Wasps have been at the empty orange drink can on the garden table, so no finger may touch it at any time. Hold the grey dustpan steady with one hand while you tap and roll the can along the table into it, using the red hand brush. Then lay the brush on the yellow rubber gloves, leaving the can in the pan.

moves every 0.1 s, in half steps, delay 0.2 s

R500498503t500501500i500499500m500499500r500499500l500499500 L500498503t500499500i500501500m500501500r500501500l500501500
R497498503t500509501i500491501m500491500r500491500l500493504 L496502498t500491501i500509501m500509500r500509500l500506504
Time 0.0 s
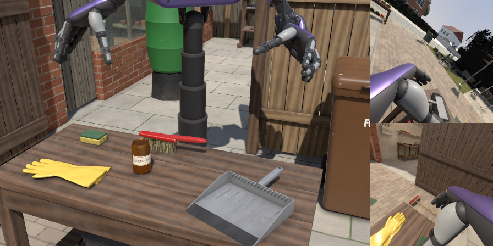C524 R405591611493594468402500520168t526481716i537682718m507683719r478684713l451681680e353454650 L589592607435530430425486564168t526518716i537318718m507317719r478316713l451319680e657621780

Rt500512501i500486501m500488500r500488500l500492504 L494508490500500497500t500487501i500514501m500512500r500512500l500508504
Rt500515501i500487500m500488500r500488500 L489520475501500492500t500485501i500513500m500512500r500512500
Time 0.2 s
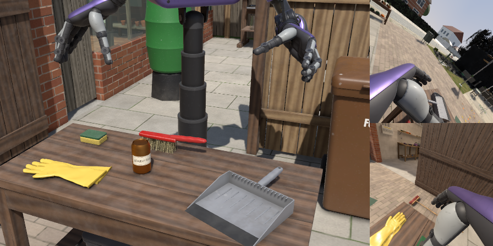C524 R405591611493594468402500520168t526483716i537681719m507682719r478683713l451679681e353454650 L589592607435530430425486564168t526517716i537319719m507318719r478317713l451321681e657621780

Rt500513500i500489500m500488500r500488500l501493503 L483532456502500487500t500487500i500511500m500512500r500512500
Rt500513500i500488500m500488500r500488500l500491504 L480544441504500483500t500487500i500512500m500512500r500512500l500501501
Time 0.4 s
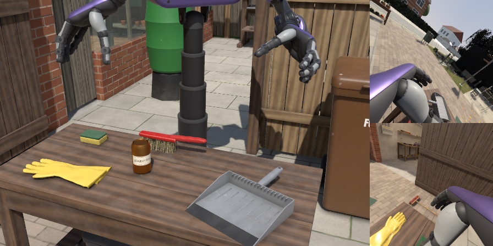C524 R405591611493594468402500520148t526495718i537668719m507671719r478672713l452669686e353454650 L588595604436532430424488565148t527505718i537332720m507329719r478328713l451327684e656622778

Rt500512500i500488500m500488500r500488500l499487504 L477554432504498480500t500488500i500512500m500512500r500512500l500501501e474496422
Rt500513500i500488500m500488500r500488500l499488503 L476556428504498478500t500487500i500512500m500512500r500512500l501504502
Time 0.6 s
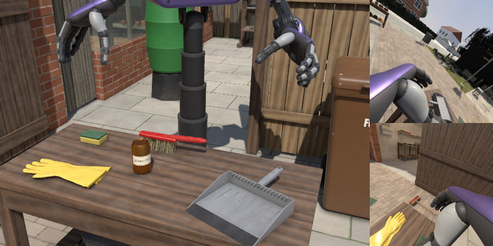C524 R405591611493594467402500520132t526503718i537661719m507663719r478663713l453663689e353454650 L586600597437536431424492565132t527496718i537339719m507337719r478336713l451327684e653622772

Rt500512500i500488500m500488500r500488500l500488500 L475556426504498478500t500488500i500512500m500512500r500512500l501509504
Rt500510500i500488500m500488500r500488500l499496498 L475556426504498478500t500490500i500512500m500512500r500512500l501510504
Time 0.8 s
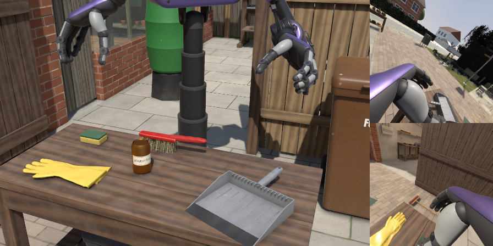C524 R405591611493594467402500520116t526511718i537652719m507655719r478656713l453649693e353454650 L584606589440542432424497565116t527488718i537348719m507345719r478344713l451329685e650622765

Rt500510500i500488500m500488500r500488500 L476556428506496476500t500491500i500512500m500512500r500512500l500510504e458490417
Rt500510500i500488500m500488500r500488500l499493499 L478556426506496476500t500491500i500512500m500512500r500512500l500509503e459486414
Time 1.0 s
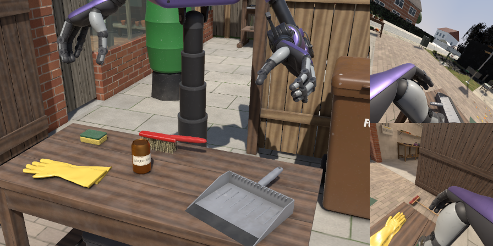C524 R405591611493594467402500520101t526519718i537644719m507647719r478648713l453644692e353454650 L581613581444547432424503565101t527481718i537356719m507353719r478352713l452336688e646621758

Rt500509500i500488500m500488500r500488500l500488500 L479554425504496478500t500491500i500512500m500512500r500512500l500513502e454484415
Rt500509500i500488500m500488500r500488500l500488500 L479556422504498478500t500492500i500512500m500512500r500512500l500513501
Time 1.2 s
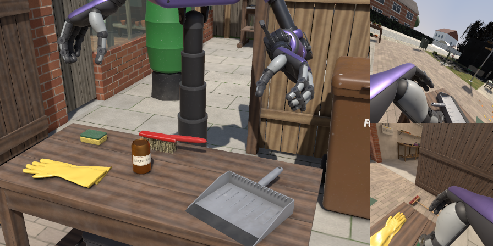C524 R405591611493594467402500520087t526525718i537636719m507640719r478640713l452643691e353454650 L579620573448553433424508565087t527476718i537364719m507361719r478360713l452342691e643620750

Rt500509500i500495500m500488500r500488500l500490500 L479552422506496476500t500492500i500505500m500512500r500512500l500510499
Rt500509500i500495500m500495500r500495500l500495500 L479552422506496476500t500491500i500505500m500505500r500505500l500509499
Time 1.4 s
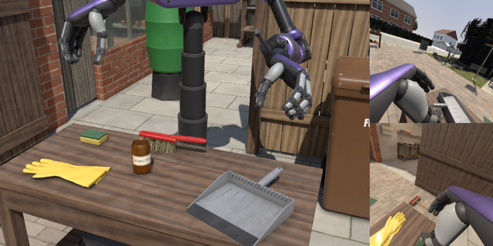C524 R405591611493594467402500520077t526529718i537630719m507634719r478634713l452635691e353454650 L577625566451557434425512565077t527471718i537370719m507367719r478366713l452350692e641619747

Rt500501500i500499500m499500500r500496500l500497500 L479550422504496475500t500491500i500503500m500504500r500504500l500510500e442470413
Rt500504499i500494499m500498499 L481552424504496475500t500497499i500506499l500514500e442464413
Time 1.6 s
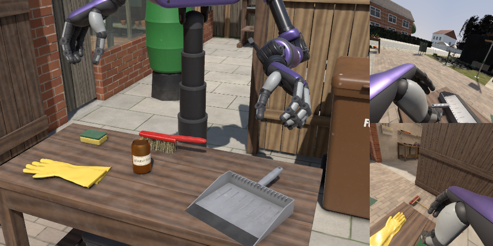C524 R405591611493594467402500520065t526535718i537626719m507626719r478626713l452629691e353454650 L575631558456562435426517566066t527467718i537374719m507374719r478374713l452357691e636618739

Rt500503500i500498500m500497500 L482548422503496476500t500499500i500501500l500504500e433460412
Rt500507499i500497499m500498499 L482544425503498476500t500497500i500502500m500501500l500506500
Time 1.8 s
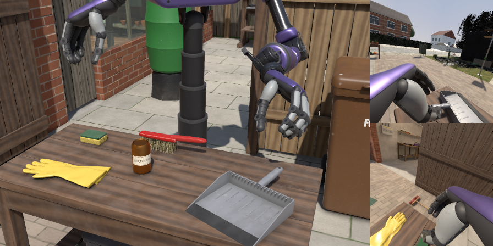C524 R405591611493594467402500520062t526537717i537624719m507626719r478624713l452628691e353454650 L573639547464568436429524566058t527460717i537377719m507376719r478375713l452367691e628613727

Rt501515498i500493499m500497500 L484538434503498479500t501488498i500505499m500503499e436452418
Rt500502500i500499500m500499500 L487530452502496485500t500499500i500501500m500501500e456452429
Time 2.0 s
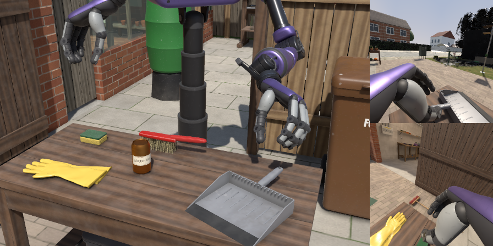C524 R405591611493594467402500521056t527541717i537622719m507624719r478624713l452628691e353454650 L571645538470572437431529566057t527460717i537378719m507376719r478376713l452369691e622609719

Rt500505499i500498500m500497500 L495516473501496489500i500497500e472458444
Rt499492501i500505501m500501500 L498506489i500496501e481470463
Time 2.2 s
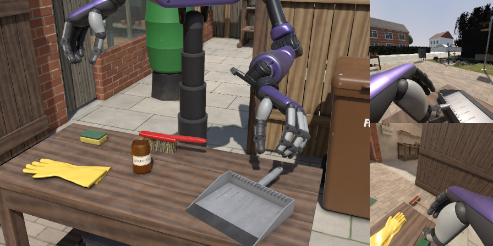C524 R405591611493594467402500520045t527549716i537618718m507622719r478624713l452628691e353454650 L570649532474574438433532567048t527454716i537381719m507378719r478376713l452372691e618605713

L500498497500498497500m500499500
L500498503
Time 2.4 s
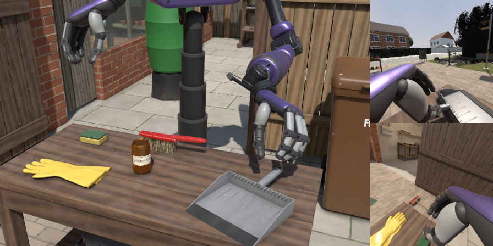C524 R405591611493594468402500520047t527547716i537619719m507622719r478624713l452628691e353454650 L570650530477575438433534566055t527459717i537378719m507378719r478376713l452372691e617603710

Rt500498501
hold
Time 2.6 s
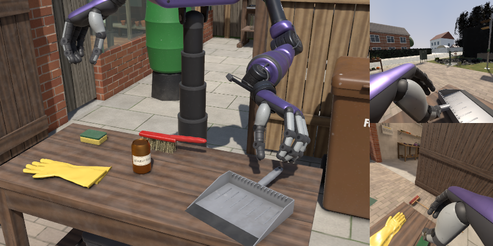C524 R405591611493594468402500520055t526541717i537622719m507623719r478624713l452628691e353454650 L570650530477575438433534566056t526459717i537377720m507377719r478376713l452372691e617602710

hold
hold
R497496505 L498496504
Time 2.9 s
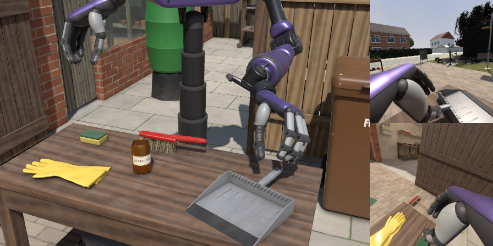C524 R405591611493594468402500521056t526541718i537622719m507623719r478624713l452628691e353454650 L570650530477575438433534566056t526459717i537377720m507377719r478376713l452372691e617602710

hold
R496496504
hold
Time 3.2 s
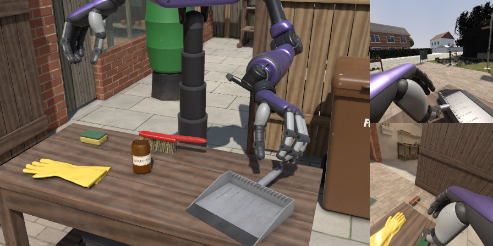C524 R405591611493594468402500521056t526541718i537622719m507623719r478624713l452628691e353454651 L570650530477575438433534566056t526459717i537377720m507377719r478376713l452372691e617603710

hold
hold
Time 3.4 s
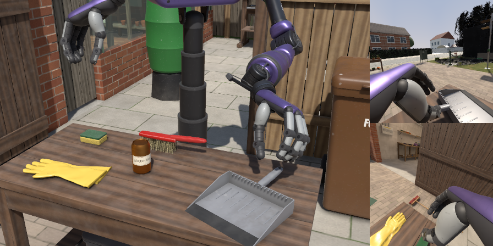C524 R404591611493594468402500520056t526541718i537622719m507623719r478624713l452628691e352454651 L570650530477575438433534566056t526459717i537377720m507377719r478376713l452372691e617603710

Re537482481
Re552464483
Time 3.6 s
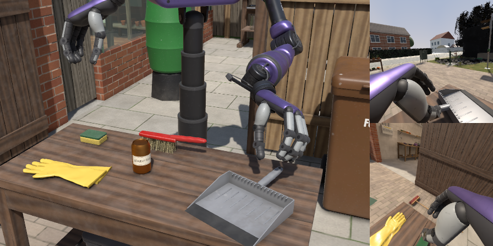C524 R404591611493594468402500520056t526541718i537622719m507623719r478624713l452628691e352454651 L570650530477575438433534566056t526459717i537377720m507377719r478376713l452372691e617603710

Re559456485
R498496504e561458484
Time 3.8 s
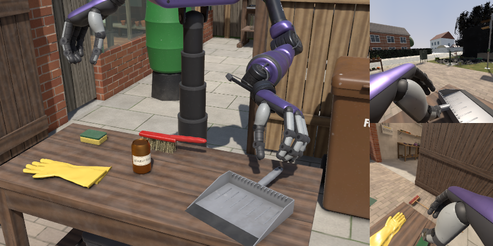C524 R404591611494594467402500521056t526541718i537622719m507623719r478624713l452628691e355450651 L570650530477575438433534566056t526459717i537377720m507377719r478376713l452372691e617603710

Re561460484
Re562462485
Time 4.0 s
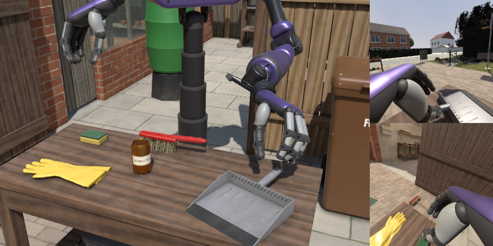C524 R404591611493594467402500521056t526541718i537622719m507623719r478624713l452628691e359446651 L570650530477575438433534566056t526459717i537377720m507377719r478376713l452372691e617603710

Re562462485
Re563464484
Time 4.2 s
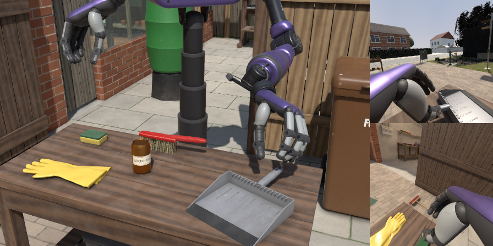C524 R404591611494594467402501521056t526541718i537622719m507623719r478624713l452628691e361443652 L570650530477575438433534566056t526459717i537377720m507377719r478376713l452372691e617603710

R498498504e555476484
R502504506502502496500e521504481
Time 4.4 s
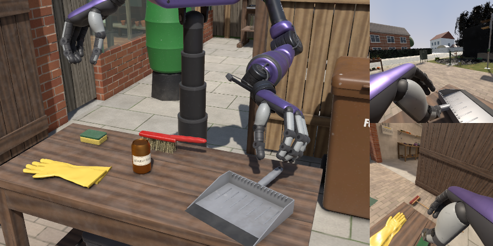C524 R404591611494594467402501520056t526541718i537622719m507623719r478624713l452628691e368437652 L570650530477575438433534566056t526459717i537377720m507377719r478376713l452372691e617603710

R506514510503506492500e482538476
R512528516505510485500e456560475 L499494501
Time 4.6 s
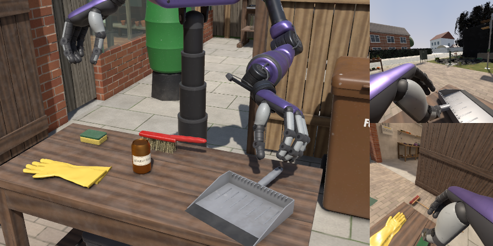C524 R405592612494594468402501521056t526541718i537622719m507623719r478624713l452628691e369436653 L570650530477575438433534566056t526459717i537377720m507377719r478376713l452372691e617603710

R517542522506514479500e453564477
R525550528506516473500
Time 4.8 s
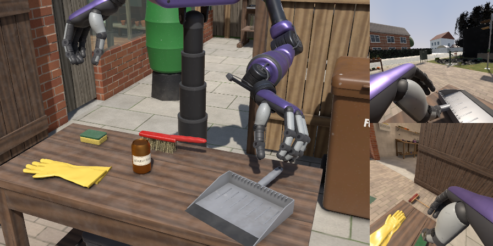C524 R407594613498595470403506525056t526541718i537622719m507623719r478624713l452628691e363441652 L570650530477575438433534566056t526459717i537377720m507377719r478376713l452372691e617603710

R532554533508518469500
R535554533509520465500
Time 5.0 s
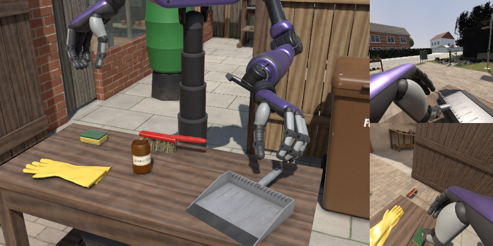C524 R410600616504596471406514531056t526541718i537622719m507623719r478624713l452628691e357447652 L570650530477575438433534566056t526459717i537377720m507377719r478376713l452372691e617603710

R536552532509522465500
R541548531509522465500
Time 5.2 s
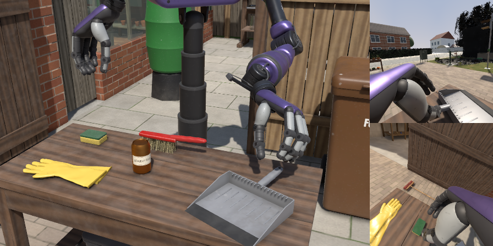C524 R415606619514595473411524539056t526541718i537622719m507623719r478624713l452628691e350454653 L570650530477575438433534566056t526459717i537377720m507377719r478376713l452372691e617603710

R545544533509520468500
R546538531509520468500
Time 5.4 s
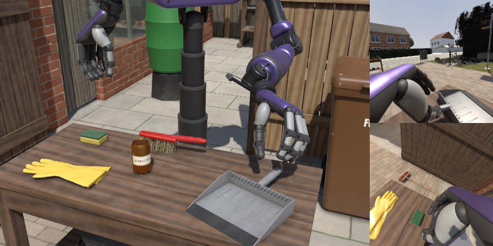C524 R418610621521594474416531545056t526541718i537622719m507623719r478624713l452628691e347458654 L570650530477575438433534566056t526459717i537377720m507377719r478376713l452372691e617603710

R546536528511522467500
R547532526511522467500
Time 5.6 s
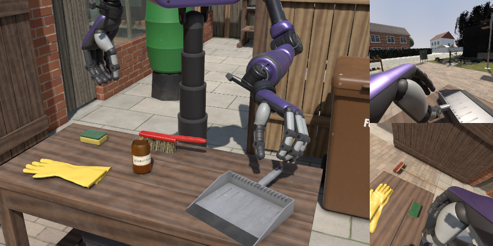C524 R426616625531592475426540555056t526541718i537622719m507623719r478624713l452628691e338469656 L570650530477575438433534566056t526459717i537377720m507377719r478376713l452372691e617603710

R547528526509522468500
R548522524509522468500e473564508
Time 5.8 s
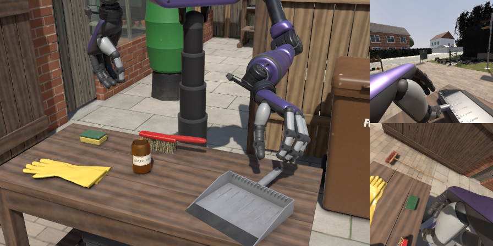C524 R432620627539588475437546562056t526541718i537622719m507623719r478624713l452628691e332478659 L570650530477575438433534566056t526459717i537377720m507377719r478376713l452372691e617603710

R547518523510524469500e475556508
R546514518510524469500e483550507
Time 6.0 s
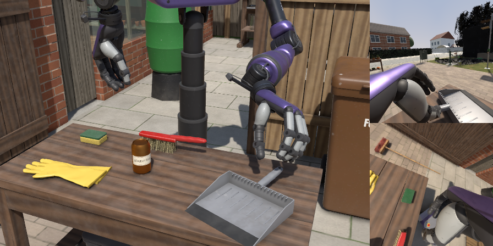C524 R438622630547584474448550569056t526541718i537622719m507623719r478624713l452628691e327486662 L570650530477575438433534566056t526459717i537377720m507377719r478376713l452372691e617603710

R546512516510524469500e488546505
R547506514510524469500e490534504
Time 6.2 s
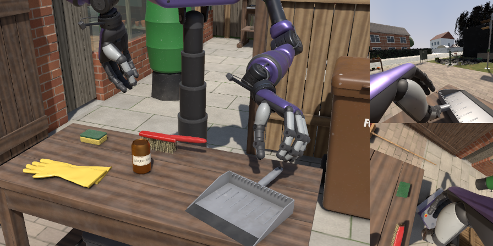C524 R445624631553580472460552576056t526541718i537622719m507623719r478624713l452628691e324492665 L570650530477575438433534566056t526459717i537377720m507377719r478376713l452372691e617603710

R546504516509522471500e494526500
R547502511510522472500e510508484
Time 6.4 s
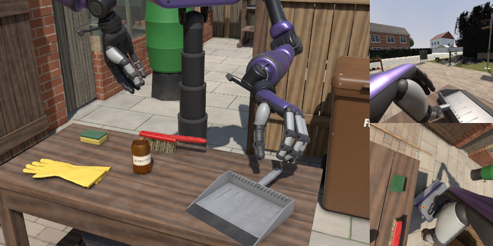C524 R451625632559575470474553581056t526541718i537622719m507623719r478624713l452628691e322497667 L570650530477575438433534566056t526459717i537377720m507377719r478376713l452372691e617603710

R533534532514522477500e478614517
R542492508512522468500e450704576
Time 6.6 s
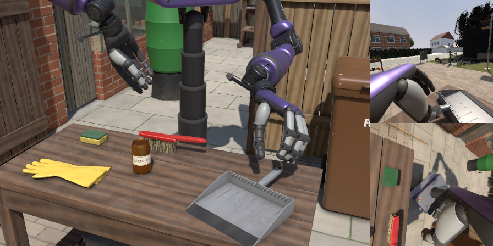C524 R458626632563570467487552584056t526541718i537622719m507623719r478624713l452628691e322498667 L570650530477575438433534566056t526459717i537377720m507377719r478376713l452372691e617603710

R545480503511528461500e453692592
R546472497514534458500e476618569
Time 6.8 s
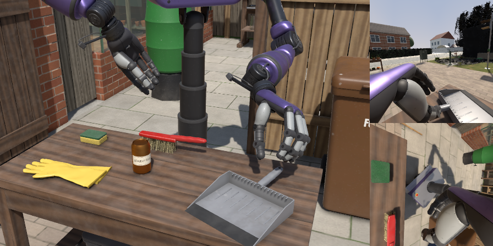C524 R463628634565568466494549587056t526541718i537623719m507623719r478624713l452628691e317517673 L571650530477575438433534566056t526459717i537377720m507377719r478376713l452372691e617603710

R548484503515534463500e492564539
R545490500512530468500e500542518
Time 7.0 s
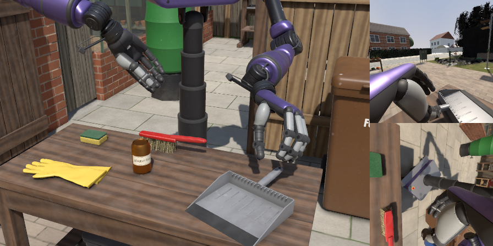C524 R468624632570560461511544589056t526541718i537623719m507623719r478624713l452628691e314534683 L569649530477575438433534566056t527459717i537377720m507377719r478376713l452372691e617602710

R536488495510526472500e502534509
R530486495512524471500e505540509
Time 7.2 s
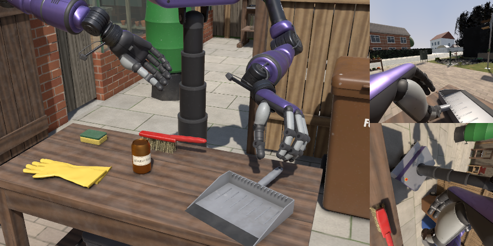C524 R474623630571554456527537589056t526541718i537623719m507623719r478624713l452628691e313538687 L570650530477575438433534566056t527459717i537377720m507377719r478376713l452372691e617603710

R530484492512524471500e507556517
R529486488512524471500e511572525
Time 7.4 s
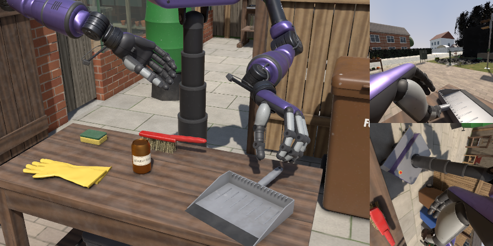C524 R477622629571551452536532588056t526541718i537623719m507623719r478624713l452628691e313540688 L570650530477575438433534566056t527459717i537377720m507377719r478376713l452372691e617603710

R528486486513524472500
R525484486513524472500
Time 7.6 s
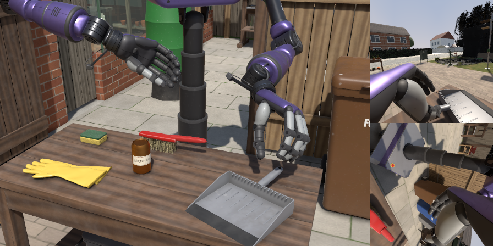C524 R481621627571546447547524585056t526541718i537623719m507623719r478624713l452628691e313544691 L570650530477575438433534566056t527459717i537377720m507377719r478376713l452372691e617603710

R526482485513526472500
R522484483513526472500
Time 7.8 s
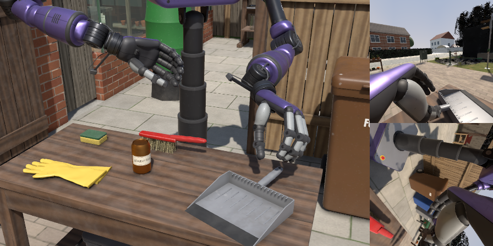C524 R485619624570541442559512580056t526541718i537623719m507623719r478624713l452628691e314554698 L570650530477575438433534566056t527459717i537377720m507377719r478376713l452372691e617603710

R520484480516524473500
R517486480516524473500
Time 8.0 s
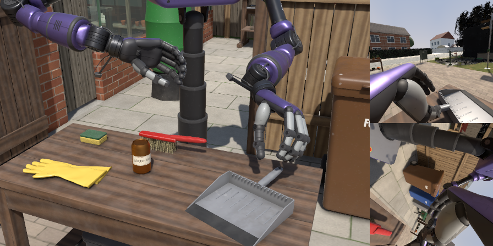C524 R487617622568539438566504575056t526541718i537623719m507623719r478624713l452628691e315558701 L570650530477575438433534566056t527459717i537377720m507377719r478376713l452372691e617603710

R514486477514524474500
R513488478514524474500
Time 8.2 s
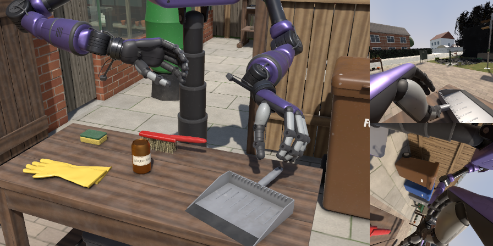C524 R490616618565536433574490567056t526541718i537623719m507623719r478624713l452628691e319571709 L570650530477575438433534566056t527459717i537377720m507377719r478376713l452372691e617603710

R510488478516524473500
R507490478516526473500
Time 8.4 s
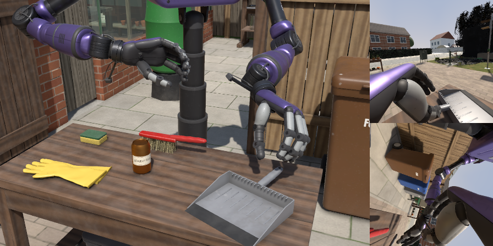C524 R491614615562534430578479559056t526541718i537623719m507623719r478624713l452628691e322578715 L570650530477575438433534566056t527459717i537377720m507377719r478376713l452372691e617603710

R504492478514526474500
R501496477516526475500
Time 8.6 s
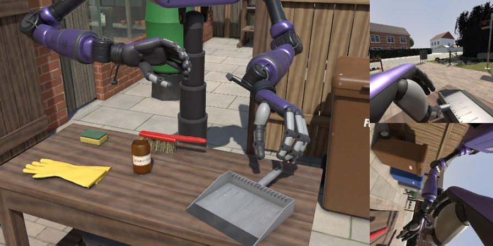C524 R491613612559533426580467550056t526541718i537623719m507623719r478624713l452628691e327587723 L570650530477575438433534566056t527459717i537377720m507377719r478376713l452372691e617603710

R501498477517524474500
R499500477517524474500
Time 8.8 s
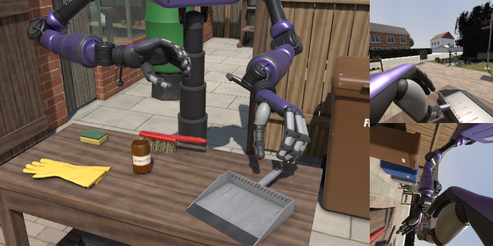C524 R492613610556532424581460542056t526541718i537623719m507623719r478624713l452628691e329591726 L570650530477575438433534566056t527459717i537377720m507377719r478376713l452372691e617603710

R497500479517524474500
R496502480517524474500
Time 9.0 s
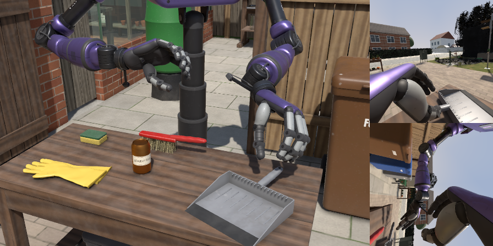C524 R491613606551533421580447529056t526541718i537623719m507623719r478624713l452628691e338601736 L570650530477575438433534566056t527459717i537377720m507377719r478376713l452372691e617603710

R496504480517524474500
R493508480519524476500
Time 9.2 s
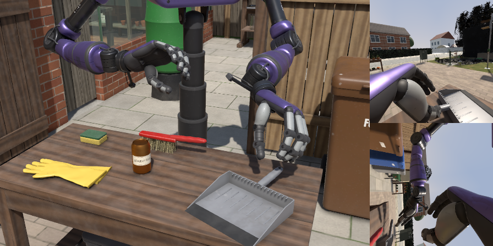C524 R491613603547534419576437518056t526541718i537623719m507623719r478624713l452628691e346607743 L570650530477575438433534566056t527459717i537377720m507377719r478376713l452372691e617603710

R493512483519524476500
R491514484519524476500
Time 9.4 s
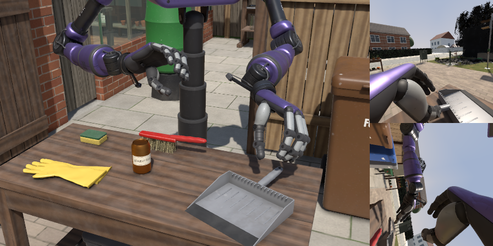C524 R490614601544536417571429507056t526541718i537623719m507623719r478624713l452628691e353613749 L570650530477575438433534566056t527459717i537377720m507377719r478376713l452372691e617603710

R492516485519524476500
R491518487520524477500
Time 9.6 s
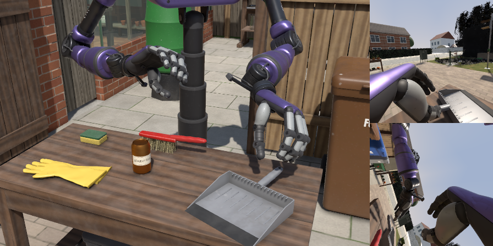C524 R489616598540538417564423495056t526541718i537623719m507623719r478624713l452628691e362617756 L570650530477575438433534566056t527459717i537377720m507377719r478376713l452372691e617603710

R492520488520524477500
R492522491520524477500
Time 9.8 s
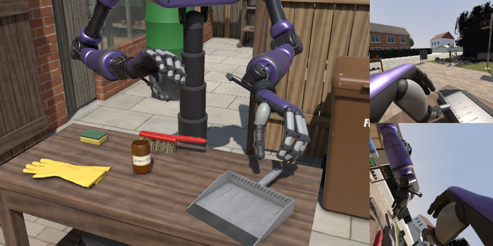C524 R488619597536541417555418484056t526541718i537623719m507623719r478624713l452628691e371621762 L570650530477575438433534566056t527459717i537377720m507377719r478376713l452372691e617603710

R493524493519524476500
R493528495520522477500
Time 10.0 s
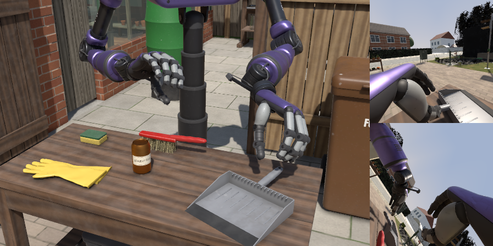C524 R486621595533545417546415473056t526541718i537623719m507623719r478624713l452628691e381624768 L570650530477575438433534566056t527459717i537377720m507377719r478376713l452372691e617603710

R493530495520522477500
R494532500521522476500
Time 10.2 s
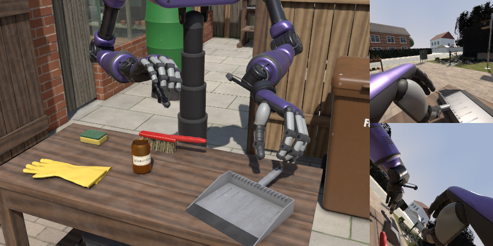C524 R486624594531548418535414463056t526541718i537623719m507623719r478624713l452628691e391626773 L570650530477575438433534566056t527459717i537377720m507377719r478376713l452372691e617603710

R497534503521522476500e599516519
R501534504523522477500e593512514
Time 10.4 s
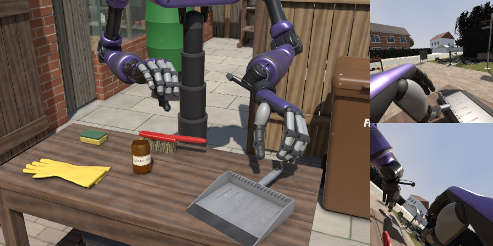C524 R485627594530550419527414456056t526541718i537623719m507623719r478624713l452628691e396626776 L570650530477575438433534566056t527459717i537377720m507377719r478376713l452372691e617603710

R502536506523522477500e585510508
R505538509523522477500e572508503
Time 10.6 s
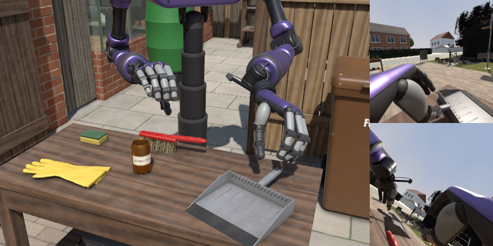C524 R485632594528555422512417446056t526541718i537623719m507623719r478624713l452628691e412627783 L570650530477575438433534566056t527459717i537377720m507377719r478376713l452372691e617603710

R505540512523522477500e560508498
R508538515523522477500e545508490
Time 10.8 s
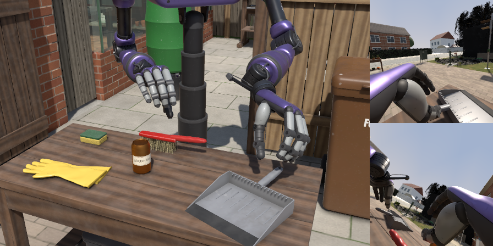C524 R485637595528559425500422438056t526541718i537623719m507623719r478624713l452628691e420626786 L570650530477575438433534566056t527459717i537377720m507377719r478376713l452372691e617603710

R512540516523520477500e527510482
R512536516520518480500e514512477
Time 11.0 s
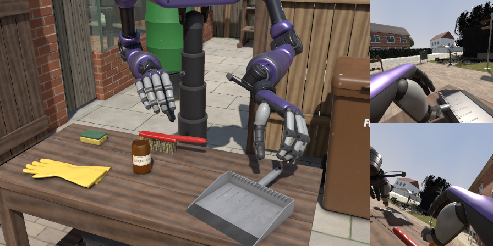C524 R486641596528563427487428432056t526541718i537623719m507623719r478624713l452628691e426626788 L570650530477575438433534566056t527459717i537377720m507377719r478376713l452372691e617603710

R510532515517514483500e500516470
R506522510513510488500e489520464
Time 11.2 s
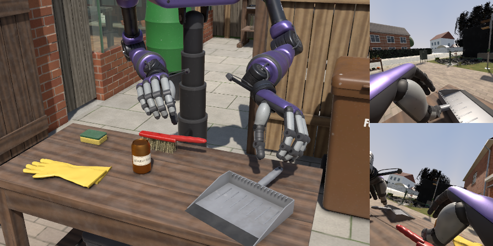C524 R487645597528565430478433429056t526541718i537623719m507623719r478624713l452628691e428625788 L570650530477575438433534566056t527459717i537377720m507377719r478376713l452372691e617603710

R504512507509504492500e481520461
R501504504e481518463
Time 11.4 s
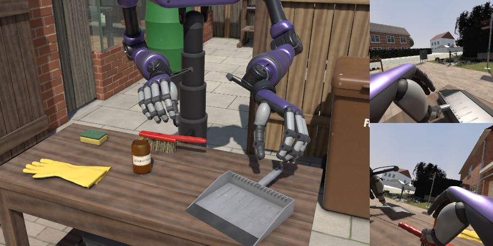C524 R488649599529568432469440427056t526541718i537623719m507623719r478624713l452628691e430625789 L570650530477575438433534566056t527459717i537377720m507377719r478376713l452372691e617603710

Re484518466
hold
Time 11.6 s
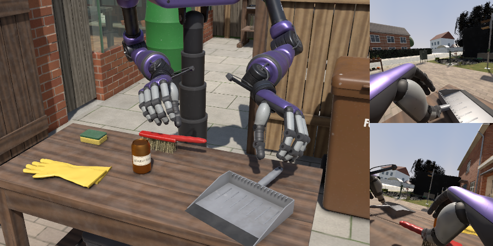C524 R488649599529568433467441426056t526541718i537623719m507623719r478624713l452628691e430625788 L570650530477575438433534566056t527459717i537377720m507377719r478376713l452372691e617603710

hold
hold
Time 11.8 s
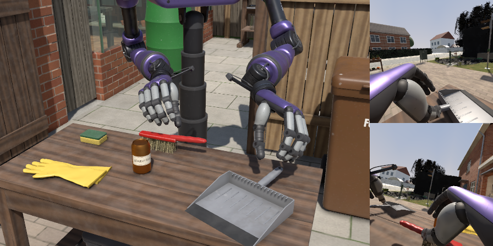C524 R488650599529569433468441426056t526541718i537623719m507623719r478624713l452628691e428626788 L570650530477575438433534566056t527459717i537377720m507377719r478376713l452372691e617603710

hold
hold
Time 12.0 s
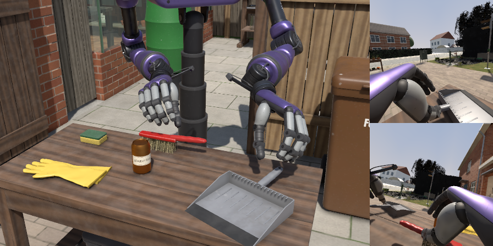C524 R488650599529569433468441426056t526541718i537623719m507623719r478624713l452628691e428626787 L570650530477575438433534566056t527459717i537377720m507377719r478376713l452372691e617603710

R503500503
hold
hold
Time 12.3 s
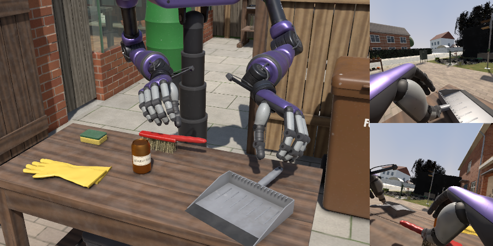C524 R489650599529569433468441425056t526541718i537623719m507623719r478624713l452628691e428626787 L570650530477575438433534566056t527459717i537377720m507377719r478376713l452372691e617603710

hold
R501506499e494516466 L497504500e487482479
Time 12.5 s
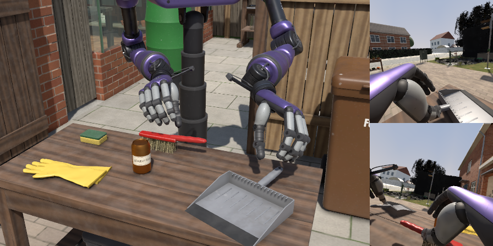C524 R489650599529569433468441426056t526541718i537623719m507623719r478624713l452628691e428626787 L570650530477575438433534566056t527459717i537377720m507377719r478376713l452372691e617603710

R503516495e486520457 L496514496e487476474
R505530488e482526446 L494530490e482470465
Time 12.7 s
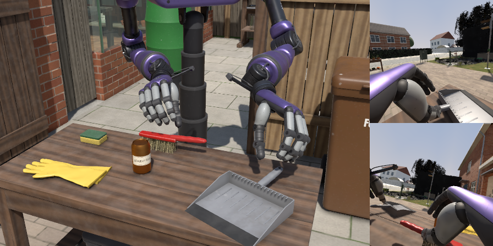C524 R489650599529569433468441426056t526541718i537623719m507623719r478624713l452628691e427626787 L570650530477575438433534566056t527459717i537377720m507377719r478376713l452372691e617602710

R508542482t500502500i500498500m500498500r500498500l500498500e477528438 L492542485r500502500l500502500e476464460
R510546481t500504499m500500501e474530432 L491548484t500496500i500503500m500501500e466462455
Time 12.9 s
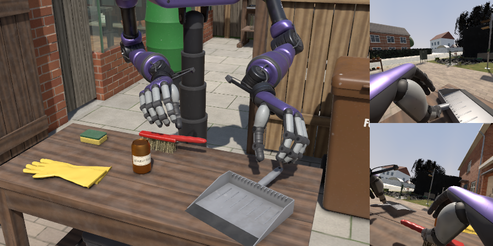C524 R490653598529569433468441426056t526541718i537623719m507623719r478624713l452628691e426627784 L569653529477575438433534566056t527459717i537377720m507377719r478376713l452372691e617600708

R510546481t500501500m500498501l500498500e470528430 L493544483t500498500i500502500m500502500e460460455
R507540486t500504500i500499500m500499500e463526428 L495538488t500495500i500503500e459460456
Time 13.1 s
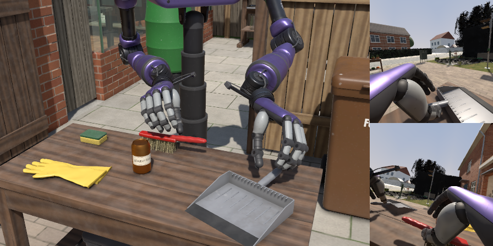C524 R491658595529568433468441426053t526543718i536621719m507622719r478622713l452626691e423629780 L568659526477575438433534566055t527458717i537378720m507377719r478377713l452374691e615598705

R506530489t500499500i501500500e459522429 L498526491t500501500i500499500e461460459
R502518493t500499500e464518438 L497516497i500499500e464466465
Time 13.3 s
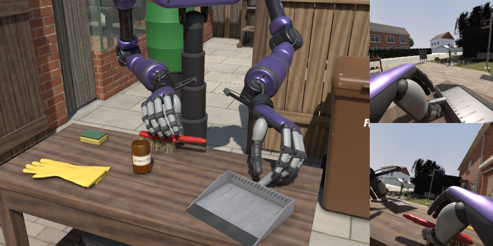C524 R492663593529568433468441426051t526544718i536621719m507622720r478622713l452626691e420631776 L567664525477575437433534566051t527456717i537380720m507378719r478378713l452374691e613595702

R501512499i500501500e472516447 L499508499e468472470
Re486514459 L499502501501500499500e470478475
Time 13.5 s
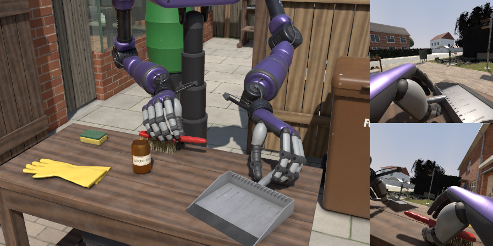C524 R492664592529568433468441426051t526544717i537621719m507621719r478622713l452626691e417631774 L567666524477574437433534565051t527456717i537379720m507379719r478378713l452374691e612594701

R501500501
hold
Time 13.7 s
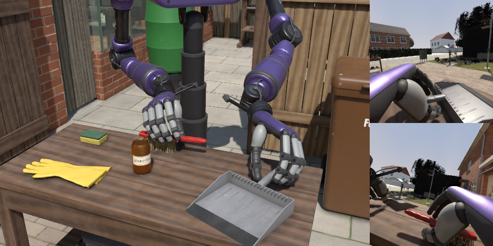C524 R492666592529568433468441426052t526543717i537621719m507621719r478622713l452626691e413632770 L567667523478575437433535565052t527457717i537379720m507379719r478378713l452374691e612591699

Rt500504500i500496500m500496500r500496500l500496500 Lt500497500i500505500m500504500r500504500l500504500
Ri500495500m500495500r500495500l500495500 Lt500496500m500505500r500505500l500505500
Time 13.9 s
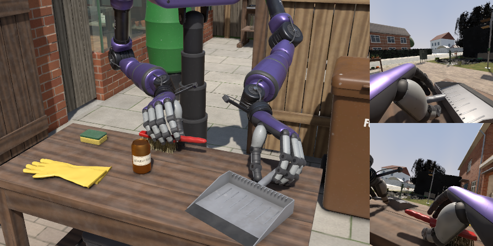C524 R492666592529568433468441426052t526543717i537621719m507621719r478622713l452626691e413632770 L567667523478575437433535565053t527458717i537379720m507379719r478378713l452374691e612591699

Rt500504500i500495500m500495500r500495500l500495500 Lt500496500i500506500m500505500r500505500l500505500
Rt500504500i500495500m500495500r500495500l500495500 Lt500497500i500506500m500505500r500505500l500505500
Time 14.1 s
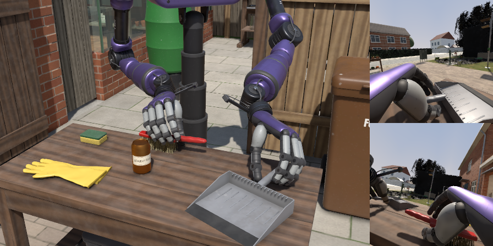C524 R492666592529569433468441426046t526546717i537618719m507618719r478619713l452622691e413632770 L567667523478575438433534565046t527455717i537383720m507382719r478381713l452378691e612591699

Ri500495500m500495500r500495500l500495500 Lt500497500i500506500m500505500r500505500l500505500
Rt500504500i500495500m500495500r500495500l500495500 Lt499497500i500506500m500505500r500505500l500505500
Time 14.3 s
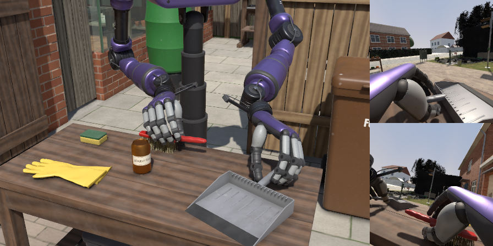C524 R492666592529569433468441426041t526548717i537615719m507615719r478616713l452620691e413632770 L567667523478575438433534565042t527453717i537386720m507385719r478384713l452380691e612591699

Rt500504500i500495500m500495500r500495500l500495500 L500496503t499496500i500506500m500505500r500505500l500506500
Rt500504500i500495500m500495500r500495500l500495500 Lt500496500i500506500m500505500r500505500l500506500
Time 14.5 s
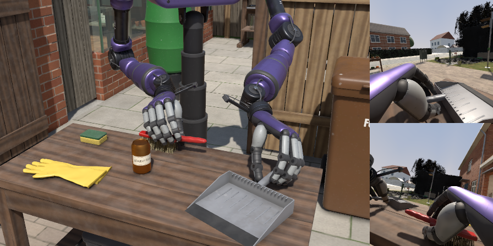C524 R492666592529569433468441426037t527549718i537613719m507612719r478613713l452617691e413632770 L567667523478575438433534566037t527452717i536389720m507388719r478387713l452383691e612591699

Rt500499500i500499500m500495500r500495500l500495500 Lt500496500i500506500m500505500r500505500l500506500
Rt500501500i500499500m500500499r500495500l500495500 Lt500496500i500500499m500505500r500505500l500506500
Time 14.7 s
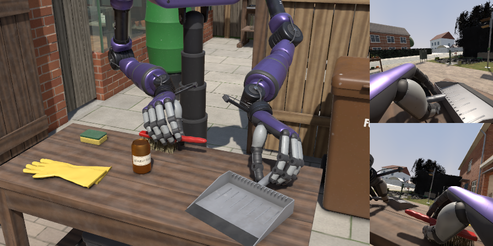C524 R492666592529569433468441426032t527551718i537610720m507609719r478609713l452613691e413632770 L567667523478575438433534565030t526449717i537393720m507392719r478391713l452388691e612591699

Rt500511497i500495498m500499499 Lt500496500m500505500r500505500l500506500
Rt501522494i499489497m500497498 Lt500501500i500498500m500505500r500505500l500506500
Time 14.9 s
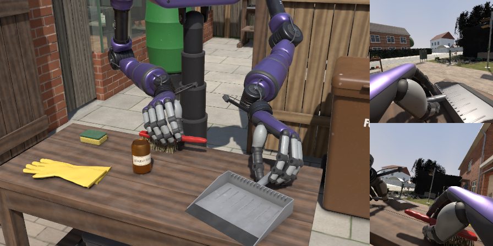C524 R492666592529569433468441426032t527550718i537610720m507608719r478606713l452610691e413632770 L567667523478575438433534565025t526447718i537396720m507395719r478394713l451392691e612591699

Rt502527492i499486496m500494498 Lt500501500i500499500m500505500r500505500l500506500
Rt502522493m500493497l500498500 Li500499500m500505500r500505500l500506500
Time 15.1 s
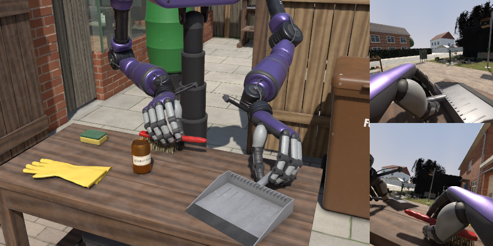C524 R492666592529569433468441425025t527556716i537607719m507608719r478604713l452608691e413632770 L567667523478575438433534566023t526445718i537393719m507398719r478397713l451396691e612591699

Rt500508498i500492498m500496499r500498500 Lm500505500r500505500l501506500
Rt499500501i500495499m500498500 Lt500494499i500502500m500501499r500501500l501498500
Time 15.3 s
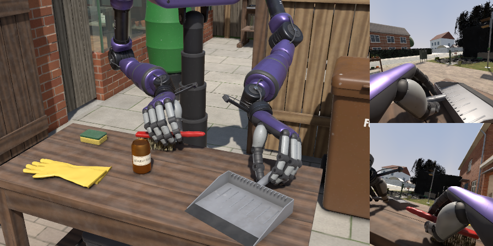C524 R492666592529569433468441426001t528573712i536598716m507603717r478604713l452608691e413632770 L567667523478575438433534565023t526447718i537393719m507401719r478400713l451400691e612591699

Rr500498500l501498500 Lt501484496i500508498m500502498
Rt500504499i500495499m500498500r500497500 Lt502474493i499513497m500504497
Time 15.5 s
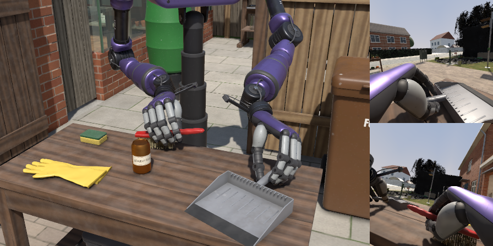C524 R492666592529569433468441426001t528571713i536597716m507601717r478603713l452606691e413632770 L567667523478575438433534566022t526446718i537393719m507402720r478403713l452402691e612591699

Rt500507498m500497500 Lt502476492i499512496m500507496
Rt500508498i500496499r500498500l500498499 Lt502477493i499514496m500510496r500501500l500502500
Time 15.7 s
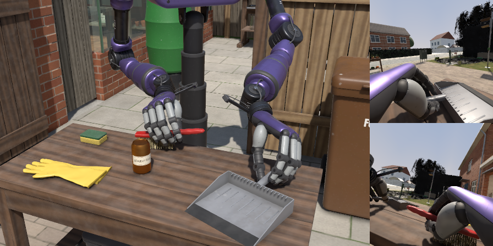C524 R492666592529569433468441426002t527570713i536595716m507601717r478602713l452606691e413632770 L567667523478575438433534566018t527442717i537395719m507401719r478402713l452398691e612591699

Rt500509498i500495499m500498500r500498500 Li500515495r500502500
Rt500509498i500494498m500498500
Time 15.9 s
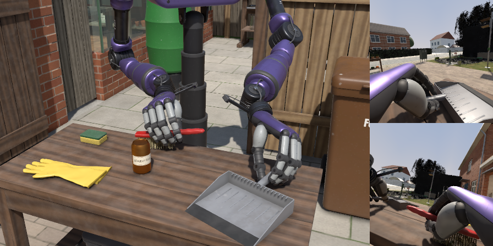C524 R492666592529569433468441426000t527571713i536595717m507598717r478600713l452605691e413632770 L567667523478575438433534566017t527440716i536395719m507400719r478402713l452398691e612591699

Rt500510497i500492498m500498500r500498500
Rt500511497m500497500r500498500
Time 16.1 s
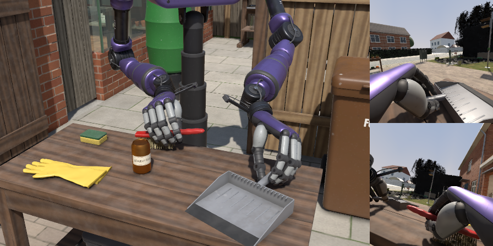C524 R492666592530569433468441426000t527571714i536596717m507597717r478599713l452604690e413632770 L567667523478575438433534566016t527441717i537395719m506401719r478403713l452400691e612591699

Rt501512496i499491497
Rt501513496i499490497m500497499r500498500
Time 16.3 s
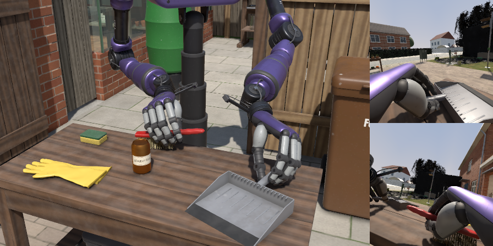C524 R492666592530568433468441426000t527571714i537595717m507596717r478597713l452604690e413632770 L567667523478575438433534566016t527441717i537395719m506401719r478403713l452400691e612591699

L500494503
hold
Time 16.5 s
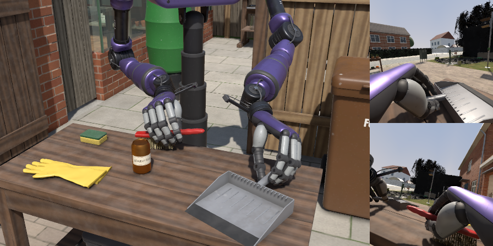C524 R492666592530568433468441426000t527571714i536595717m507595717r478596713l452604690e413632770 L567667523478575438433534566016t527441717i537395719m506401719r478403713l452400691e612591699

Rt501514496r500499500
hold
hold
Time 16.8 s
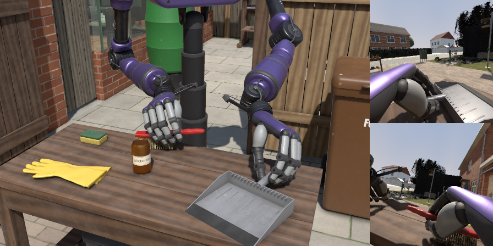C524 R492666592530568433468441426000t527571715i536595718m507595717r478595713l452604690e413632770 L567667523478575438433534566016t527441717i537395719m506401719r478403713l452400691e612591699

R499494501i500489496m501497499r500499500e498510470
R499490501e484510461
R499480501e468510448
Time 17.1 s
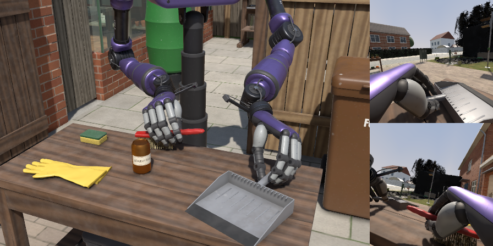C524 R492666592530568433468441426000t527571715i537595718m507594717r478595713l452604690e412632769 L567667523478575438433534566016t527441717i537395719m506401719r478403713l452400691e612591699

R498470504e457510439
R498456504e449508430 Lt500478493m501510495
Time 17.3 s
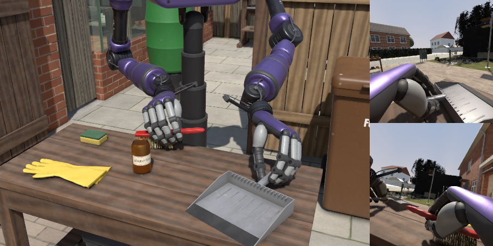C524 R492664592530568433468441426000t527571715i537595717m508594717r478594713l452605690e408633767 L567667523478575438433534566016t527441717i537395719m506401719r478403713l452400691e612591699

R500446503e449508425
R501442501e451506420
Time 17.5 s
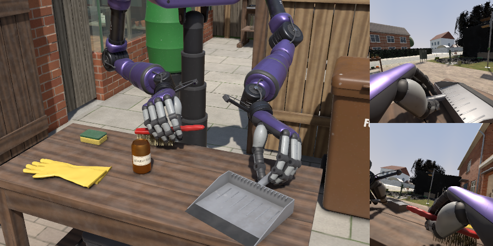C524 R492660592529568433467441426000t527571715i537595717m508594717r478594713l452605690e402633763 L567667523478575438433534566016t527441717i537395719m507401719r478403713l452400691e612591699

R501448501e457506421
R499462501e475504439
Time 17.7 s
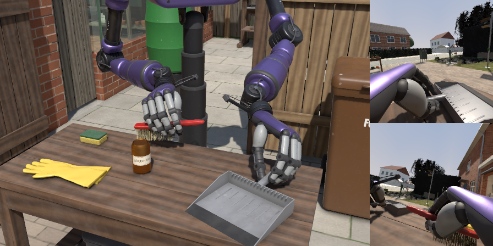C524 R492654592529568433467441426000t527571715i537595717m508594717r478594713l452605690e397633757 L567667523478575438433534566016t527441717i537395719m507401719r478403713l452400691e612591699

R499476501e494506460
R500488503e505506472
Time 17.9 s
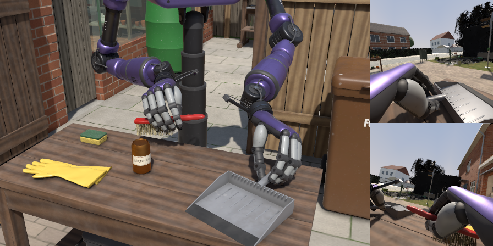C524 R492650592529569433467441426000t527571715i537595717m508594717r478594713l452605691e393632753 L567667523478575438433534566016t527441717i537395719m507401719r478403713l452400691e612591699

Re510506475
hold
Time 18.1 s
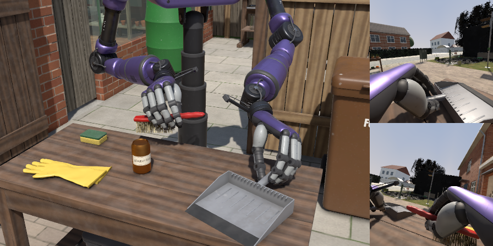C524 R492648592529569434468442425000t527571715i537595717m508594717r478594713l452605691e392632752 L567667523477575438433534566016t527441717i537395719m507401719r478403713l452400691e612591699

Ri499491497m500497498l499499500
hold
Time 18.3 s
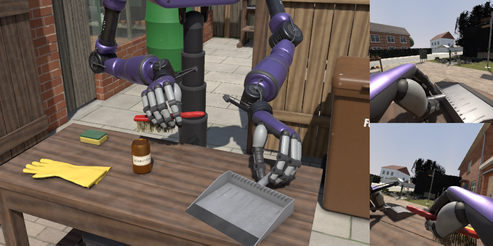C524 R492648592530569433468441426000t527571715i537595717m508594717r478594713l452605691e392632752 L567667523477575438433534566016t527441717i537395719m507401719r478403713l452400691e612591699

R496494501500496503500
R491488502500492503500 L498494504
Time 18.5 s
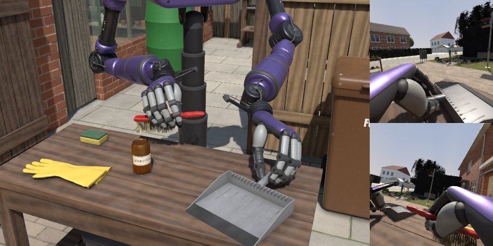C524 R492648592530568433468441426000t527571715i537595717m508594716r478594713l452604691e392632752 L567667523477575438433534566016t527441717i537395719m507401719r478403713l452400691e612591699

R483480502500484500500 L496494511
R479476503501476499500 L496494522499502499500e499494496
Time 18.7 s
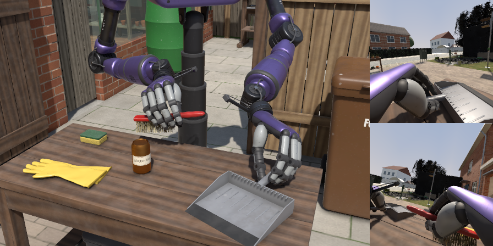C524 R492648592530569434470441425000t527571715i537595717m508594716r478594713l451604691e391632752 L567667523477575438433534566016t527441717i537395719m507401719r478403713l452400691e612591699

R472470501501470499500e395462435 L493496541499504499500e522502507
R469468501500466500500e392452438 L490496555500508500500e538512519
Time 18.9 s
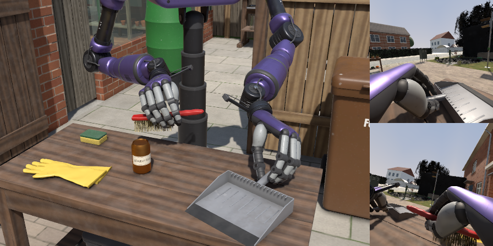C524 R490645592537569437477442422000t527571715i537595717m508594716r478594713l451604691e379628748 L567667525478575438433534566016t527441717i537395719m507401719r478403713l452400691e614592700

R469466501500464500500t500513496m500496499l501498500e393444437 L484496573501512501500e550520533
R469468501500464500500e398438430 L481496581500514500500e559520539
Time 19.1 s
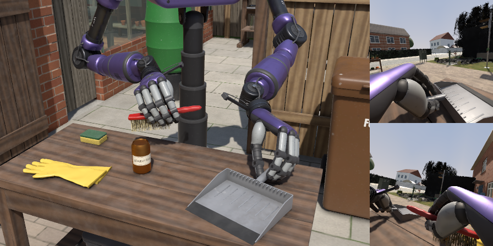C524 R488642592545569443487442420000t527571715i537595718m508594716r478594713l451604691e366622744 L566666531477575438434535567016t527441717i537395719m507402719r478403713l452400691e620593703

R467472499499466499500e403432423 L479500585500514500500e557518540
R467478499497466500500e409426418 L479502585501514501500e554516540
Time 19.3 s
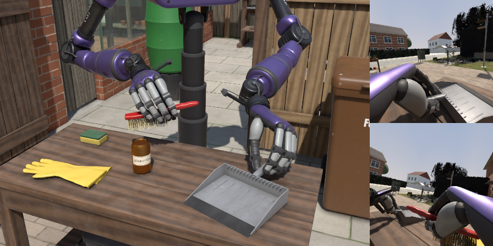C524 R486639593553569450498443418000t527570715i537595717m507593717r478594713l452604691e354615739 L564665540475575439437535569016t527441717i537395719m507402719r478403713l452400691e628596708

R469482498500466500500e416420411 L479502585501516501500e551514540
R469482498500468500500e425416403 L479502585501516501500e549510540
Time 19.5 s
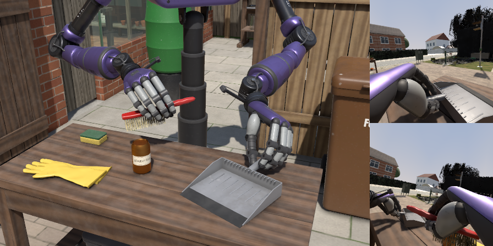C524 R483637593560568458509442419000t527570715i537595717m507593717r478594713l452604691e343606733 L562666549473575440439535571016t527441717i537395719m507402719r478403713l452400691e635599713

R472484498500472500500e437416401 L480502587501514501500e546510540
R476488497500476500500e452424406 L478504586501514501500t498478493i499515495m501509496e542508538
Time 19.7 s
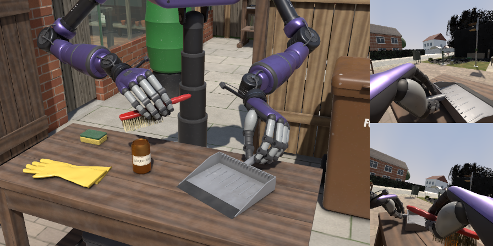C524 R481635593565568466519442421000t527570715i537595717m507593717r478594713l452604691e334596725 L560665558470575441442535574016t527441717i537395719m507402719r478403713l452400691e641601718

R483492499500484503500 L478504586501514501500e539506538
R489494499500490503500 L479504585501512501500e536506538
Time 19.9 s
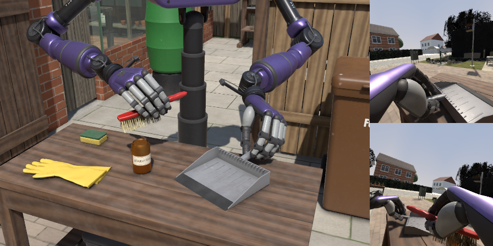C524 R479634593569567473526442423000t527570715i537595717m507593717r478594713l452604691e327588719 L558666567468575442445535576016t527441717i537395719m507402719r478403713l452400691e646602724

R494496502i499491498m500496498r500499500l501498499 L479504579501512501500e532504533
R497496503500502503500 L480504568500512500500e525502526
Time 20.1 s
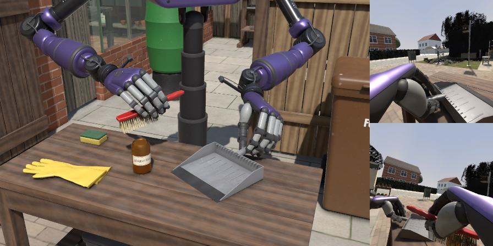C524 R478634593570567476530442424000t527570715i537595717m507593717r478594713l452604691e325583715 L556666576466575443447535578016t527441717i537395719m507402719r478403713l452400691e650603729

R498496504 L486504547e518498514
Rt501515495i499489496m500495497l500499500 L490502531501506501500
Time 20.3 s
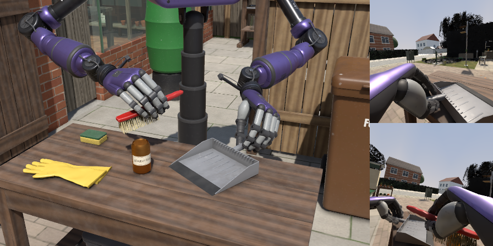C524 R477634593570568476530442424000t527570715i536595719m507593717r478593713l452603690e325583714 L555666583464575444450535579016t527441717i537395719m507402719r478403713l452400691e653604733

L495500515
hold
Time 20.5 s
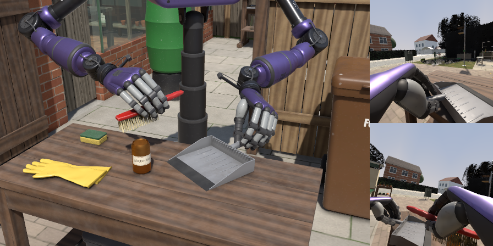C524 R477634593569568476530442424000t527570715i536595719m507593717r478593713l452603690e325583715 L554667587463574444451535580016t527441717i537395719m507402719r478404713l452400691e654605735

hold
hold
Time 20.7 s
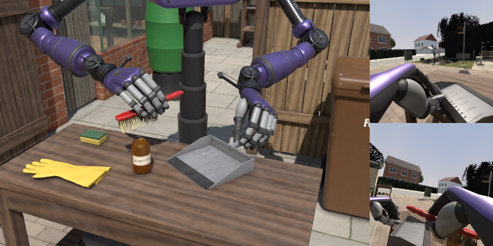C524 R477634593569568476530442424000t527570715i536595718m507592716r478593713l451603691e325583715 L553667587462574445451534580016t527441717i537395719m507402719r478404713l452400691e655605735

L500498503500502497500
hold
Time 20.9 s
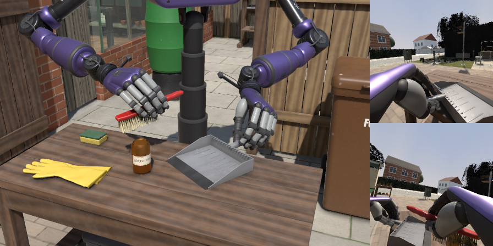C524 R477634593569568476530442424000t527570715i536595718m507592716r478593713l451603691e325583715 L553667587462575445451534580016t527441717i537395719m507402719r478404713l452400691e655605735

R501502501
R503510500499498501500
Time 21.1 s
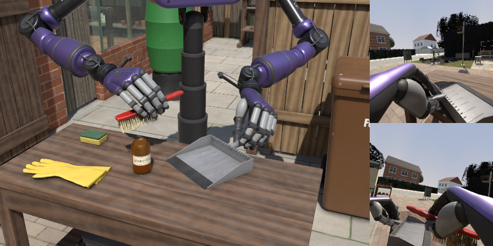C524 R477634593569568476530442424000t527570715i536595718m507592716r478593713l451603691e325583715 L553667587463575445452535581016t527441717i537395719m507402719r478404713l452400691e655604735

R506522495
R511534488497500500500
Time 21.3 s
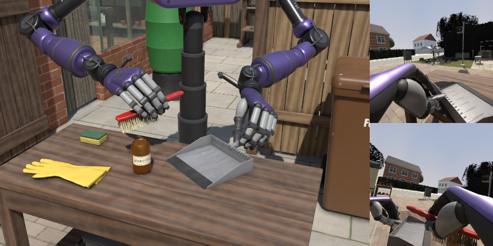C524 R478635593569568476531442424000t527570715i536595718m507592716r478593713l451603691e325584714 L553667587462575445452534581016t527441717i537395719m507402719r478404713l452400691e655604735

R516536478
R520528471
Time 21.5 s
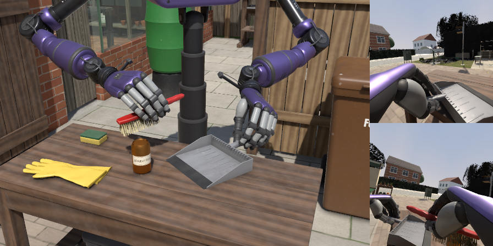C524 R479639591569568476531442425000t527570715i536595718m507592716r478593713l451603691e327587713 L553667587462575446452534581016t527441717i537395719m507402719r478404713l452400691e655604735

R525510459
R531490451499502501500
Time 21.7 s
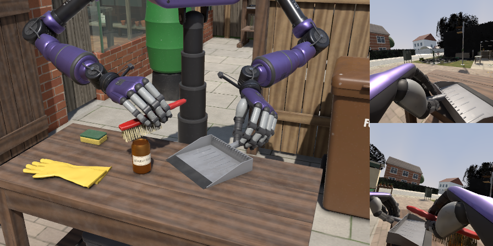C524 R481643588570567476531441425000t527570715i536595718m507592716r478593713l451603691e331591711 L553667587462575446452534581016t527441717i537396719m507402719r478404713l452400691e655604735

R536474444t500515496i500490497l501498500
R539468439
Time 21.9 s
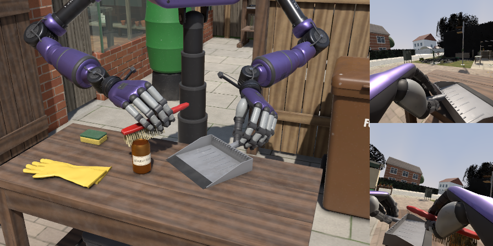C524 R485643582570567476530441425000t527570715i536595718m507592716r478593713l451603691e333592705 L553667587462575446452534581016t527441717i537396719m507402719r478404713l452400691e655604735

R535472440
R527478446499506501500
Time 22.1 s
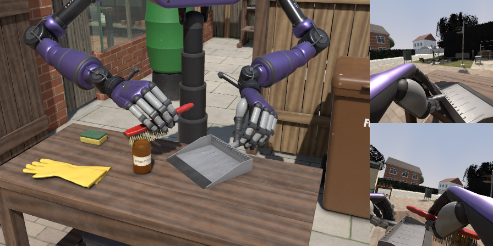C524 R488641577570567476530441425000t527569716i536595718m507592716r478593713l452603691e334592701 L553667587462575445452534581016t527441717i537396719m507402719r478404713l452400691e655604735

R516482454500512503500
R501484459500518503500
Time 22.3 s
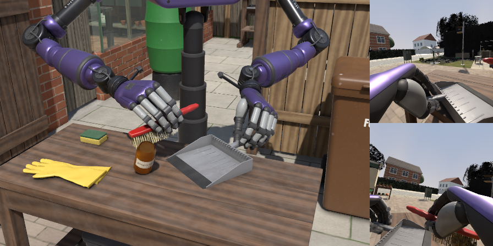C524 R493639569570568476530442424000t527569716i537595719m507592716r478593713l452603691e338591689 L553667587462575446452534581016t527441717i537396719m507402719r478404713l452400691e655604735

R491486457503526503500e541536486 Lt497478494i499516495
R487488452504534502500e549548492
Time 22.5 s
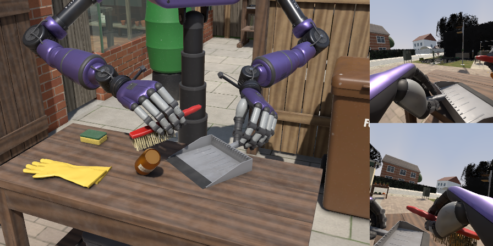C524 R493637563567569473526443422000t527569716i537595719m507592716r478593713l452603691e340592687 L553667587462575446452534581016t527441717i537396719m507402719r478404713l452400691e655604735

R485488447504538502500e560556490
R485488444505538503500e569558487
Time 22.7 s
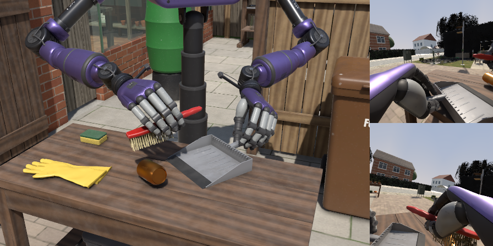C524 R491637558564570467517445418000t527569716i537595719m507592716r478593713l452603691e343596688 L553667587462575446452534581016t526441717i537396719m507402719r478404713l452400691e655604735

R484488442507536502500e579560484
R484490442507536502500e586562480
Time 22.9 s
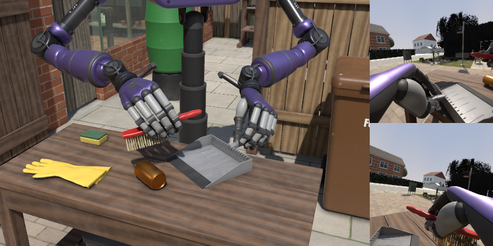C524 R489636551558571460506448415000t527569716i537595719m507592716r478593713l452603691e348602688 L553667587462575446452534581016t526441717i537396719m507401719r478404713l452400691e655604735

R484494442506538500500e594562476
R485492441506538500500
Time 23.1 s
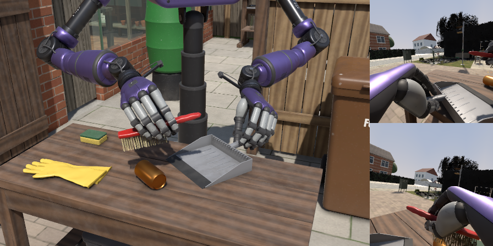C524 R487636544553573456495451413000t527569716i537595719m507592716r478593713l452603691e355607687 L553667587462575446452534581016t526441717i537396719m507401719r478404713l452400691e655604735

R485494441506538500500
R485496441506538500500
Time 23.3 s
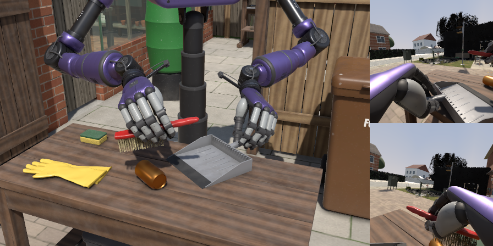C524 R485635537547573451482454413000t527569716i537595719m507592716r478593713l452603691e364613686 L553667587462575446452534581016t526441717i537396719m507401719r478404713l452400691e655604735

R485500441507538499500
R485500441506538498500e623534458
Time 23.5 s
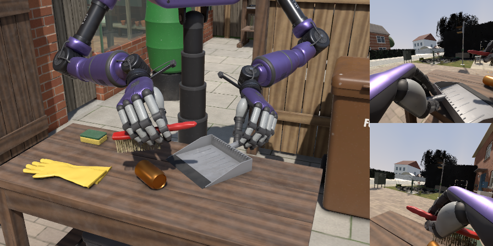C524 R483635531541575447470456415000t527569716i537595719m507592716r478593713l452603691e374618684 L553667587462575446452534581016t526441717i537396719m507401719r478404713l452400691e655604735

R484502439506538498500e623524452
R484502439506538498500e626518450
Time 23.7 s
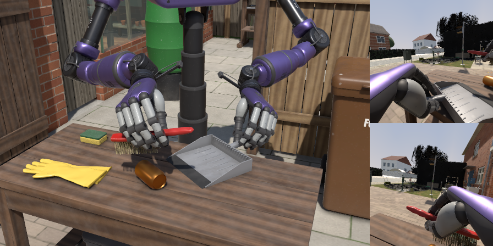C524 R481636524535576445458460419000t527569716i537595719m507592716r478593713l452603691e385622681 L553667587462575446452534581016t526441717i537396719m507401719r478404713l452400691e655604735

R485504441506538498500e628508446
R485504441506540498500e625498443
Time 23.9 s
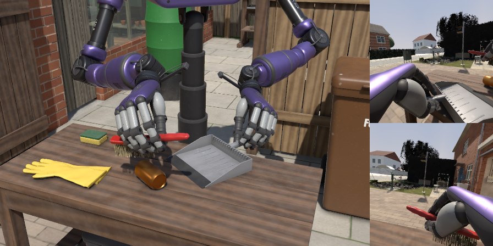C524 R479637519530576443449462423000t527569716i537595719m507592716r478593713l452603691e390623679 L553667587462575446452534581016t526441717i537396719m507401719r478404713l452400691e655604735

R485506441504540496500
R485508441504538496500
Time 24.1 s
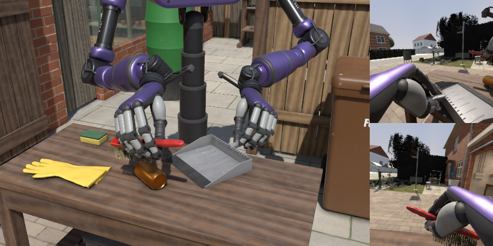C524 R476638510522577441436466431000t527569716i537595719m507592716r478593713l452603691e407624673 L553667587462575446452534581016t526441717i537396719m507401719r478404713l452400691e655604735

R485508444503536497500
R488506450503532497500
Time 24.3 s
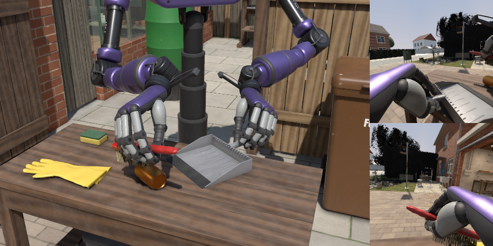C524 R474640503516578440426469440000t527569716i537595719m507592716r478593713l452603691e418623668 L553667587462575446452534581016t526441717i537396719m507401719r478404713l452400691e655604735

R492504464503526497500e576462441 Lt499478493
R494500478501518499500e546464446
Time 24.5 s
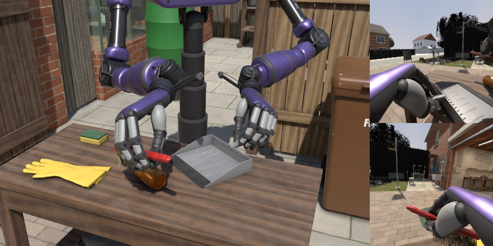C524 R472641497510579439419471449000t527569716i537595719m507592716r478593713l452603691e427621662 L553667587462575446452534581016t526441717i537396719m507401719r478404713l452400691e655604735

R494496490501510501500e525472459
hold
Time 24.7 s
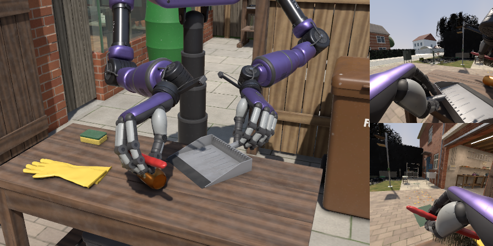C524 R472641495507579439416472454000t527569716i537595719m507592716r478593713l452603691e429620660 L553667587462575446452534581016t526441717i537396719m507401719r478404713l452400691e655604735

hold
Ri499490497m501494497l501497499
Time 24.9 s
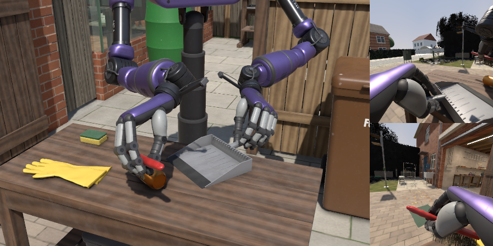C524 R471641494505579439415472456000t527569716i537595719m507592716r478593713l452603691e431618657 L553667587462575446452534581016t526441717i537396719m507401719r478404713l452400691e655604735

R499496501
R499502501501498499500
R498510504502496496500
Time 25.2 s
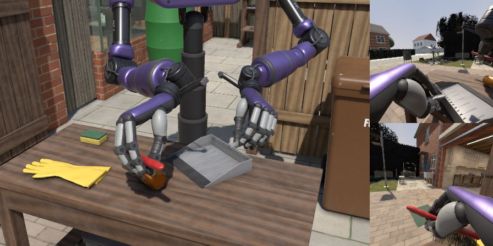C524 R471641494505579439415472456000t527569716i537595719m507592716r478593713l452602691e430618657 L553667587462575446452534581016t526441717i537396719m507401719r478404713l452400691e655604735

R495526507502496496500
R495544507502494496500
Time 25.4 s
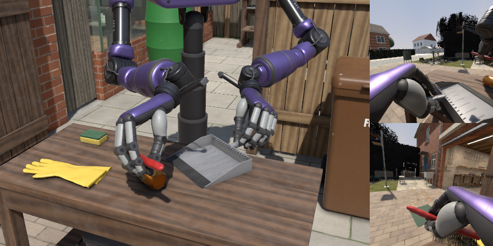C524 R471642494506579440415473455000t527569716i536595719m507592716r478593713l452602690e430618658 L553667587462575446452534581016t526441717i537396719m507401719r478404713l452400691e655604735

R499558508502494496500
R505562512500496497500 L499498501
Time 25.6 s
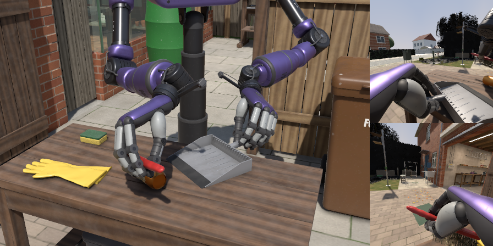C524 R471646494509580440415474453000t527569716i536595719m507592716r478593713l452602690e428619659 L553667587462575446452534581016t526441717i537396719m507401719r478404713l452400691e655604735

R516550518e518498500
R528534526e529496496
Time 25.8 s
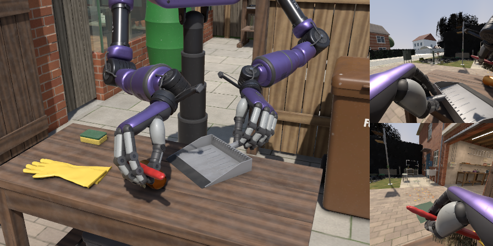C524 R471653494512580441416476451000t527569716i536595719m507592716r478593713l452602690e428621662 L553667587462575446452534581016t526441717i537396719m507401719r478404713l452400691e655604735

R539516529500502500500e531490486
R547504536503504500500e527484476
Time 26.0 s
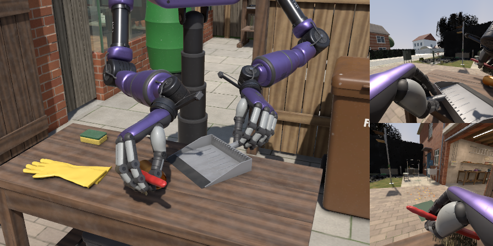C524 R474658496512579440416476451000t527569716i536595719m507592716r478593713l452602690e428622663 L553667587462575446452534581016t526441717i537396719m507401719r478404713l452400691e655604735

R554496537503504500500e526480469
R559494539503504500500e526478466
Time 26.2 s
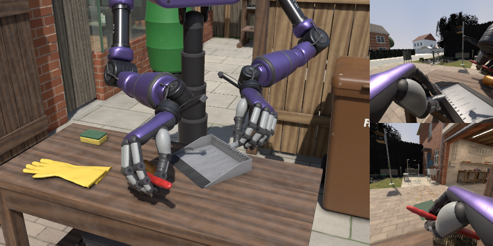C524 R478660499512579440415476452000t527569716i536595719m507592716r478593713l452602690e429621663 L553667587462575446452534581016t526441717i537396719m507401719r478404713l452400691e655604735

R557496540504504502500e537480473
R556498539504502502500e537480473
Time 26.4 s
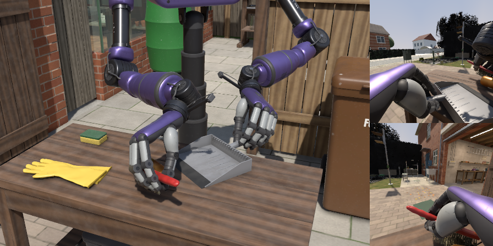C524 R484660503511579439414476454000t527569716i536595719m507592716r478593713l452602690e430621662 L553667587462575446452534581016t526441717i537396719m507401719r478404713l452400691e655604735

R557498538503502500500e536478471
R554496537503502500500e545484479
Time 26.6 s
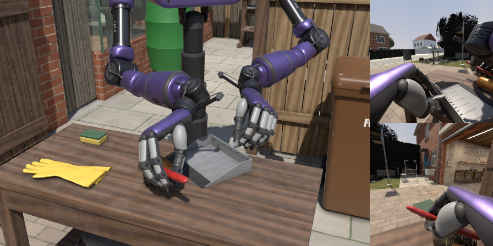C524 R490660508509579439414476456000t527569716i536595719m507592716r478593713l452602690e432620661 L553667587462575446452534581016t526441717i537396719m507401719r478404713l452400691e655604735

R554496537e553490491
R553494536504500499500e554492495
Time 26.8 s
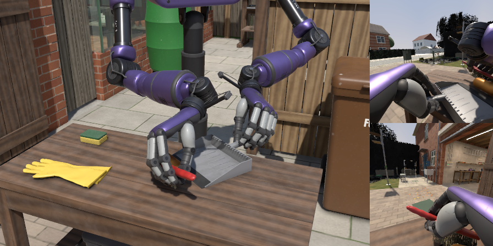C524 R496660511508578438413475457000t527569716i536595719m507592716r478593713l452602690e435619660 L553667587462575446452534581016t526441717i537396719m507401719r478404713l452400691e655604735

R550494536e553490496
R550496536e551490497
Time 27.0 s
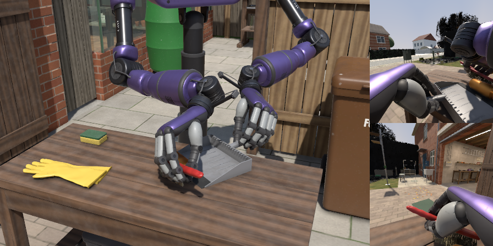C524 R502660515508579439413475457000t527569716i536595719m507592716r478593713l452602690e439620661 L553667587462575446452534581016t526441717i537396719m507401719r478404713l452400691e655604734

R549496534e551490497
R550496533e551490497
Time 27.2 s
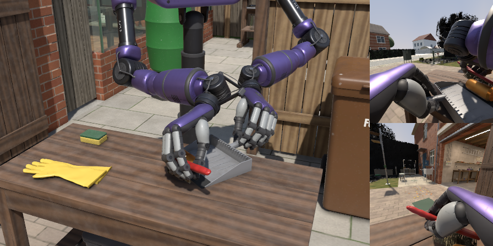C524 R506660518508579439413476457000t527569716i536595719m507592716r478593713l452602690e440620661 L553667587462575446452534581016t526441717i537396719m507401719r478404713l452400691e655604735

R548494533
R545494533
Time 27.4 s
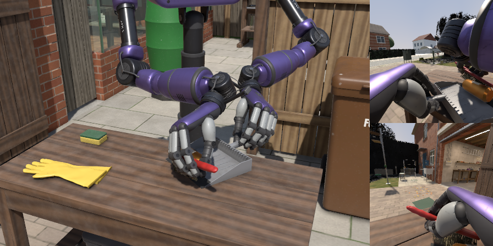C524 R513660522508579439413476457000t527569716i536595719m507592716r478593713l452602690e446620663 L553667587462575446452534581016t526441717i537396719m507401719r478404713l452400691e655604735

R534490526
R519482515
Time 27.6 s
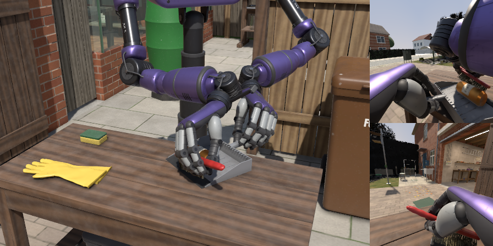C524 R518659525508579439413476457000t527569716i536595719m507592716r478593713l452602690e449620664 L553667587462575446452534581016t526441717i537396719m507401719r478404713l452400691e655604735

R500466503
R481446490
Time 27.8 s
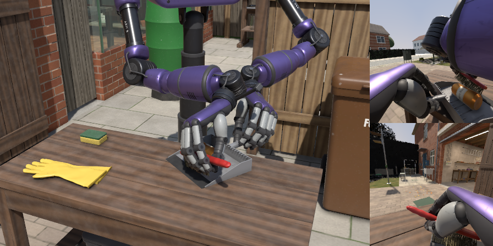C524 R521659527508579439413476457000t527569716i536595719m507592716r478593713l452602690e451620665 L553667587462575446452534581016t526441717i537396719m507401719r478404713l452400691e655604735

R470436481e494480466
R466436479e491478463
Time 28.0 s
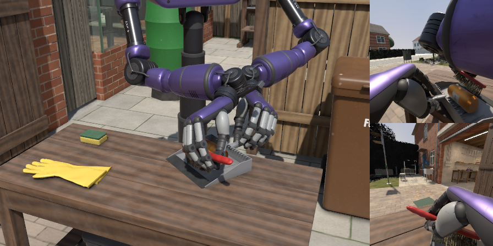C524 R521655527508579439413476457000t527569716i536595719m507592716r478593713l452602690e450620664 L553667587462575446452534581016t526441717i537396719m507401719r478404713l452400691e655604735

R473448484e498480470
R481462490
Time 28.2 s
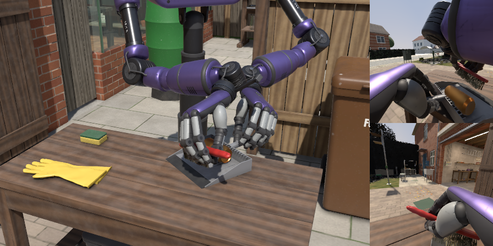C524 R518648525508579440413476457000t527569716i536595719m507592716r478593713l452602690e447619661 L553667587462575446452534581016t526441717i537396719m507401719r478404713l452400691e655604735

R490478495 Lt500478493i498516494
hold
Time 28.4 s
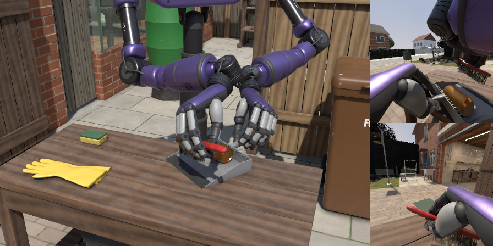C524 R515643523509580440413477457000t527569716i536595719m507592716r478593713l452602690e446618660 L553667587462575446452534581016t526441717i537396719m507401719r478404713l452400691e655604735

R499496501
hold
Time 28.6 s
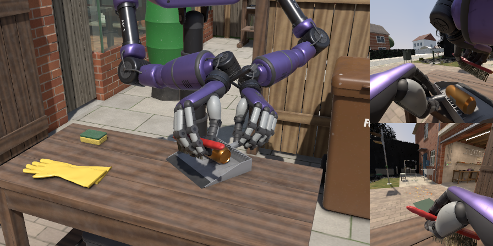C524 R514642523509580440413477457000t527569716i536595719m507592716r478593713l452602690e446618659 L553667587462575446452534581016t526441717i536396719m507401719r478404713l452400691e655604735

hold
hold
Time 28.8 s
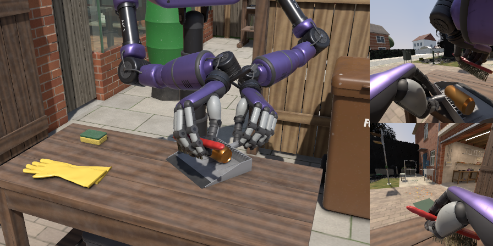C524 R514642523509580440413477457000t527569716i536595719m507592716r478593713l452602690e446618659 L553667587462575446452534581016t526442717i536396719m507401719r478404713l452400691e655604734

R488496505500498503500
R474494507501496504500
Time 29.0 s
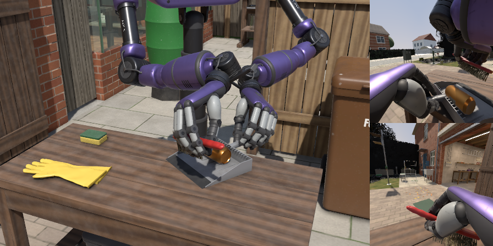C524 R514642523508579440413477457000t527569716i536595719m507592716r478593713l452602690e446618659 L553667587462575446452534581016t526442717i536396719m507402719r478404713l452400691e655604734

R448494511500490506500 L500498500
R425494515499486508500 L500498497
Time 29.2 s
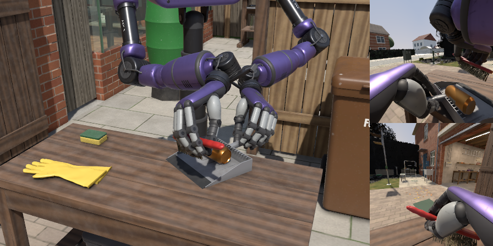C524 R513642523508579440413476456000t527569716i536595719m507592716r478593713l452602690e443618660 L553667587462575446452534581016t526442717i536396719m507401719r478404713l452400691e655604734

R405498520501482510500e393512509 L503498482499496499500
R395496520499480511500e376506511 L506496465499494499500
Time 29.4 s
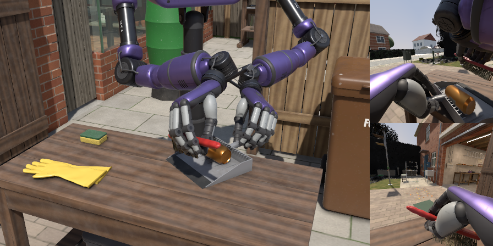C524 R507641524508580440416473453000t527569716i536595719m507592716r478593713l452602690e434621662 L554667587462575446452534581016t526442717i536396719m507402719r478404713l452400691e655604734

R388498521499480511500e370498516 L512496444499492499500
R388498521499482511500e371490520 L517494429499488499500
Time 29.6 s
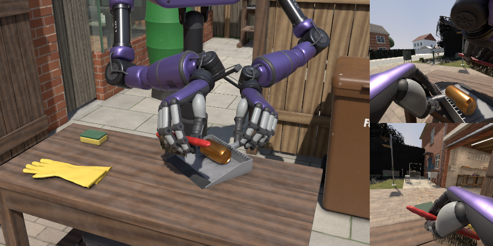C524 R497641527510580440421470447000t527569716i536595719m507592716r478593713l452602690e419622664 L554667584463575445451534580016t525442717i536397719m507401719r478404713l452400691e653604732

R390498520496482511500e373482522 L519494422500486500500
R390502520496482514500e372474525 L521494418499486499500t503478493i500514495
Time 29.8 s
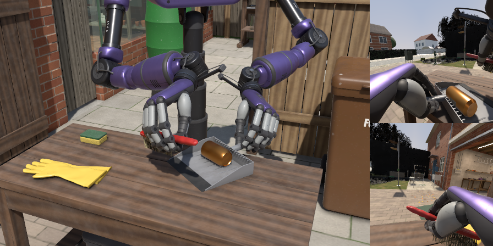C524 R486641529511580441426467441000t527569716i536595719m507592716r478593713l452602690e403621668 L555667577464575444449535579017t525442717i536397719m507400720r478404713l452400691e650603728

R388506521496482514500e374466526 L521494415497486497500
R389504523496482511500e375456528 L519494416497486497500t504477493m501512495r500504498
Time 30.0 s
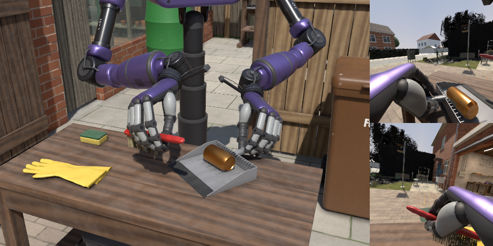C524 R474641531513579441432463436000t527569716i536595719m507592716r478593713l452602690e387619672 L557666568466575443445533577017t524442717i536397718m507400720r478403713l452400691e645602723

R389508523496482511500m500493496l500499500e376446529 L521494418497484497500
R388508521495482512500e382436530 L521494418497484497500
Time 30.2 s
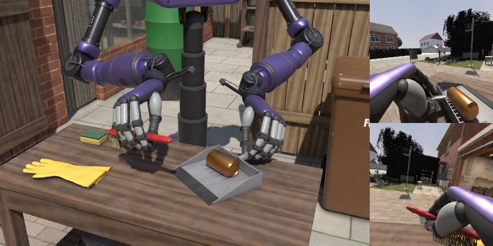C524 R463642534514579440439459432000t527569716i536595719m507592716r478593713l452602690e371613677 L559667559468575442443534575017t524442717i537397718m507400720r478403713l452400691e640600718

R389512523495482512500e389428529 L518494418497484497500
R389512523494484511500e398422529 L518494418497484497500r500501500
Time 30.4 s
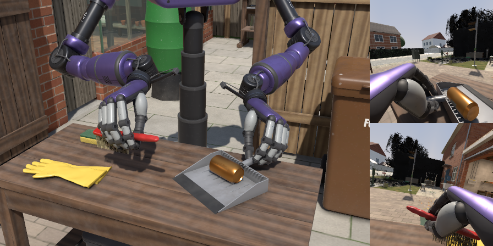C524 R452643536515578440446456428000t527569716i536595719m507592716r478593713l451602691e356605682 L562667549471575441439534572017t525442717i537397718m508400720r478405712l452400691e633598712

R389514523494484511500e409418527 L518496423497486497500e405462432
R392516523494484511500e421416525 L516496430497486497500e408448429
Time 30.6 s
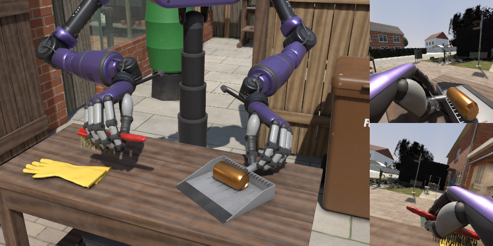C524 R440644538517578439454452425000t527569716i536595719m507592716r478593713l451602691e342595687 L564667540473575440437534570017t525442717i537397718m508400720r478405712l452400691e626596707

R398522521494486511500e438426520 L516498446497488497500e413454441
R407528518495488510500e459448517 L511498464499490499500t503483495i499510497m500509496r501500500
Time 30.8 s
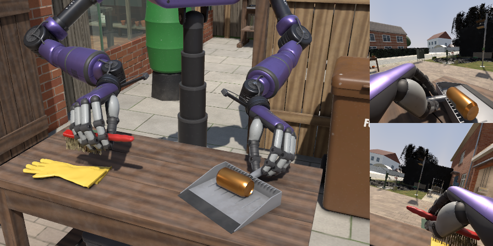C524 R429645541520576438461449424000t527569716i536595719m507592716r478593713l451602691e331583692 L565667531475575439434534567017t525442717i537397718m508400720r478405712l452400691e619591700

R427540514497492508500e486486515 L507496483t501494499i500504499m500503499r500499500
R451550511498498507500e509522510 Lt500501500i500499500m500499500l500499500
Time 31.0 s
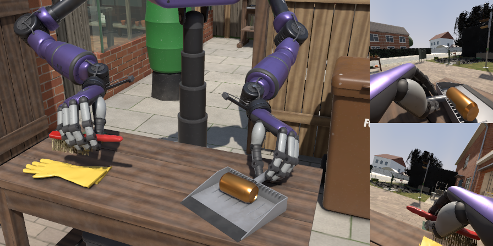C524 R422647543521575438466446423000t527569716i536595719m507592716r478593713l451602691e327578694 L566667526477575438433534566017t525442717i537397718m508400720r478405712l452400691e617589698

R474556507e529552506 Lt500502500i500498500m500498500r499498500l500497500
R491554505498504504500e540566502 L500500503t500503500i500497500m500497500r500497500l500496500
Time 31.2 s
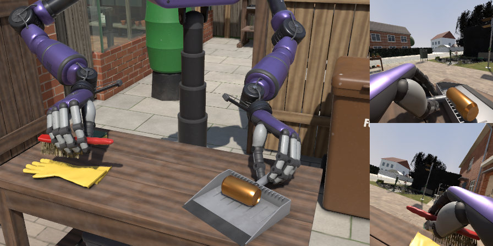C524 R412653544523575438473444422000t527569716i536595719m507592716r478593713l451602691e322573698 L567666523478575438432533565018t525443718i537397719m507400721r478404713l452400691e613587696

R498544504e537558497 Lt500504500i500496500m500496500r500496500l500495500
R500530503e533546492 Lt501511500i500487500m500485499r500483500l499484500
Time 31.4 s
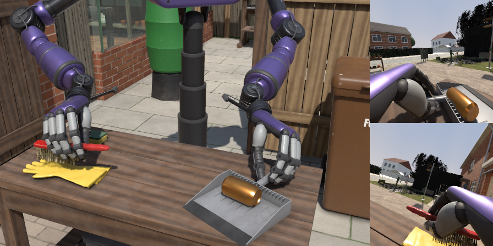C524 R411659545523575438473444422000t527569716i536595719m507592716r478593713l451602691e325578700 L567667523478575437431534564021t525444718i537395719m507398721r478403712l452398691e613587696

R500514500e526534487 Lt501517500i500480501m500481499r500475500l500475500
R500510503t500512496i500492497m501495497e521524484 L498494504t501513500i500485501m500485499l499480500
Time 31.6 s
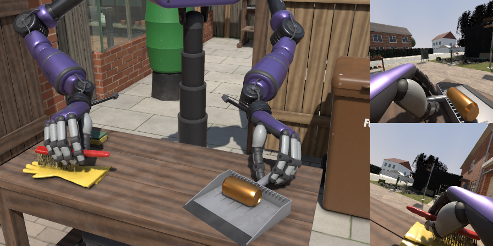C524 R410664545522575437473443423000t527569716i536595719m507592716r478593713l451602691e327582701 L567667523479575437431534564027t525447718i537393719m507395721r478400712l452394691e612588696

Rt500504499i500497499m500498499l500499500e517518483 Lt501506500m500491499r500488500l500489499
R498502504t500499500i500501500m500501500r500501500l500501500 L501492504
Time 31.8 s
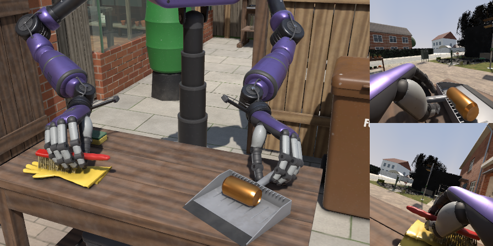C524 R410665544522575437473443423000t527569716i536595719m507592716r478593713l451602691e327582702 L567667523479575437431534564046t525455718i537382719m507384720r478386713l451381692e612588696

Rt500498500i500502500m500502500r500503500l500502500 L502484509l501499500e488484487
Rt500497500i500503500m500503500r500504500l500504500 L503472513e507474483
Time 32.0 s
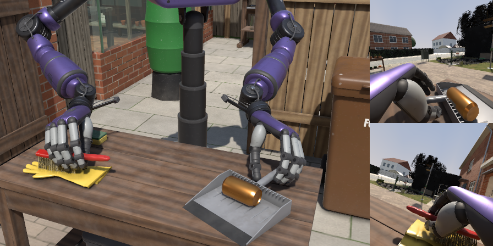C524 R410666544521575437473443423000t527568716i537596719m507592716r478593713l451602691e327583701 L567667523479575437431534564059t526461718i537375720m507376719r478375713l451371691e613588696

Rt500496500i500504500m500505500r500505500l500505500 L505458517e521474487
Rt499486501i500513501m500515502r500511499l500512500 L506446522t500504500i500496500m500496500r501496500l500496500e532480493
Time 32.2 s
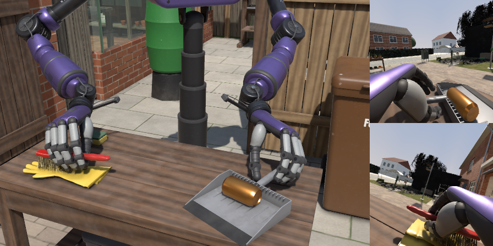C524 R411666545521575437473443422002t527567716i537597719m507593716r478595713l451604691e328583701 L567665524479574436431535563060t526461718i537375720m507375719r478374713l452370691e616586696

Rt499478501i500521500m500516501r500520500l500514500 L507430523t500512500i500487500m500487500r501487500l500488500e537480497
Rt500476501i500522500m500524502r500526500l500517501 L507418523t500520500i500480500m500480500r500481500l501485500e541476495
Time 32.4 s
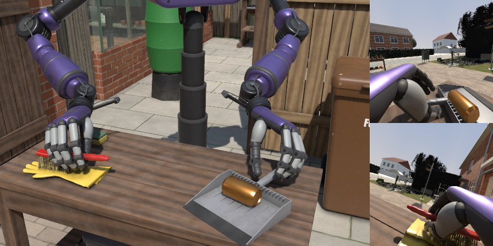C524 R410666545521575437473443422008t527564716i537600719m507597716r478598713l452607691e328583701 L568660526480574436430535563060t526461718i537375720m507375719r478374713l452370691e622584696

Rt500485500i500516500m500518501r500519501l500515500 L506404522t500520500i500480500m500480500r500480500l500480500e543468494
Rt500487501m500512501r500510500 L506400522l500487500e542464493
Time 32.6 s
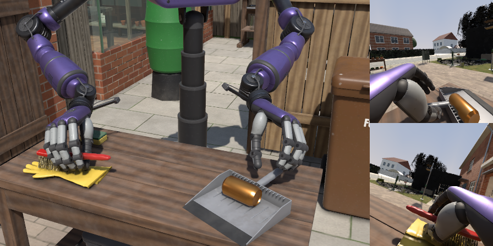C524 R410666544521575437473443423035t526550717i537615719m507610717r478612712l452618691e328583701 L569653529480574436430535562077t526469718i537366720m507366719r478365713l452362691e628582697

Rt499488501 L503406519e535464491
Rt499488501 L503418516e526468490
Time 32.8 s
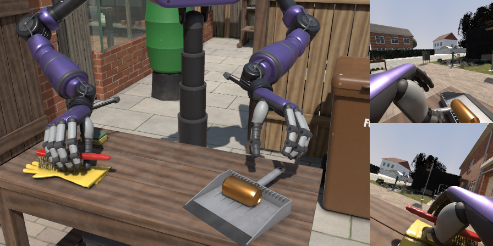C524 R410666544521575437473443423053t527545716i537625719m507623719r478625713l452628691e327582701 L570642531480574436430535562104t526483718i537353720m507353719r478352713l452348692e634579697

Rt499487501 L502442511e513476491
Rt498487502 L501460507
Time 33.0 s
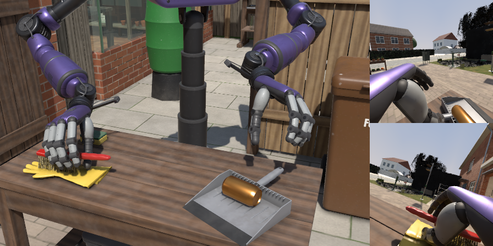C524 R410665544521575437473443423056t527544717i537626719m507625719r478627713l452630691e327582701 L570635533480574436430535563109t526485718i537350720m507350719r478349713l452346691e637577697

Rt498487502 L501482504
R498506507t498487502
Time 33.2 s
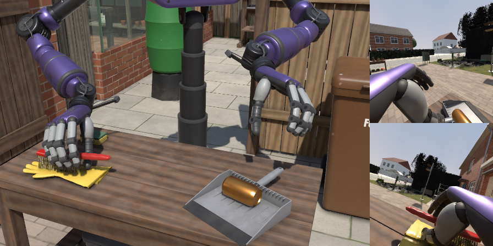C524 R410665544521575437473443423058t527542716i537626719m507625719r478627713l452630691e327582701 L571628534480574436430535563109t526486718i537350720m507350719r478349713l452346691e640575697

R498502510t498487502
R495494512t498486502
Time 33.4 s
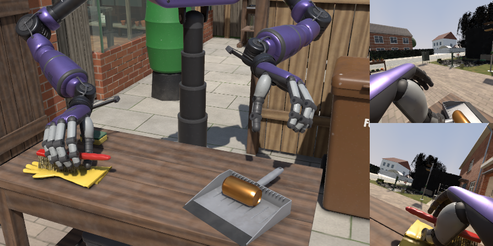C524 R410665544521575437473443423059t527541717i537626719m507625719r478627713l452630691e327582701 L571626535479575437431534564109t526486718i537350720m507350719r478349713l452346691e641574697

R493484517
R493476519t497491501e495488488
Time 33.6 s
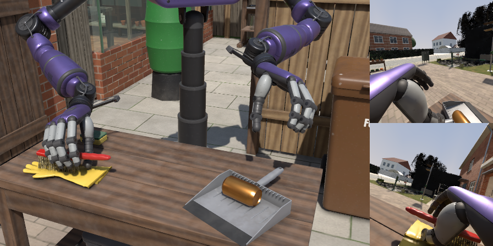C524 R410664545521575437473443423062t527538718i537626719m507625719r478627713l452630691e326581701 L571626534479575437431534564109t526486718i537350720m507350719r478349713l452346691e641574697

R492462521t498496500e490478485
R490448522t500501499i500506500m500507500r500506500l500506500e485466484
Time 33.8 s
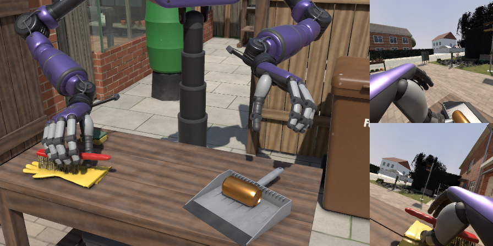C524 R410662547521575438473443422071t526529719i537626719m507625719r478627713l452631691e325578701 L571626534479575437431534564109t526486718i537350720m507350719r478349713l452346691e641574697

R490432522500500500500t501495499i500514500m500515501r500515500l501511500e479450479
R490420525t502487499i500521500m501521500r500519500l500521500e476434473
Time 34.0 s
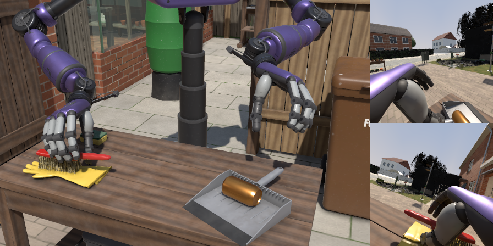C524 R409659548521575437473443423072t525527719i537626719m507625719r478627713l452630691e323576701 L571626534479575437431534564109t526486718i537350720m507350719r478349713l452346691e641574697

R489414523t501487500i500517500m501517500r500517500l501513501e474422467
R486410523m500510500e478416466
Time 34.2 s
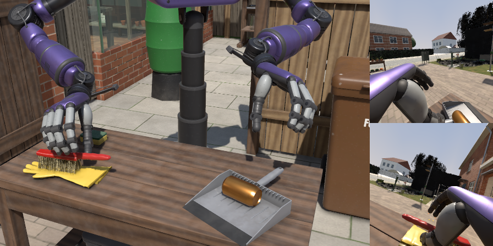C524 R409650551521575437472443423085t525525718i537636719m507637719r478638713l452640691e318564700 L571626534479575437431534564109t526486718i537350720m507350719r478349713l452346691e641574697

R487422522t500497500l500504500e484422466
R487434519e490444480
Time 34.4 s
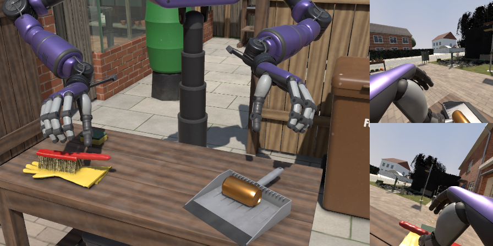C524 R408641553522575437472443423107t526515718i537648719m507648719r478649713l452651692e314553697 L571626534479575437431534564109t526486718i537350720m507350719r478349713l452346691e641574697

R489446518e496478496
R490454516e498500507
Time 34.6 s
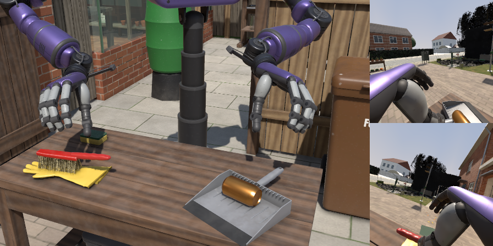C524 R407633555522575437472443422110t526514718i537650719m507650719r478650713l452653692e312543696 L571626534479575437431534564109t526486718i537350720m507350719r478349713l452346691e641574697

R493462514e501510504
R495474510e503510495
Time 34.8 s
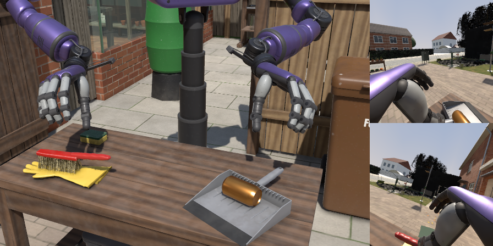C524 R407628556521575438473443422110t526514718i537650719m507650719r478651713l452655691e310542699 L571626534479575437431534564109t526486718i537350720m507350719r478349713l452346691e641574697

Re506504479
L499498501
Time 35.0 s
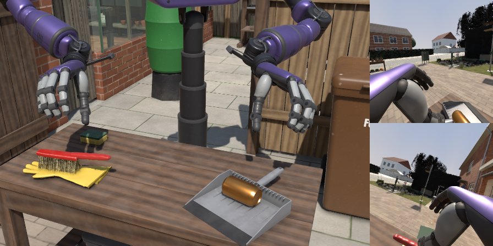C524 R406624557521576438473443422110t526514718i537650719m507650719r478651713l452655691e310543702 L571626534479575437431534564109t526486718i537350720m507350719r478349713l452346691e641574697

hold
R498496504499500499500
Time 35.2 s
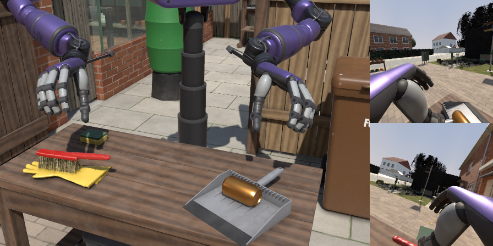C524 R406624557521575438473443422110t526514718i537650719m507650719r478651713l452655691e310544702 L571626534479575437431534564109t526486718i537350720m507350719r478349713l452346691e641574697

hold
hold
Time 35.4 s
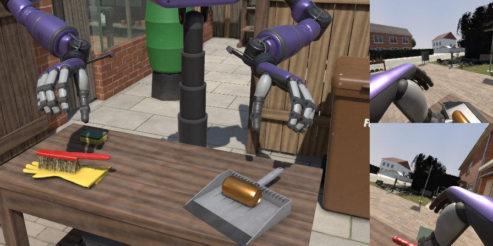C524 R406624557521575437473443423110t526514718i537650719m507650719r478651713l452655691e310544703 L571626534479575437431534564109t526486718i537350720m507350719r478349713l452346691e641574697

R498496504 L500500503
hold
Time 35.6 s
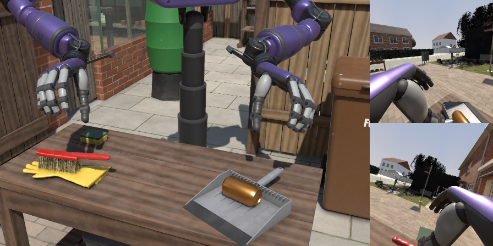C524 R406624557521575437472443423110t526514718i537650719m507650719r478651713l452655691e310544703 L571626534479575437431534564109t526486718i537350720m507350719r478349713l452346691e641574697

hold
hold
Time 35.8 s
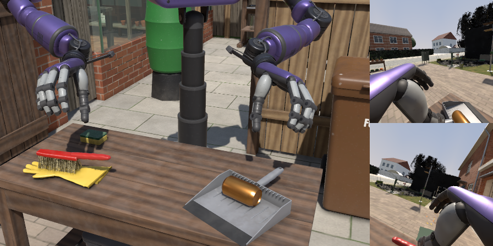C524 R406624557521575437472443423110t526514718i537650719m507650719r478651713l452655691e310544703 L571626534479575437431534564109t526486718i537350720m507350719r478349713l452346691e641574697

hold
hold
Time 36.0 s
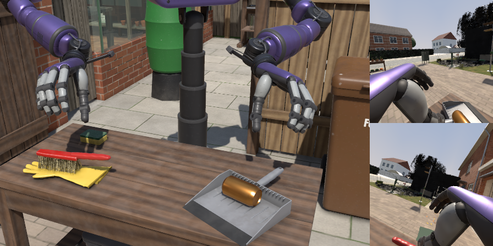C524 R406624557521575437472443423110t526514718i537650719m507650719r478651713l452655691e310544703 L571626534479575437431534564109t526486718i537350720m507350719r478349713l452346691e641574697

hold
hold
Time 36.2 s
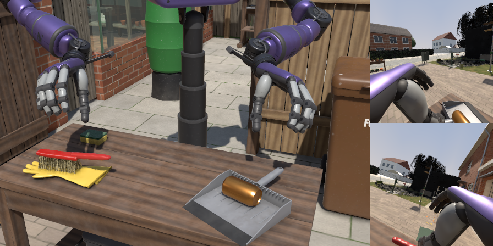C524 R406624557521575437472443423110t526514718i537650719m507650719r478651713l452655691e310544703 L571626534479575437431534564109t526486718i537350720m507350719r478349713l452346691e641574697

hold
hold
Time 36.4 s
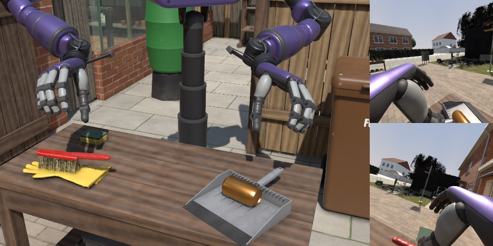C524 R406624557521575437472443423110t526514718i537650719m507650719r478651713l452655691e310544703 L571626534479575437431534564109t526486718i537350720m507350719r478349713l452346691e641574697

hold
hold
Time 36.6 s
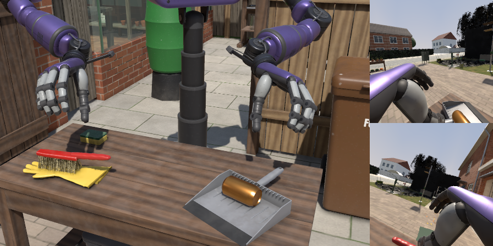C524 R406624557521575437472443423110t526514718i537650719m507650719r478651713l452655691e310544703 L571626534479575437431534564109t526486718i537350720m507350719r478349713l452346691e641574697

done
